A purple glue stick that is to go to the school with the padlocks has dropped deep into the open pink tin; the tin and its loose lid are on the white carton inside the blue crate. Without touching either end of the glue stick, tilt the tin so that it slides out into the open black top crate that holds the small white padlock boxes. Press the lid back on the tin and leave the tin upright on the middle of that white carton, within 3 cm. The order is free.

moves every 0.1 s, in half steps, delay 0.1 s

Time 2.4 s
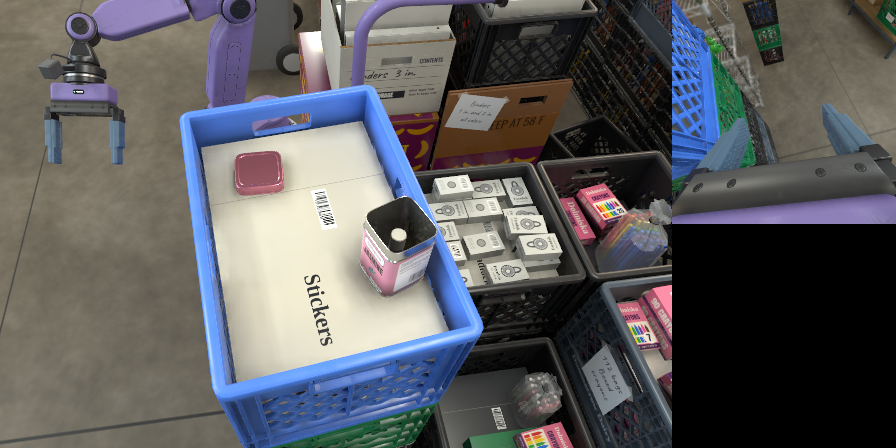C555 R395671404501563422400497497094e456636477

hold
R502494500500500498500
R506484501498500496500
R512468501499498494500
R520448500497496490500
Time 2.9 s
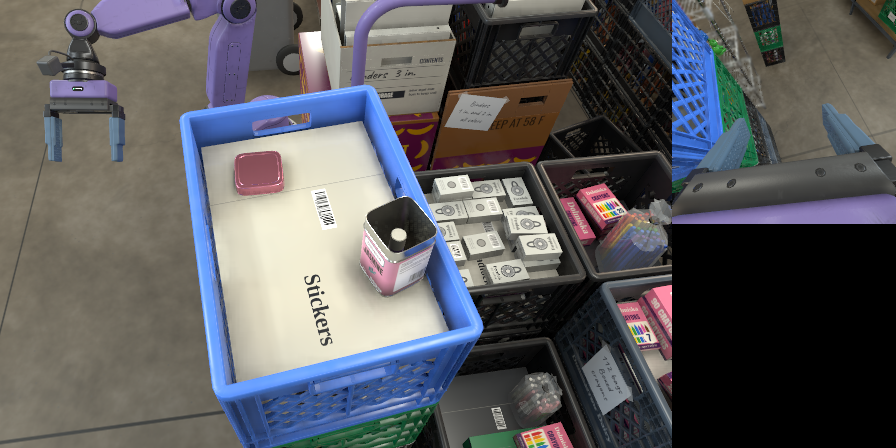C555 R396667404503562422400500496094e456637477

R537432494496494485500
R554422488496494483500
R567420479495492487500
R577424472495490489500
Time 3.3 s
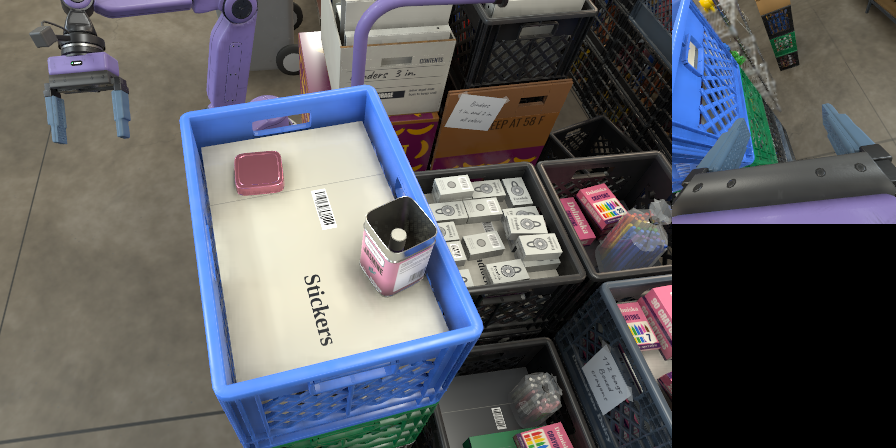C555 R407651402513559421401510491094e457637477

R586430467495488491500
R592434464495488493500
R595436462494488495500
R593438462492488495500
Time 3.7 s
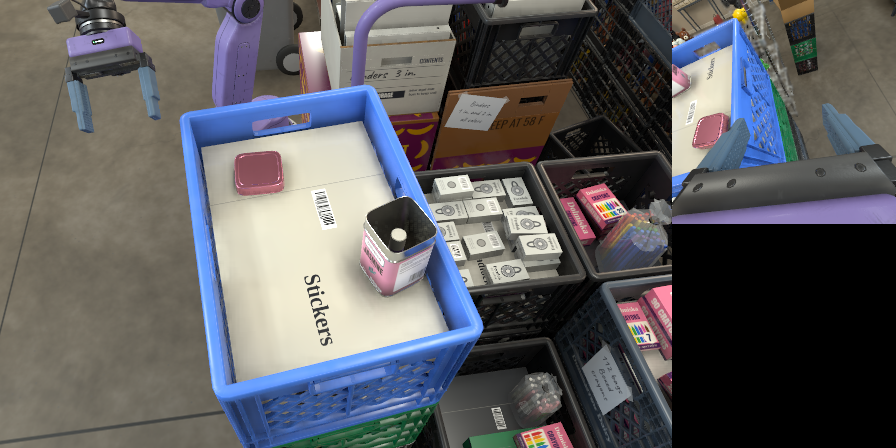C555 R427636394523556420403515483094e459637477

R595448462492488495500
R597460460494488497500
R601472459494488499500
R605486459494488501500
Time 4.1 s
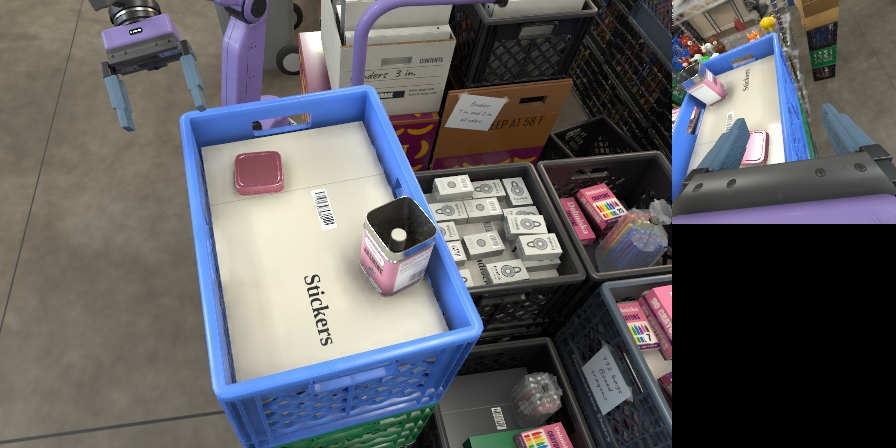C555 R448627385531552420405515473094e462636476

R605498459494490503500
R607506459493490505500
R609508459495488506500
R609508459495488506500
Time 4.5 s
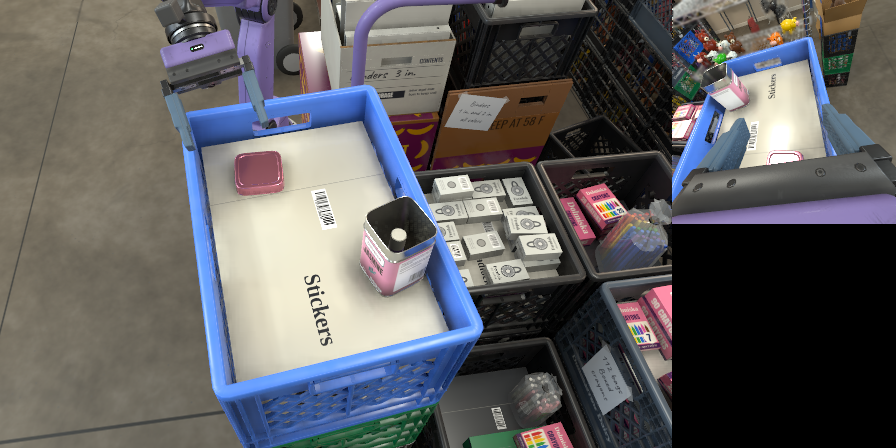C555 R472627376536550421407511465094e467636475

R607508459493490505500
R607508457493490505500
R607506459493490505500
R605506461493488505500
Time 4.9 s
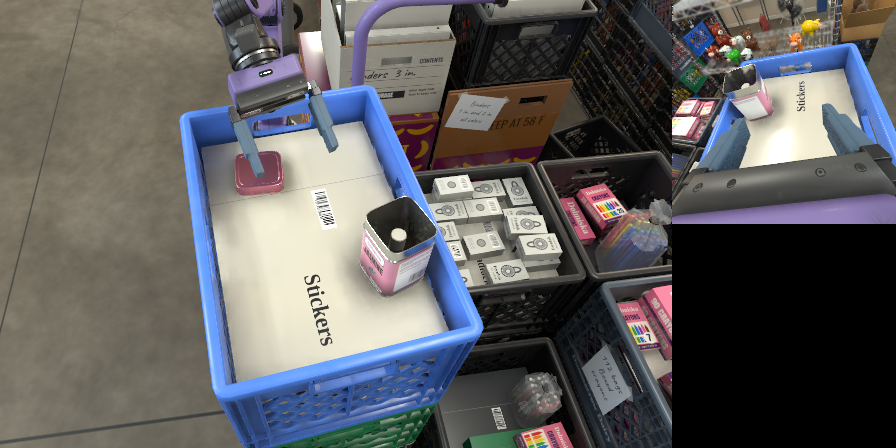C555 R496629366539548422410505457094e472635470

R594506464494490503500
R578506468494492503500
R557504478
R536502488498496502500
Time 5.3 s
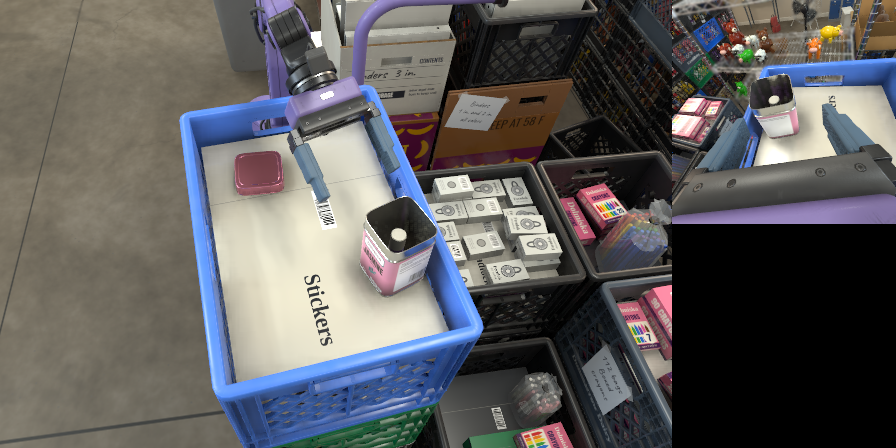C555 R513630359543546422412501452094e477634462

R519500494
hold
R500500500
hold
hold
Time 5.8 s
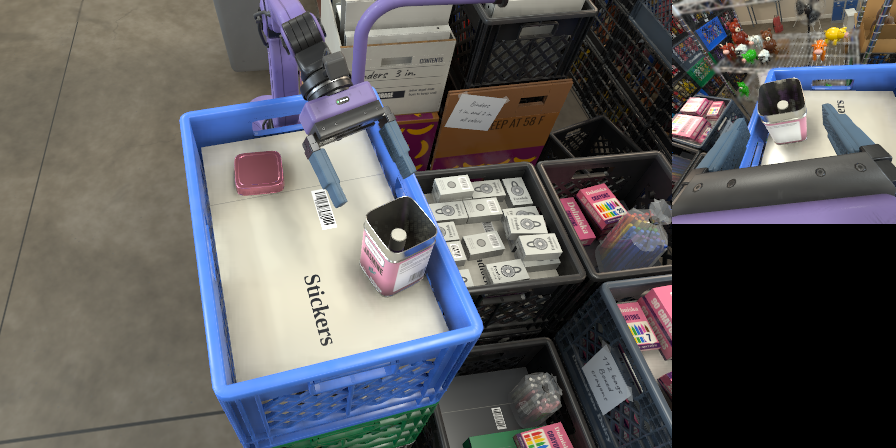C555 R516631358544546423413500451094e478635461

hold
R503504494
R507508487
R517516476498500500500
R524522466496500498500
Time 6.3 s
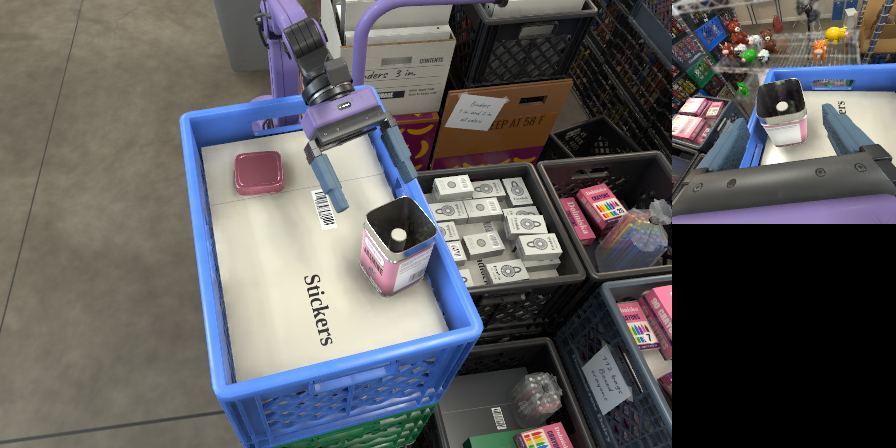C555 R518632356544546423413500451094e479635459

R526528461
R527528459498500498500
R527526459
R524522462498500500500
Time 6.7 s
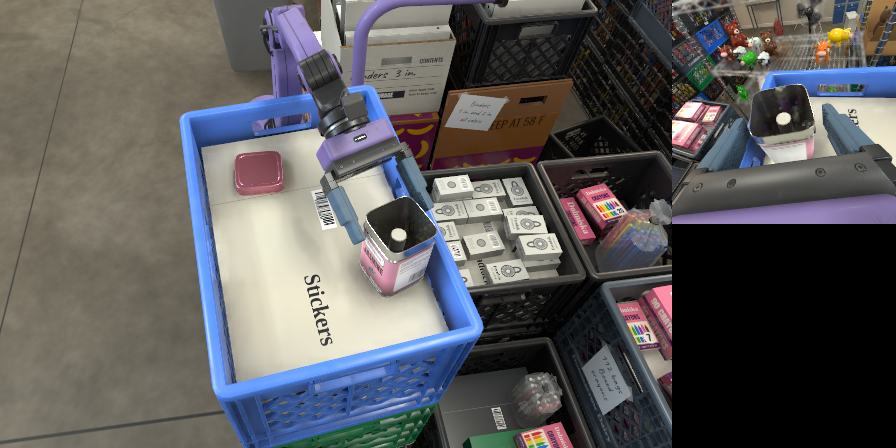C555 R523638346544544422413500451094e482636452

R517516474498498500500
R512512485
R505506492498500500500
hold
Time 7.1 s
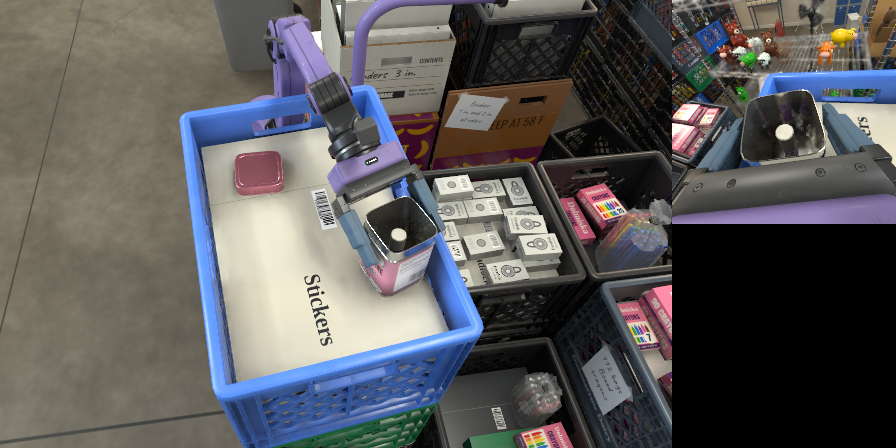C555 R526641342545543422413500450094e483636449

hold
R498500500500500500460
R500500500500500500460
R500500500500500500460
R500500500500500500460
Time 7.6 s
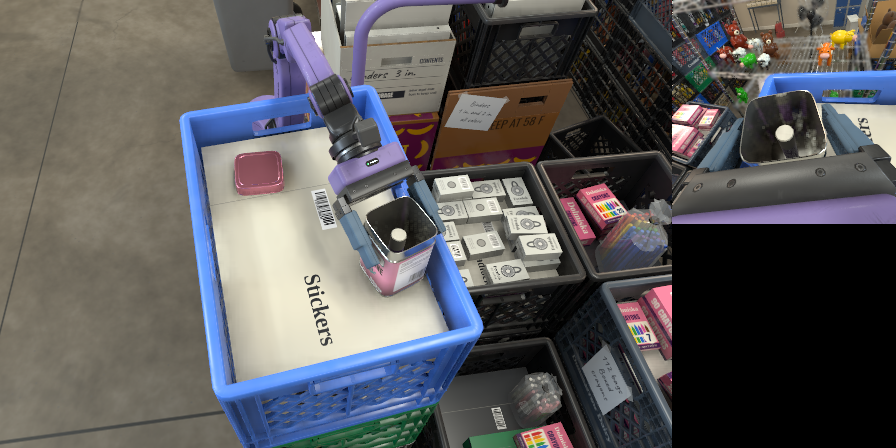C555 R526641342545543422413500450078e483636449

R500500500500500500490
R500500500500500500490
R500498500500500500490
R496490502
R487476505
R471452511498504498500
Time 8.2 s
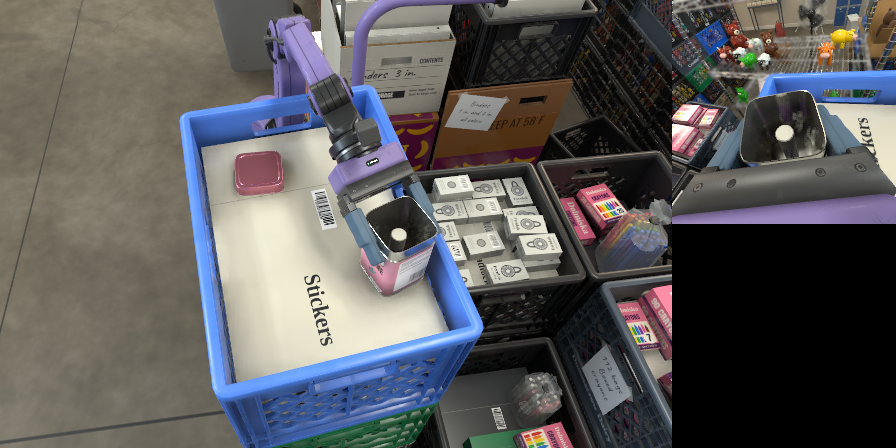C555 R526640343545543422413500450078e483636449

R454432517494506495500
R437422521490506495500
R431422525488508495500
R444438520490508495500
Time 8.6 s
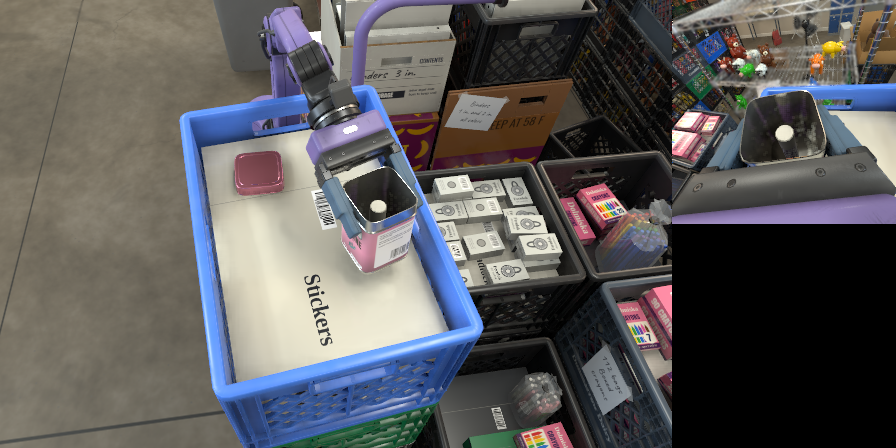C555 R514625347543538418411500454078e478635452

R464458512492504495500
R483480504496502498500
hold
R500500500
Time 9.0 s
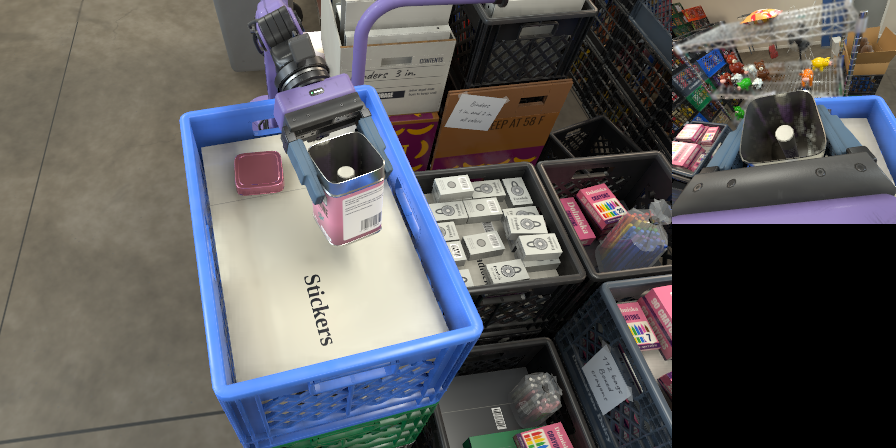C555 R508618349541533415410501457078e477635454

hold
R502498502
R510498505500498502500
R519500512497496506500
R538500524495494510500
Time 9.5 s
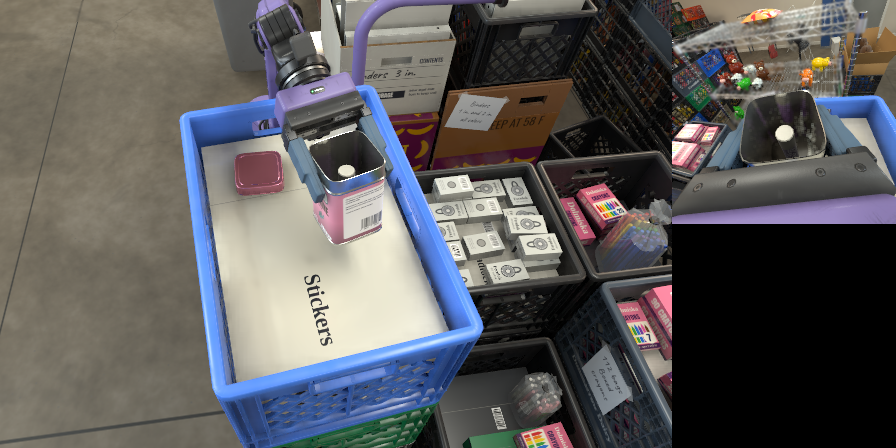C555 R509618350541534415410499456078e477635455

R557498534494492515500
R575498546492488521500
R589498556489484523500
R594498558489482525500
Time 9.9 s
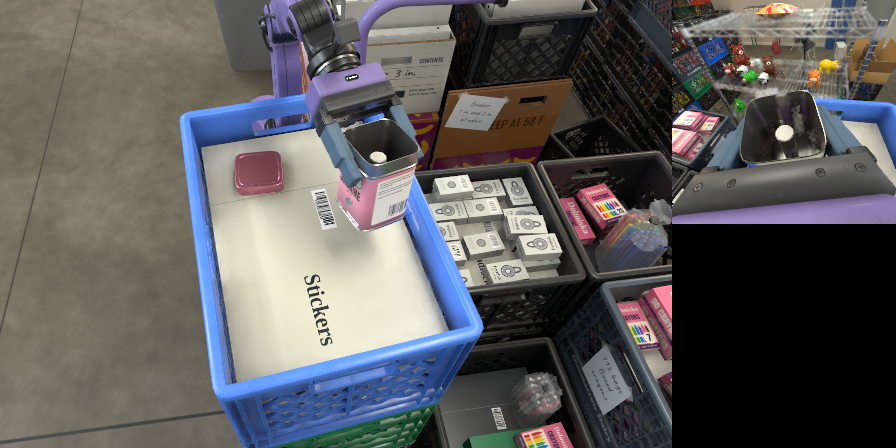C555 R523618358543535417415485450078e482635461

R598498561489482525500
R598500561489482525500e526500519
R596504561487482527500e529500515
R591518556489484527500e528500519
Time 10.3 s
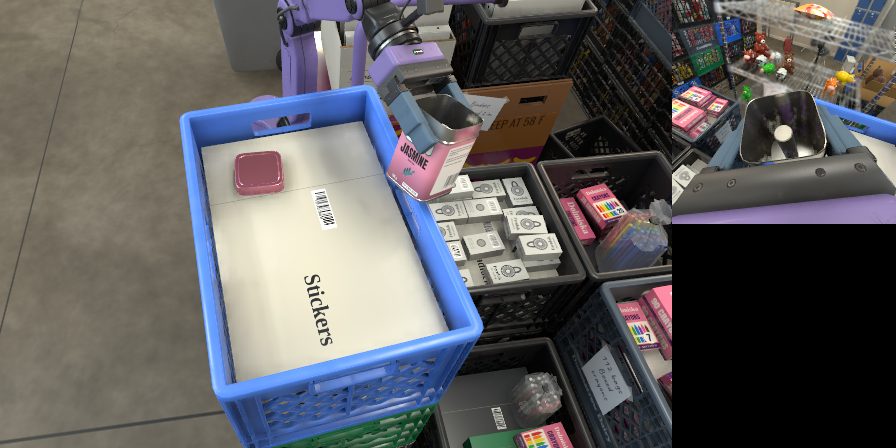C555 R544618371547537420427465441078e489635465

R587532556491484527500
R579550551491482529500
R571566548493482531500
R566578545492484533500
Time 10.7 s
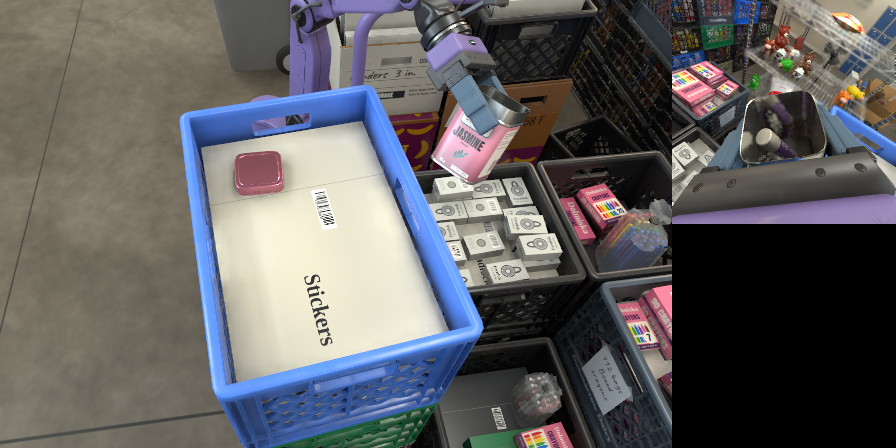C555 R563627383548542423445446436078e494635470

R564584545494484534500
R562588545494482534500
R560590543494480534500
R552592538493480531500
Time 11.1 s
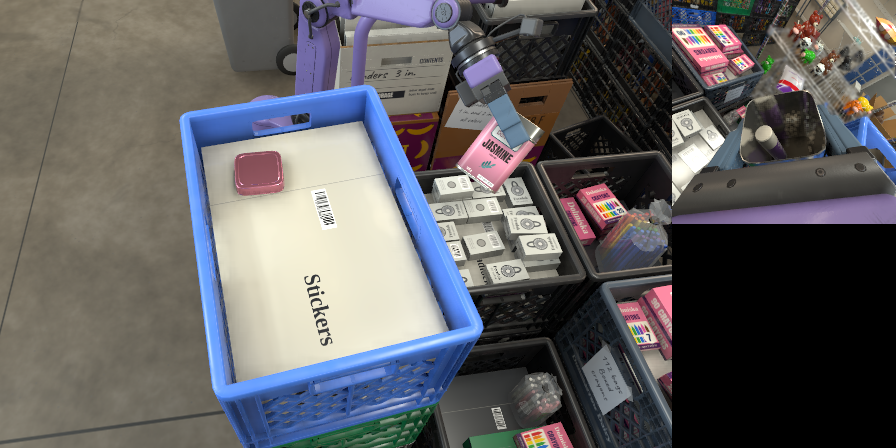C555 R577646393546550427470431434078e499635473

R545596533493478529500
R538602524491476527500
R532606520489476525500
R526608517489476525500
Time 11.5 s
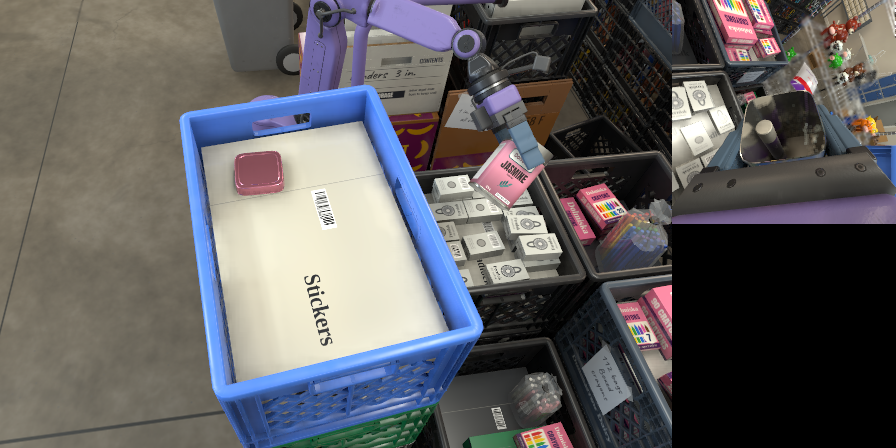C555 R587668399547555431497423436078e503635474

R523610514487474525500e520506482
R519602510485472525500e522506478
R517592510483472524500e528508485
R515574510479470528500e528508485
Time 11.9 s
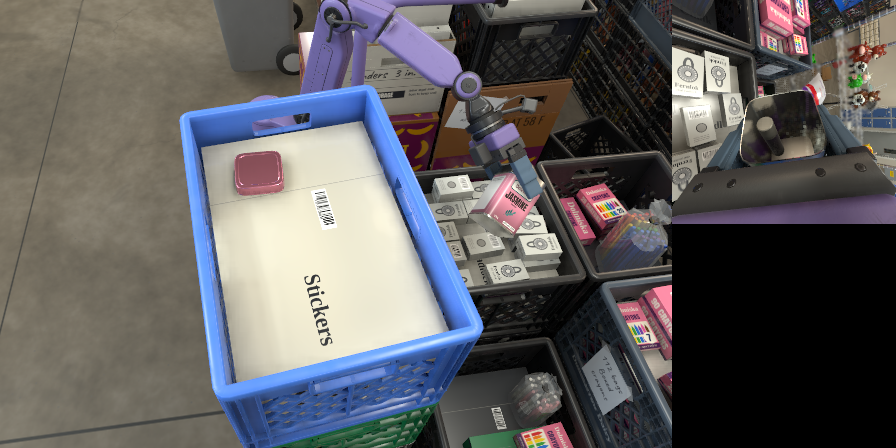C555 R592691402550558435524419446078e509637470

R511556507475468531500e524508484
R510538503470468533500
R508526501468468535500
R506520501466466535500
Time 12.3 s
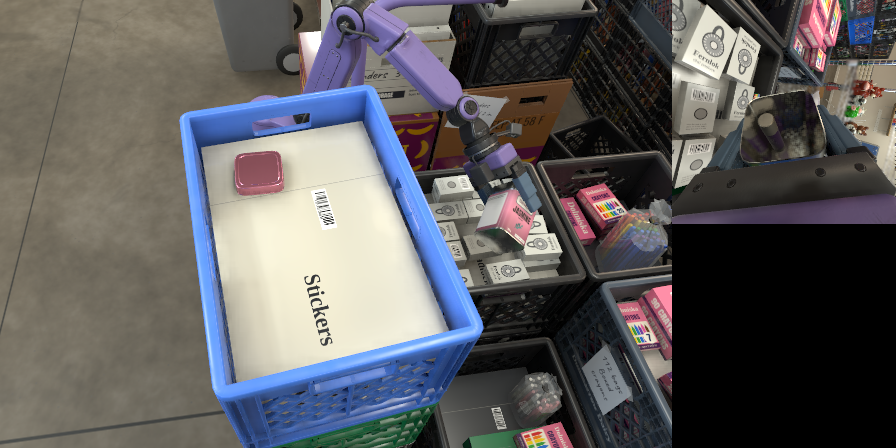C555 R595703403552557436553420472078e513638468

R506518499464466534500e508506485
R506518501464468536500e510506485
R506518501464468536500
R506518501464468536500
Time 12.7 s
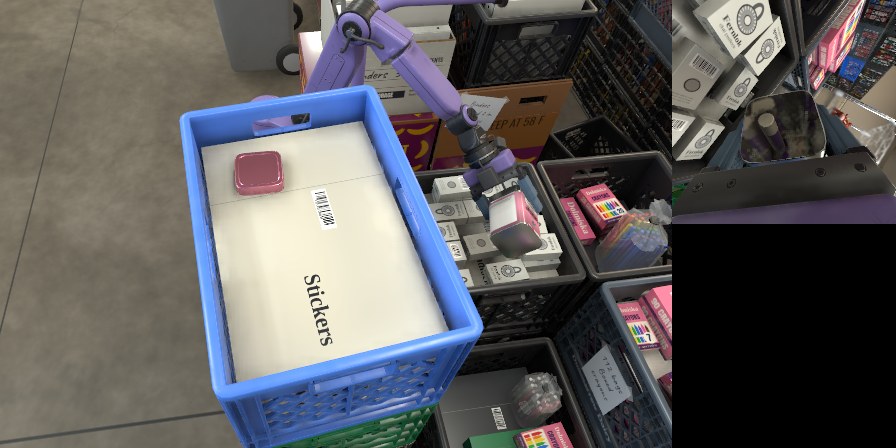C555 R596707403553555435576436508078e515640465

R508518501464470536500
R506518499464470534500
R506516501466472533500
R504514500473476529500
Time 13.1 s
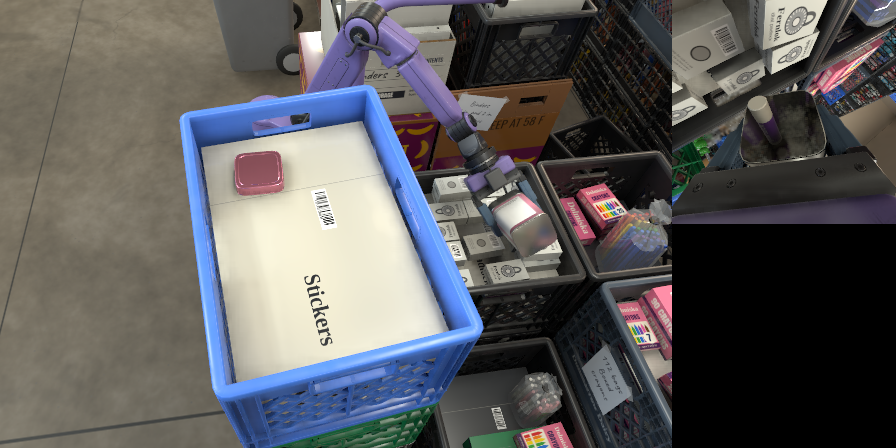C555 R598711403554551434584465542078e518641463

R506512501477482524500
R502508500484488516500
R502504502491492509500
R500500500496496504500
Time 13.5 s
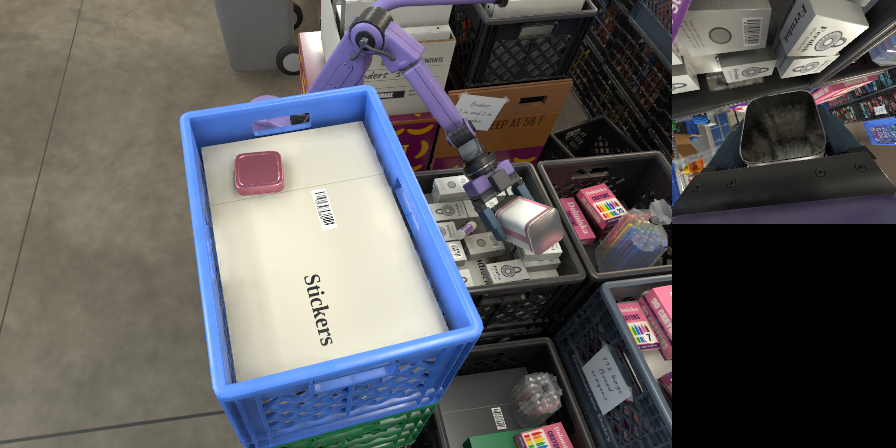C555 R598714403554550433582486556078e520642463

hold
hold
R500492500493498505500
R500484500487496511500
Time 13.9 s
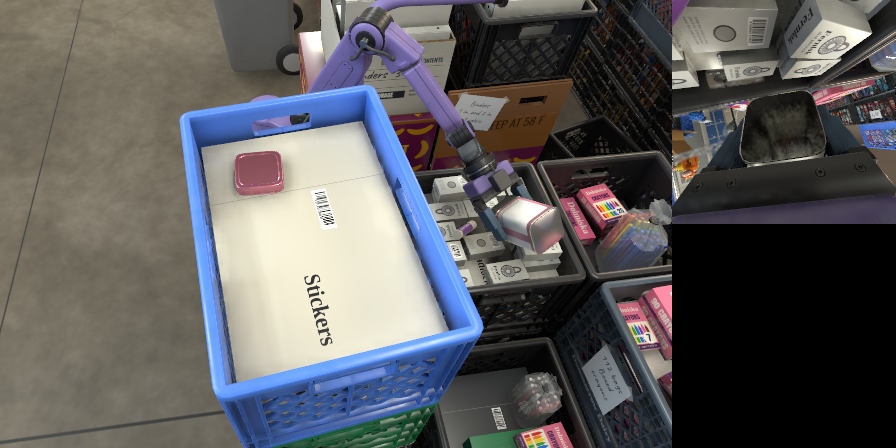C555 R598714403555550433581488557078e520642463

R498472502476490520500
R496460502463486530500
R494448501453484543500
R494438501446484551500e488492517
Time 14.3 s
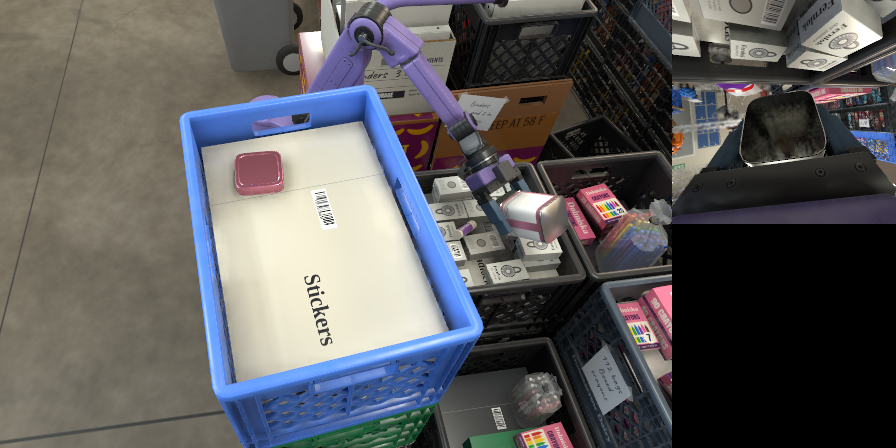C555 R598707403551545427575517563078e519640468

R492434501446484555500e485492512
R490432499448484555500e483492510
R488424497454486551500e476490514
R481414494461490546500
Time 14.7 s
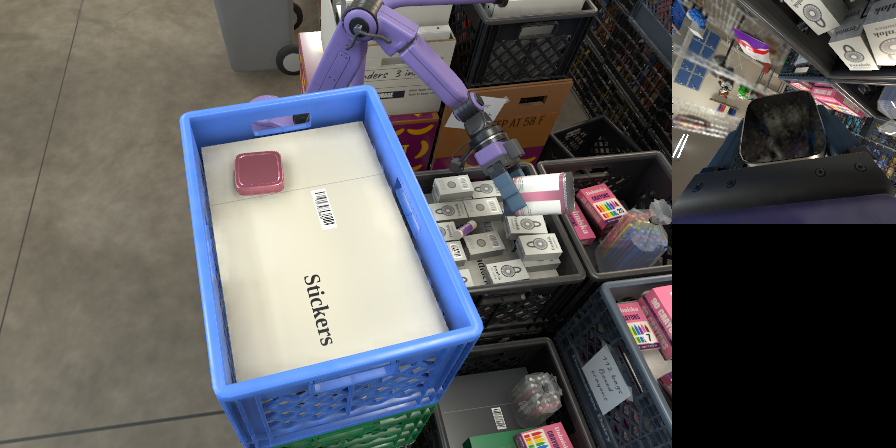C555 R596693403545534417550567555078e515639470

R475404491468492539500
R469398487474494535500
R467394484478496532500
R465390484481496530500
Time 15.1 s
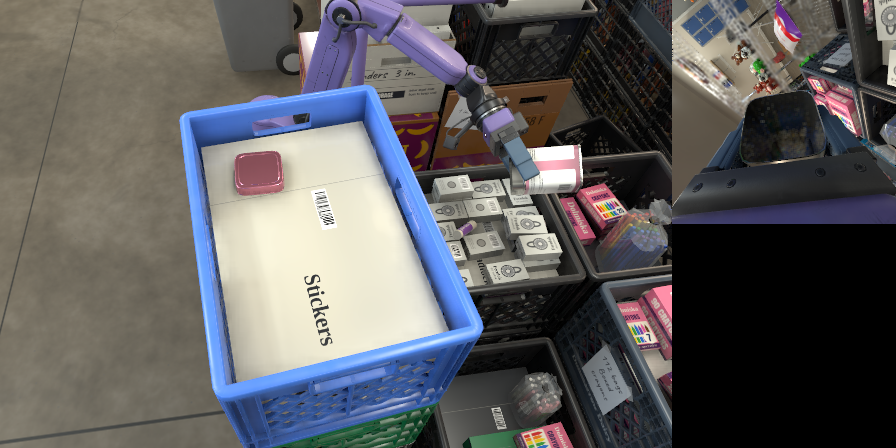C555 R590671401540528413524589540078e505636474

R463390484481496530500
R463390484481496530500
R463392484483496530500
R463392484483496530500
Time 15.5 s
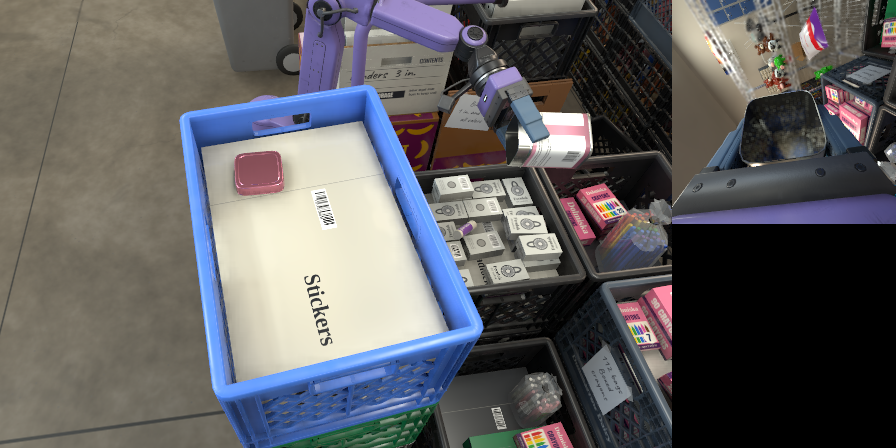C555 R582647398536526410501596528078e498635475

R463394484480496532500
R460400482480496534500
R448418474482496540500
R433436467483496546500
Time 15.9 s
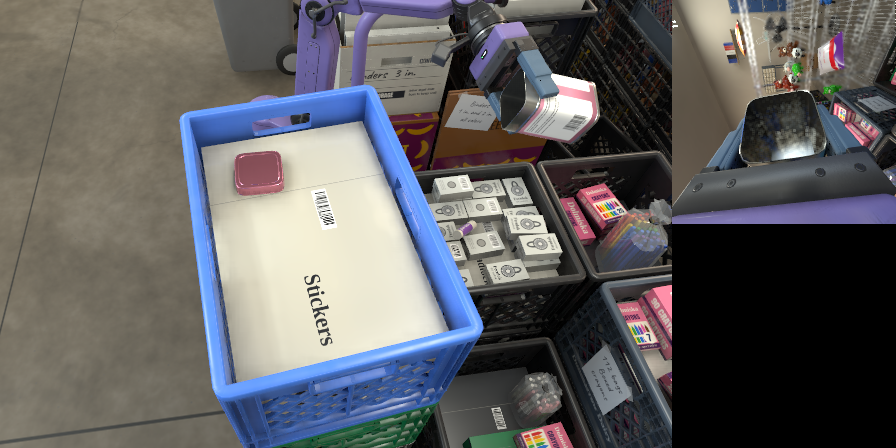C555 R573625394533523408475596515078e496635473

R418460461484496555500
R406478456485496563500
R399490451487494567500
R397496451489492567500
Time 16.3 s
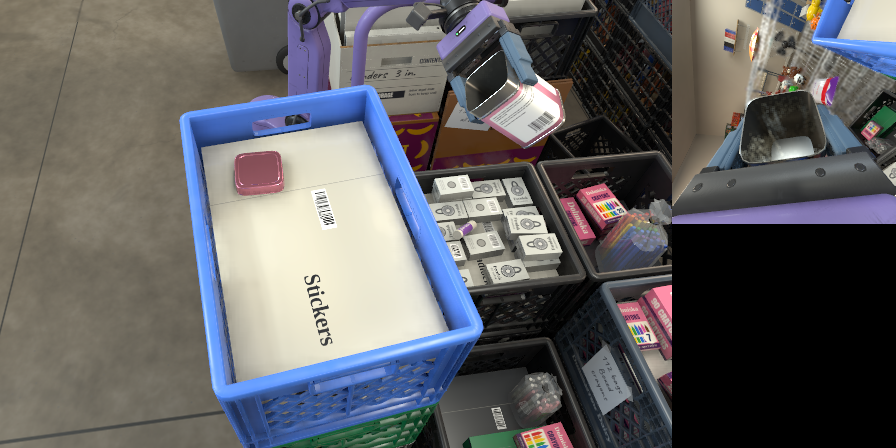C555 R554618385525526407436577504078e488634470

R395498450489492569500
R397496451491492569500
R399500451493492564500
R402506455496492556500
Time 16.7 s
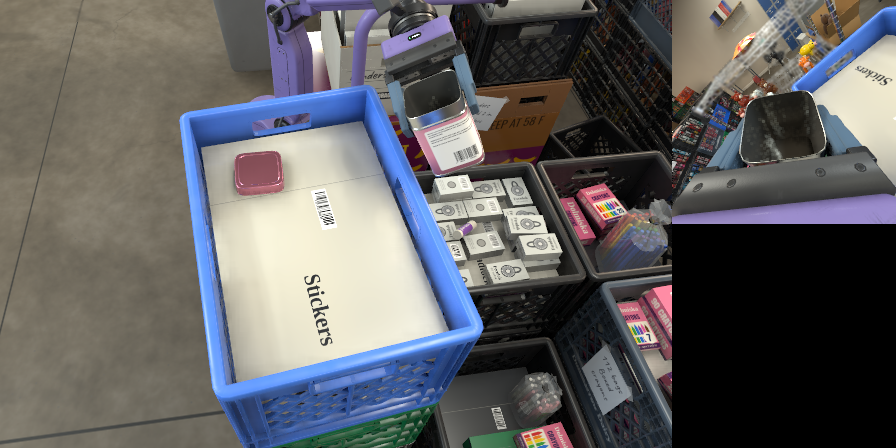C555 R531617374516531406407535495078e478634467

R410520458499494544500
R418530461503496532500
R425540466506496521500
R431548470507498511500
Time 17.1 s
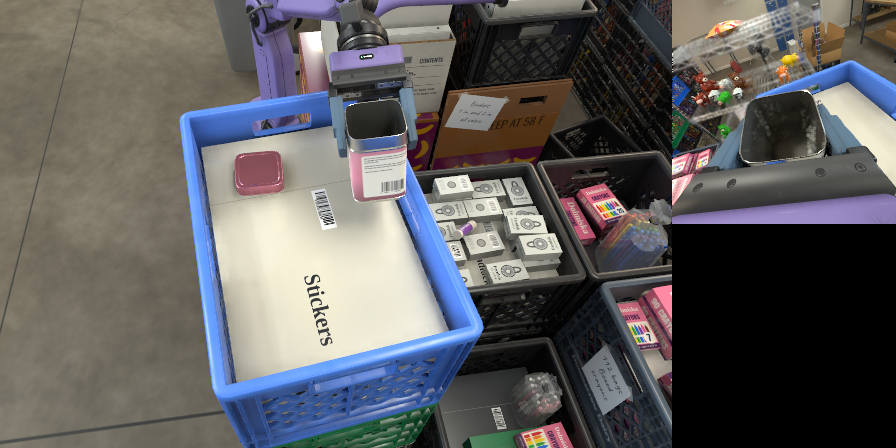C555 R511623365511535407401506491078e470635466

R437552473508498505500
R442550476508498505500
R454544481508500505500
R467540486506500503500
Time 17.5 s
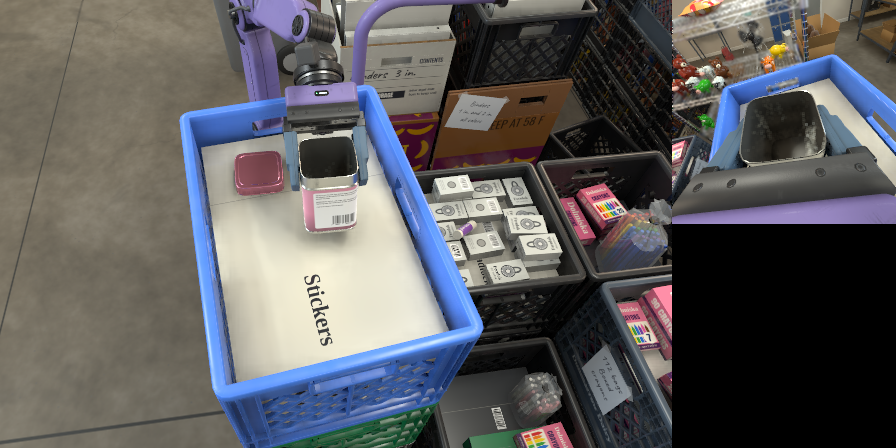C555 R498634359510541409401501489078e463635467

R483532492
R492524497
R500516500
R500508500
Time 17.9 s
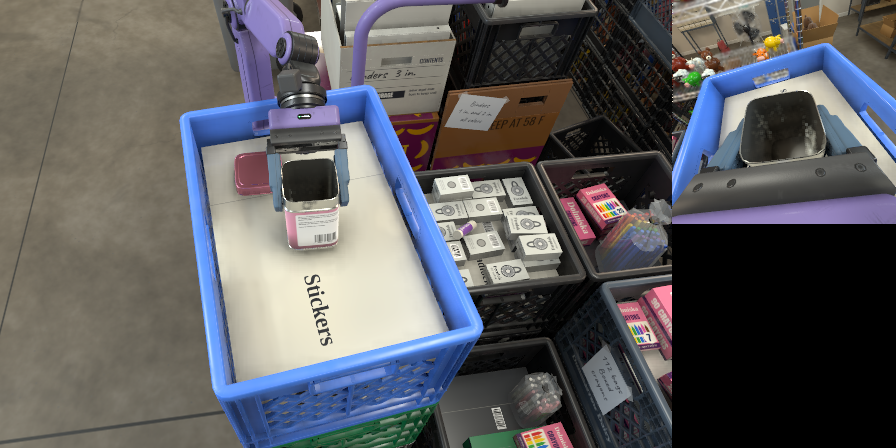C555 R495640358510543410401501489078e462635468

hold
hold
R500502500500500502516
hold
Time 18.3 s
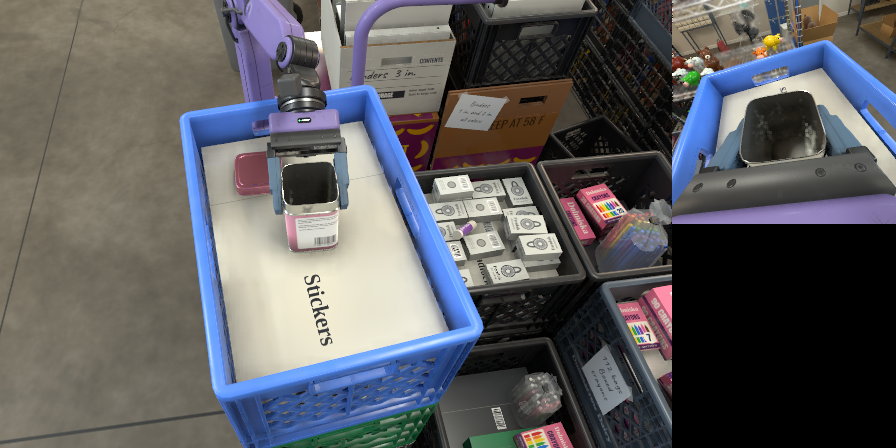C555 R495641358510543410401501489078e462635468

hold
hold
hold
hold
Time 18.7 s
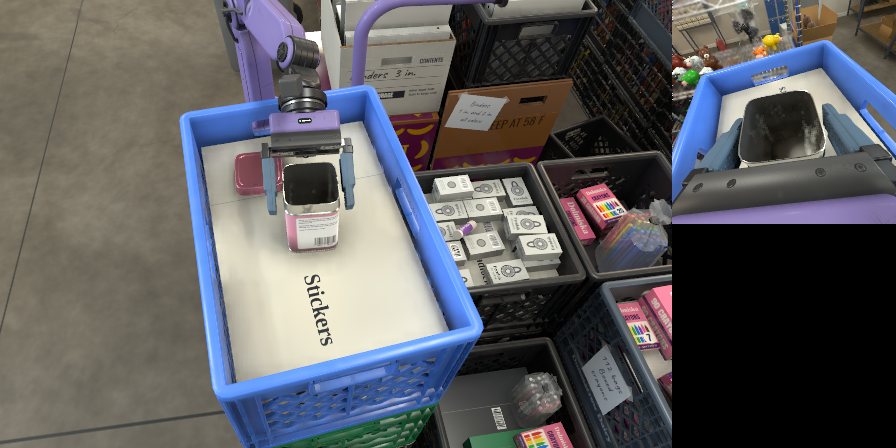C555 R495641358510543410401500489094e462635468

R499498506
R498496516
R497490532
R494486552
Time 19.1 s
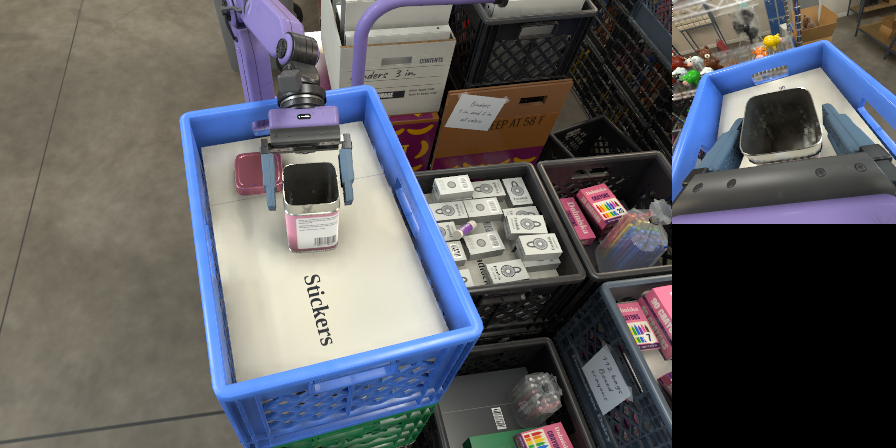C555 R494640361510543410401500489094e461635471

R489484567504500500500
R480486570508498501500
R467496563516498502500
R449510549526498505500
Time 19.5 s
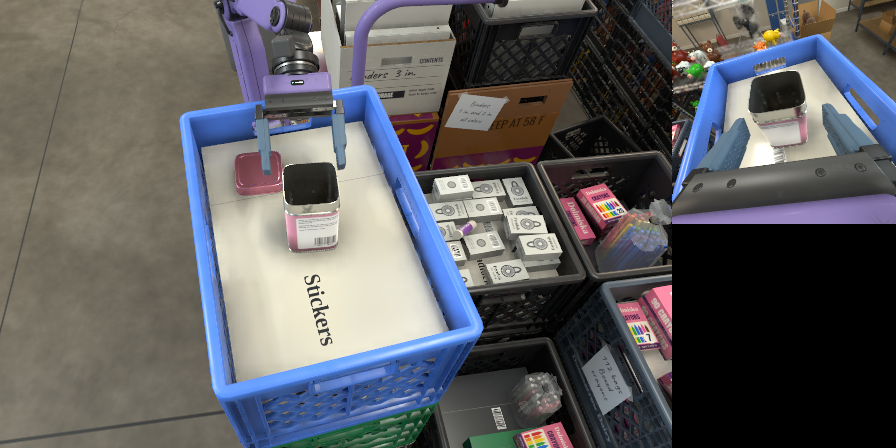C555 R490638376510548413401500489094e455638480

R436520533534496506500
R431526523538496506500
R442524516534496506500
R461516512524496505500
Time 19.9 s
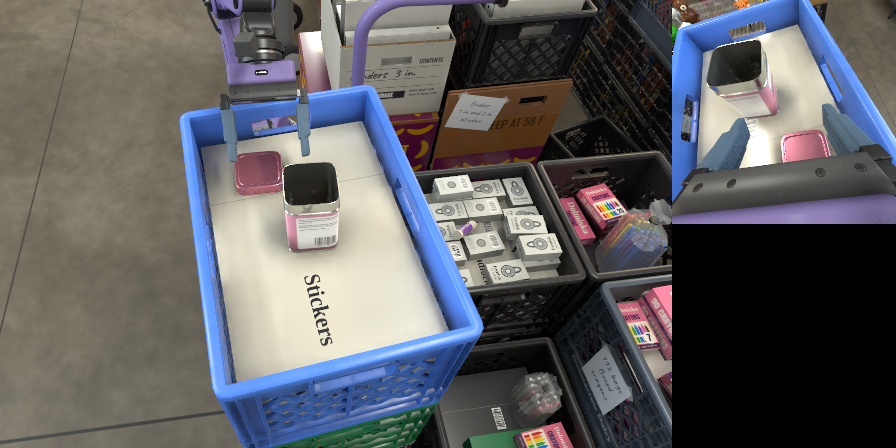C555 R476642382510569428401500485094e452637478

R479508506512498501500
R492504501504500500500
Re492498495
hold
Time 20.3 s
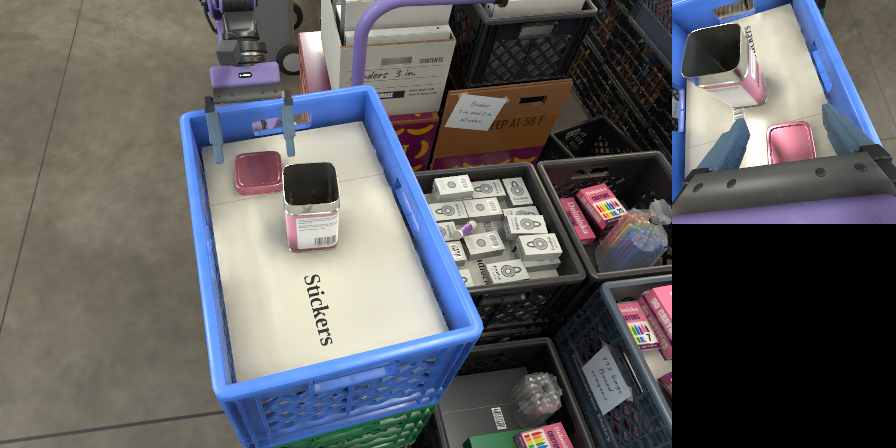C555 R473644383510573432401500484094e450636477

hold
hold
R500508502
R500520502
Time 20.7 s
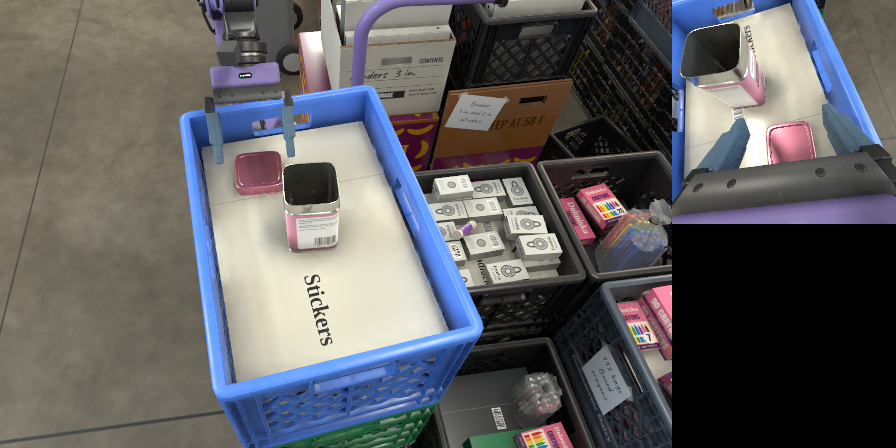C555 R473644383510573432401500484094e450636478

R502536504500502500500e482504514
R502546504e478504518
R500546504
R500542504
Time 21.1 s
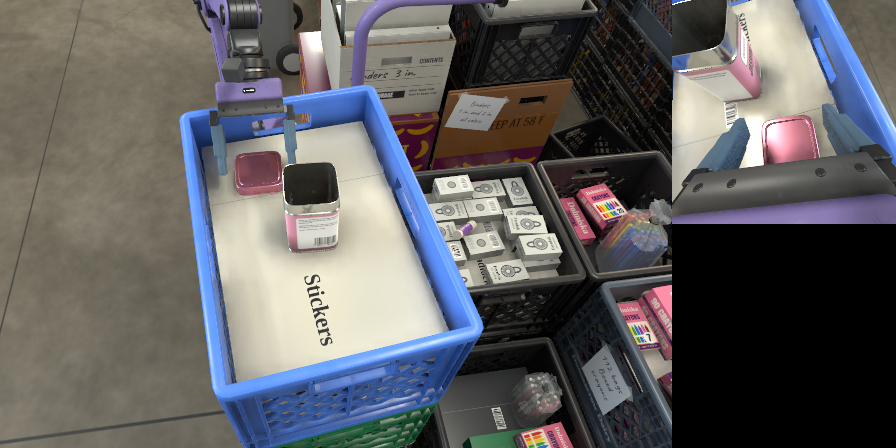C555 R473653384510573432401499485094e447637481

R500532502
R500520502
R500510502
hold
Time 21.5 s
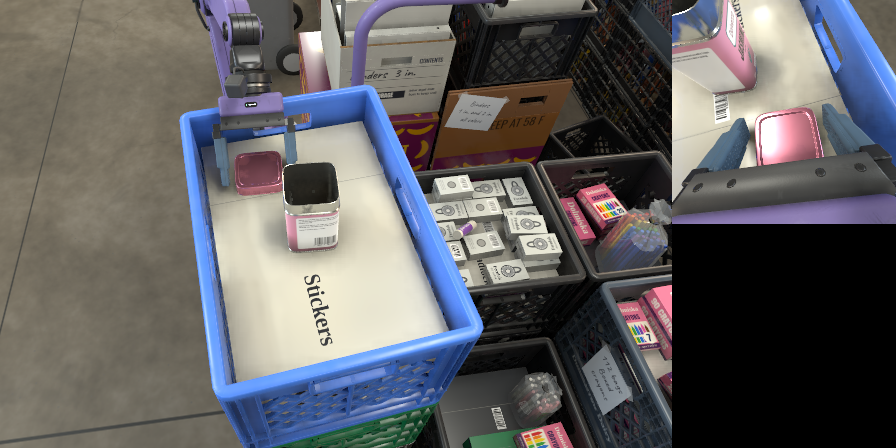C555 R473658384510573432401500485094e446638483

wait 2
R500498500500500500460
R500498500500500500460
R500500500500500500460
hold
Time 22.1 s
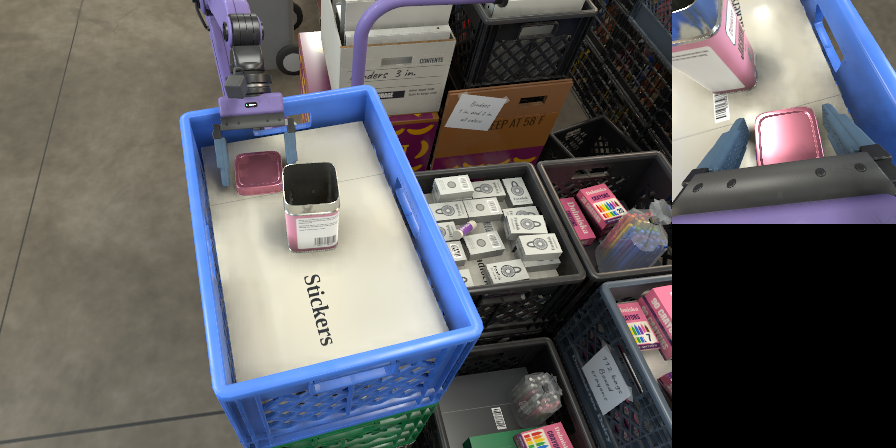C555 R473658384510573432401500485094e446638483

R500500500500500500460
R500500500500500500490
R500494498500500500490
R500484498500500500490
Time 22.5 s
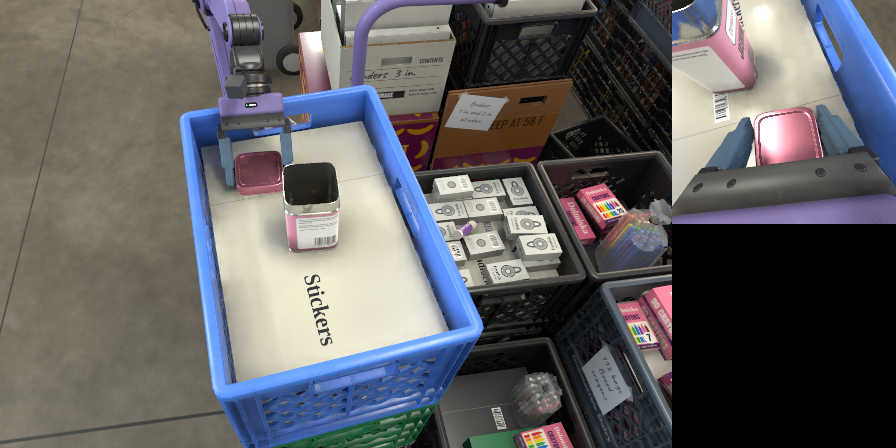C555 R474658384510573432401500485081e446638483

R500466496
R501444492
R505426487498502498500
R512416483494502497500
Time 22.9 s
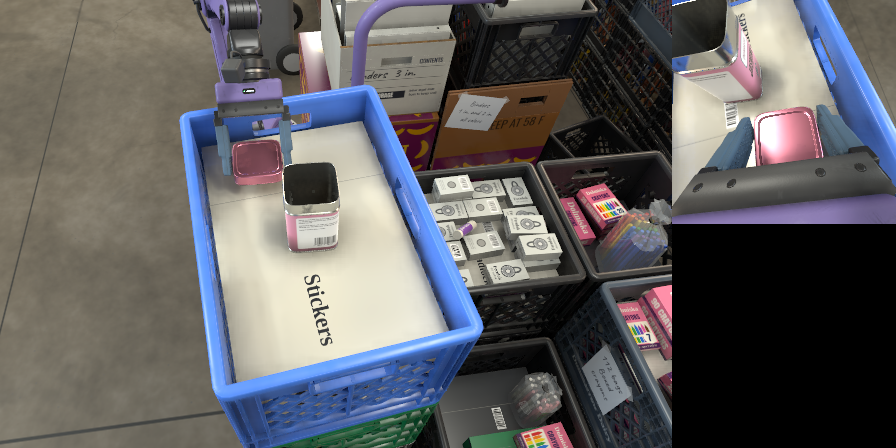C555 R474646382510573432401500486081e448636477

R518412482492502499500
R520412480492502499500
R516428482494502499500
R511450487494502499500
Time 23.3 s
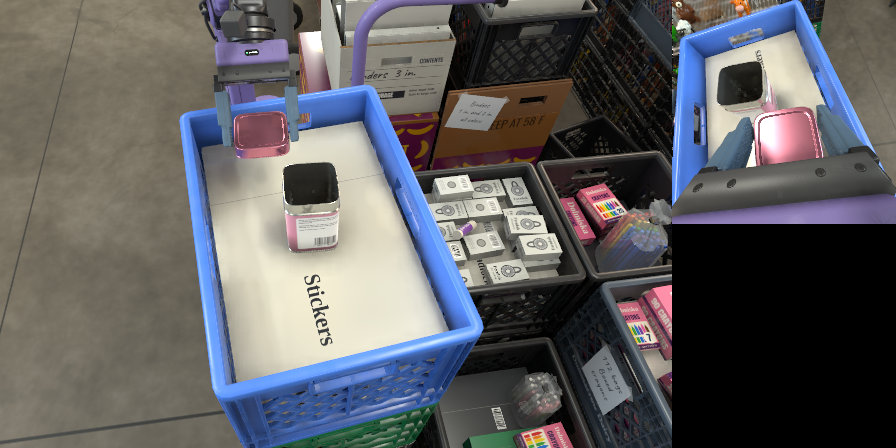C555 R478628378509569429401500487081e454635465

R507472493
R502488496
hold
hold
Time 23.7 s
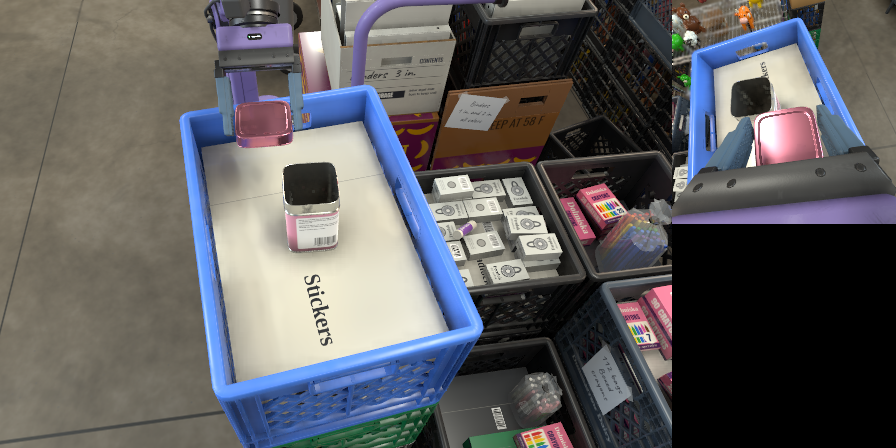C555 R479624377509568427401500488081e456634462

hold
R509502491
R518504478498500498500
R535506457499502494500
R546506443499502492500
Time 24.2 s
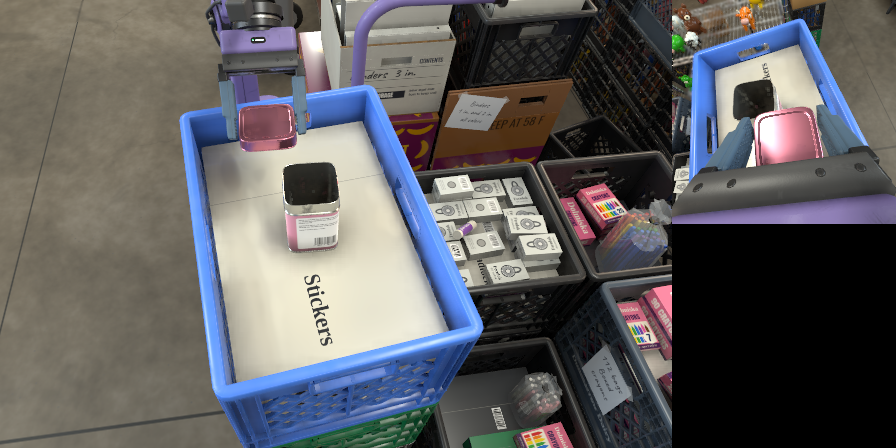C555 R481625374510567427401501488081e459635458

R551508437497500492500
R547508441497500492500
R537504454497500494500
R523504470498500496500
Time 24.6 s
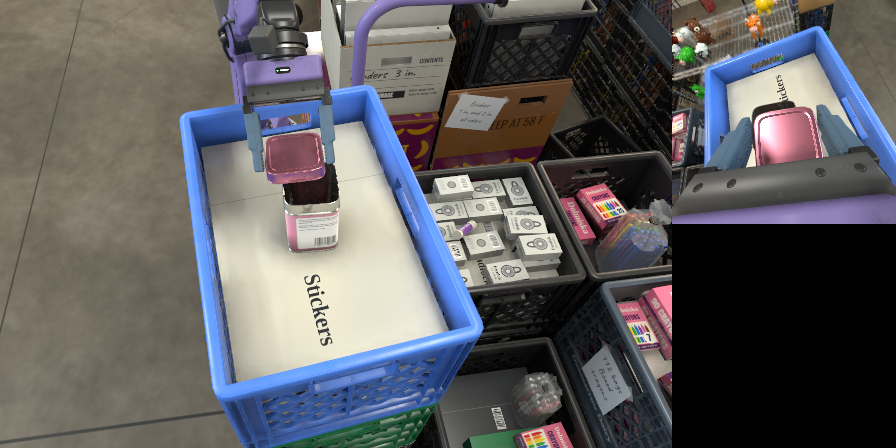C555 R492627361513566426401507489081e465636447

R512506485
R505508494
R500508500
R500508500
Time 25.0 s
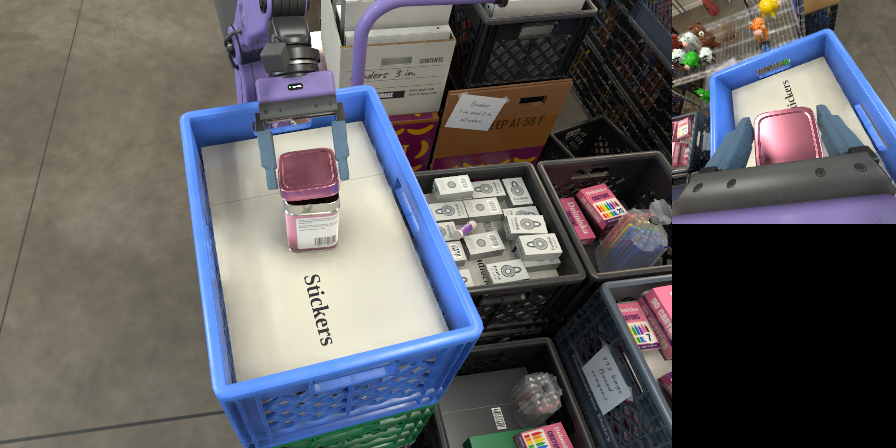C555 R494628358514565426401509488081e466636446

R502506498
R506502497
R507502495
R505502494502500500500
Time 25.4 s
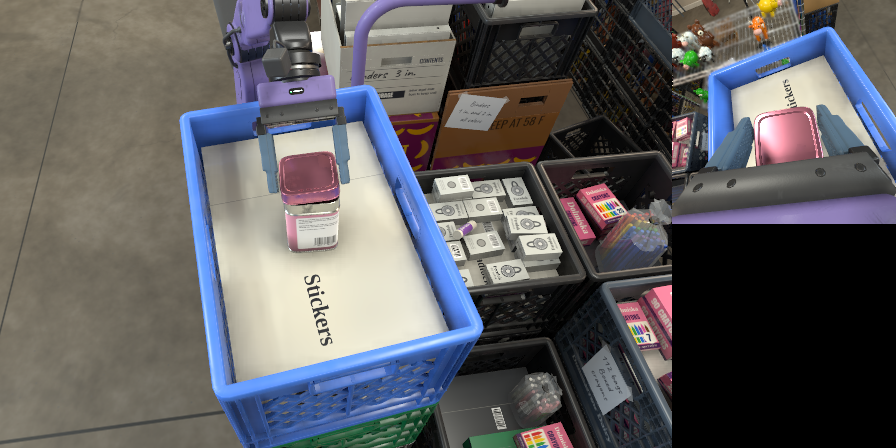C555 R495629357514565426401508488081e466637446

R504506496505500507500
R502510498507500511500
R502510500505500511500
R500508502503500510500
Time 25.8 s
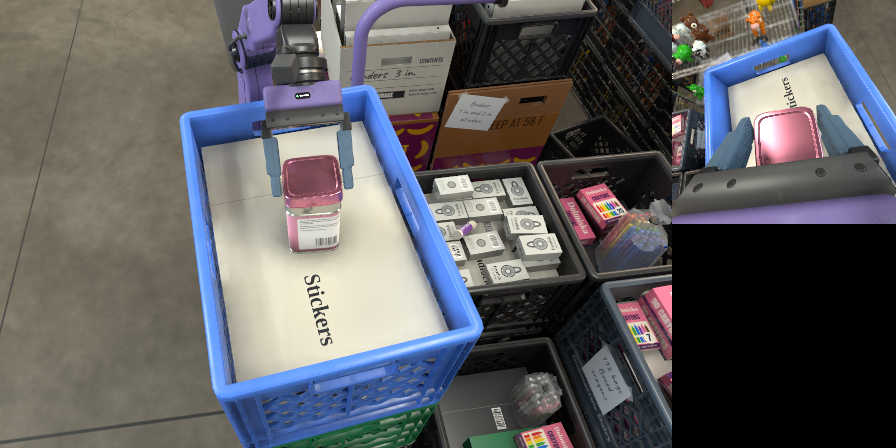C555 R495631357511569428401504489081e469638442

R498508502
R498506502
R498504502
hold
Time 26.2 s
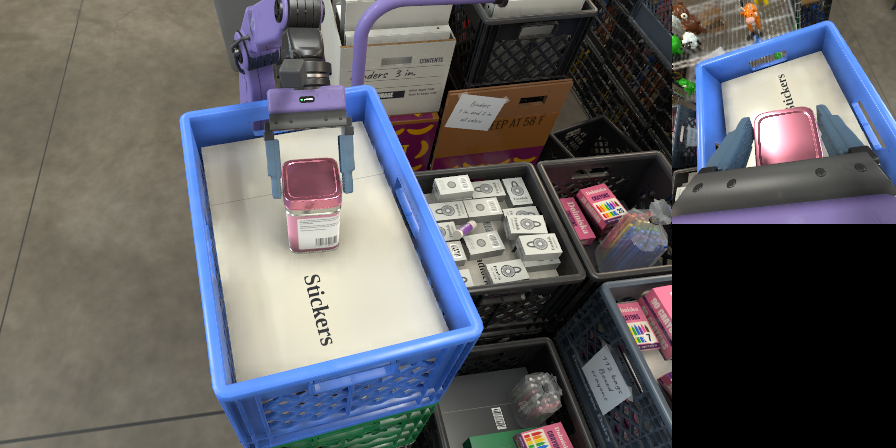C555 R495632357508570429401500489081e469637443

hold
R500508500
R500514500
R500518500500500502500
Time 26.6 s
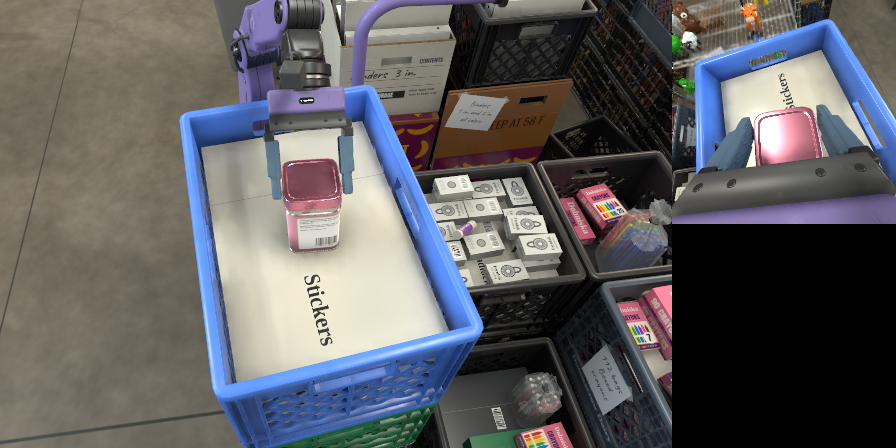C555 R495633357508570429401500489081e468637445

R500524500
R500530500
R498534500
hold
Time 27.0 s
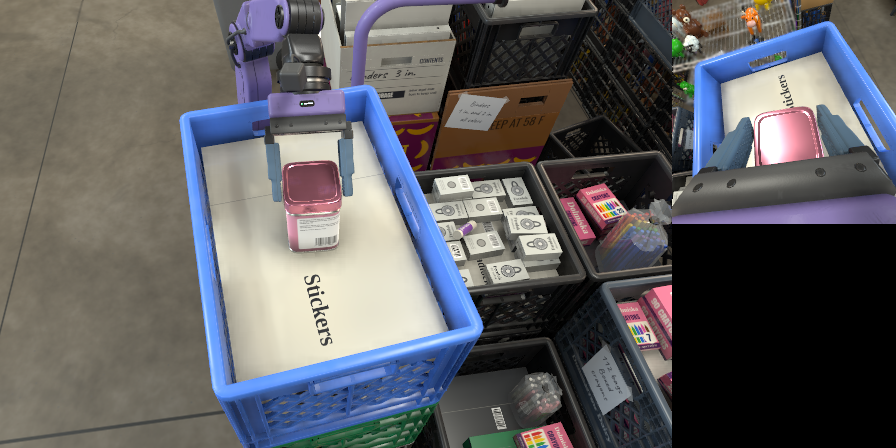C555 R495634357509567426401500489081e466636448

R500534500
R500500500500500500500
hold
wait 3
R498500500502500502500
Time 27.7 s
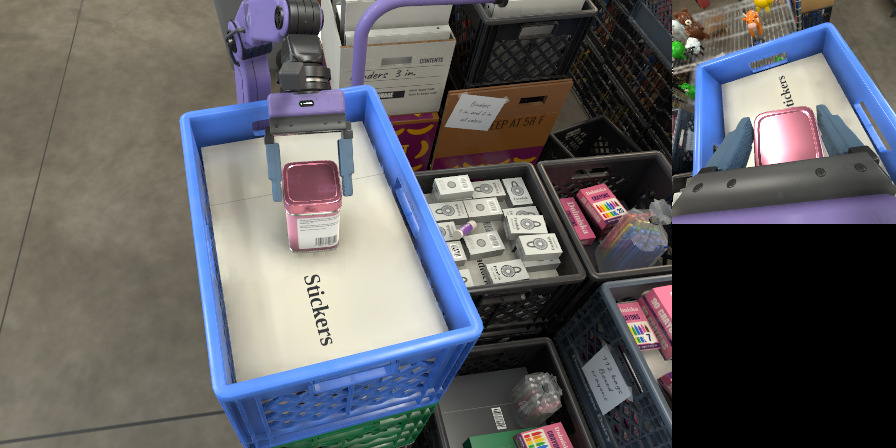C555 R495634357509566426401500489081e466636448

R498498500504500502500
R498490500
R500484500
R500488500
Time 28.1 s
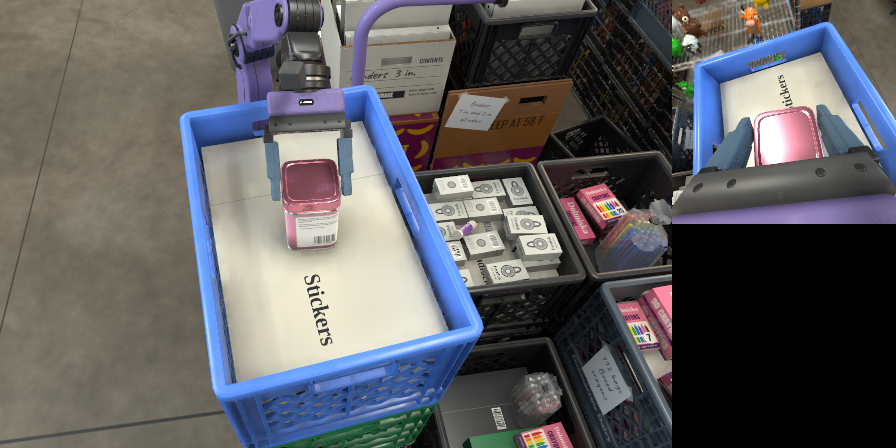C555 R495632357508568427401499489081e468637445

hold
hold
hold
R500502500
R500506500
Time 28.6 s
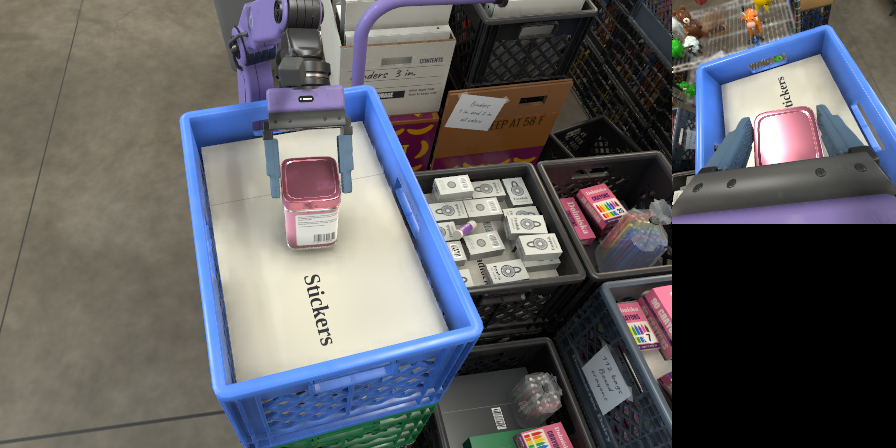C555 R495632357508568427401500489081e468637445

R500508500
R500508502
R500504502
hold
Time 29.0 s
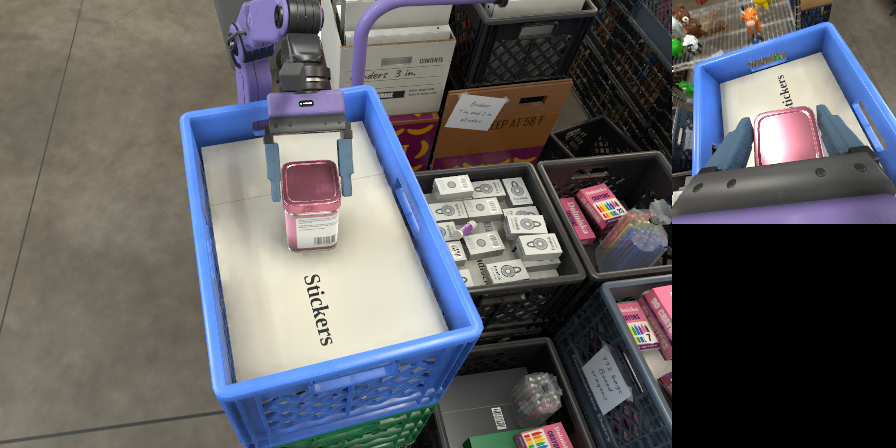C555 R495634357508568427401500489081e467636447

R500498500
hold
hold
R500500500500500500513
hold
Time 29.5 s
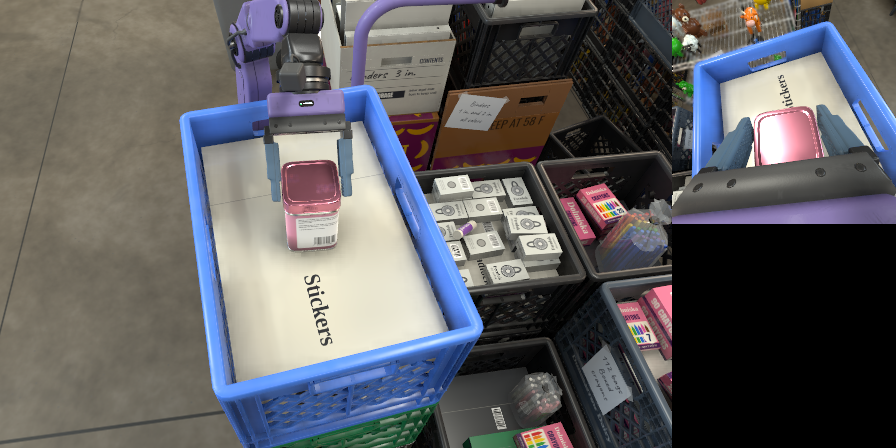C555 R495634357508568427401500489081e467636447

hold
hold
hold
R499498508
R498492518
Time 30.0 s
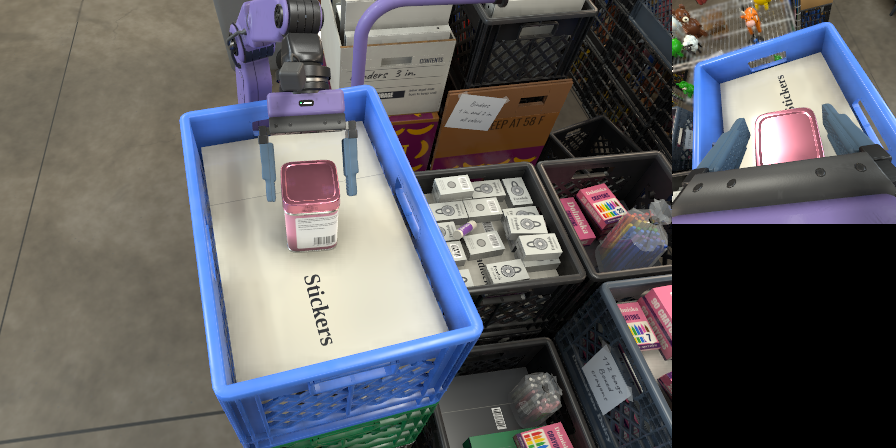C555 R495633357508568427401500489094e467636447

R497484532
R495478546
R493474562
R492470572
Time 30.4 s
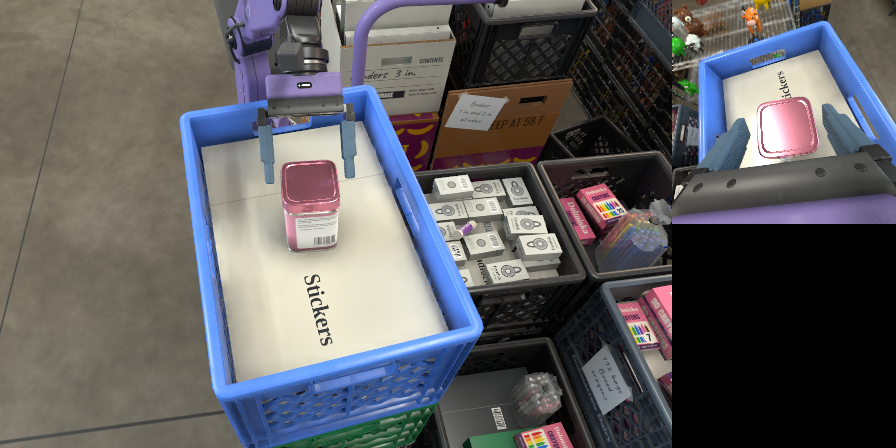C555 R494629365508568427401500489094e465635453

R492470576
R492474572
R494482556
R496488534
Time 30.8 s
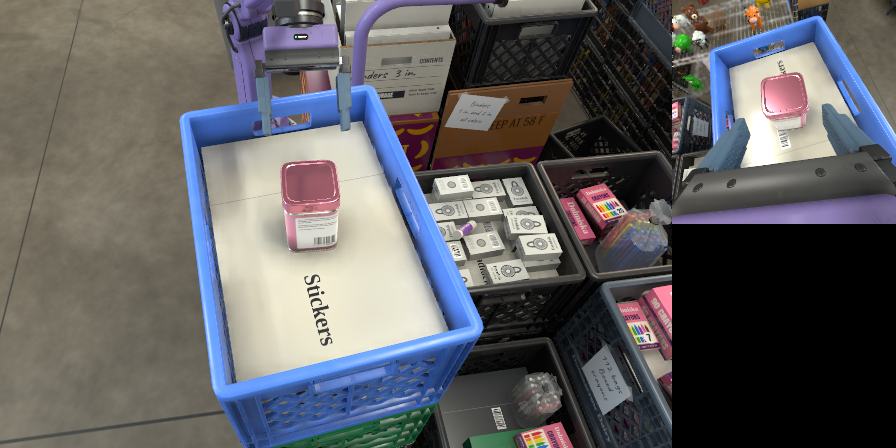C555 R492623381508567427401500489094e462634462

R498496516
hold
hold
R500500498
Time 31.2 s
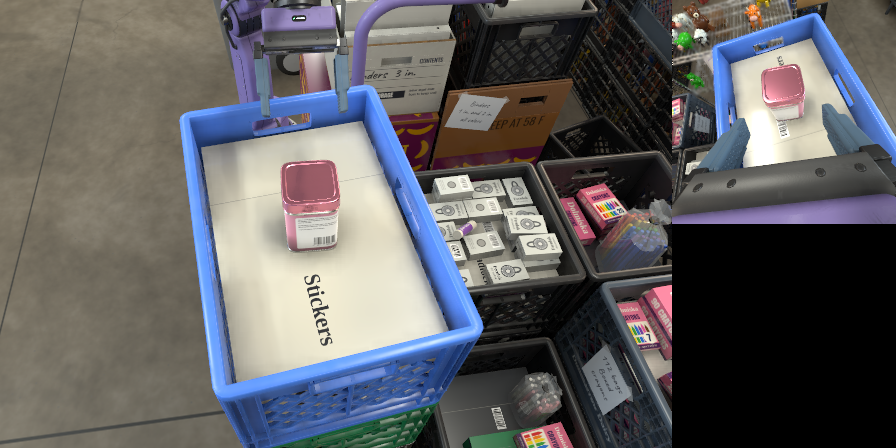C555 R492622384508568427401500489094e462634463

hold
hold
hold
hold
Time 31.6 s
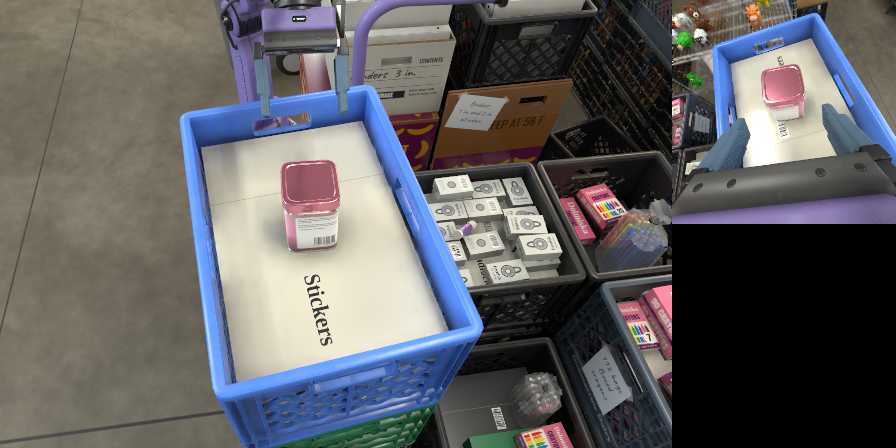C555 R492622384508568427401500489094e462634463

hold
hold
hold
hold
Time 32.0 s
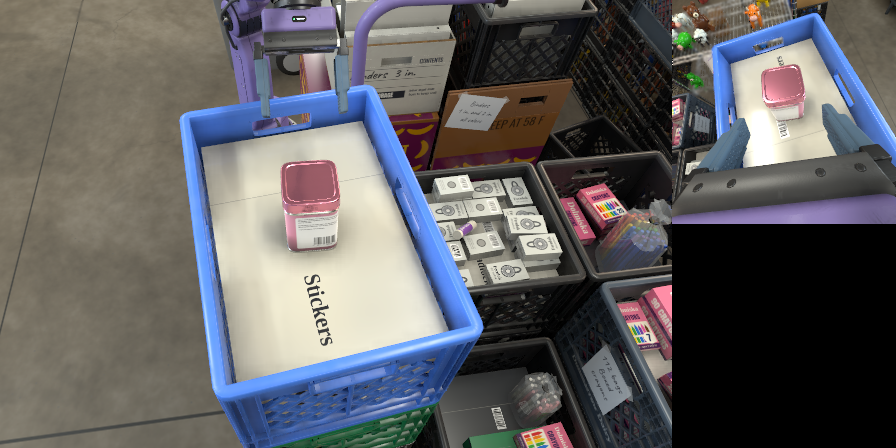C555 R492622384508568427401500489094e462634463

done
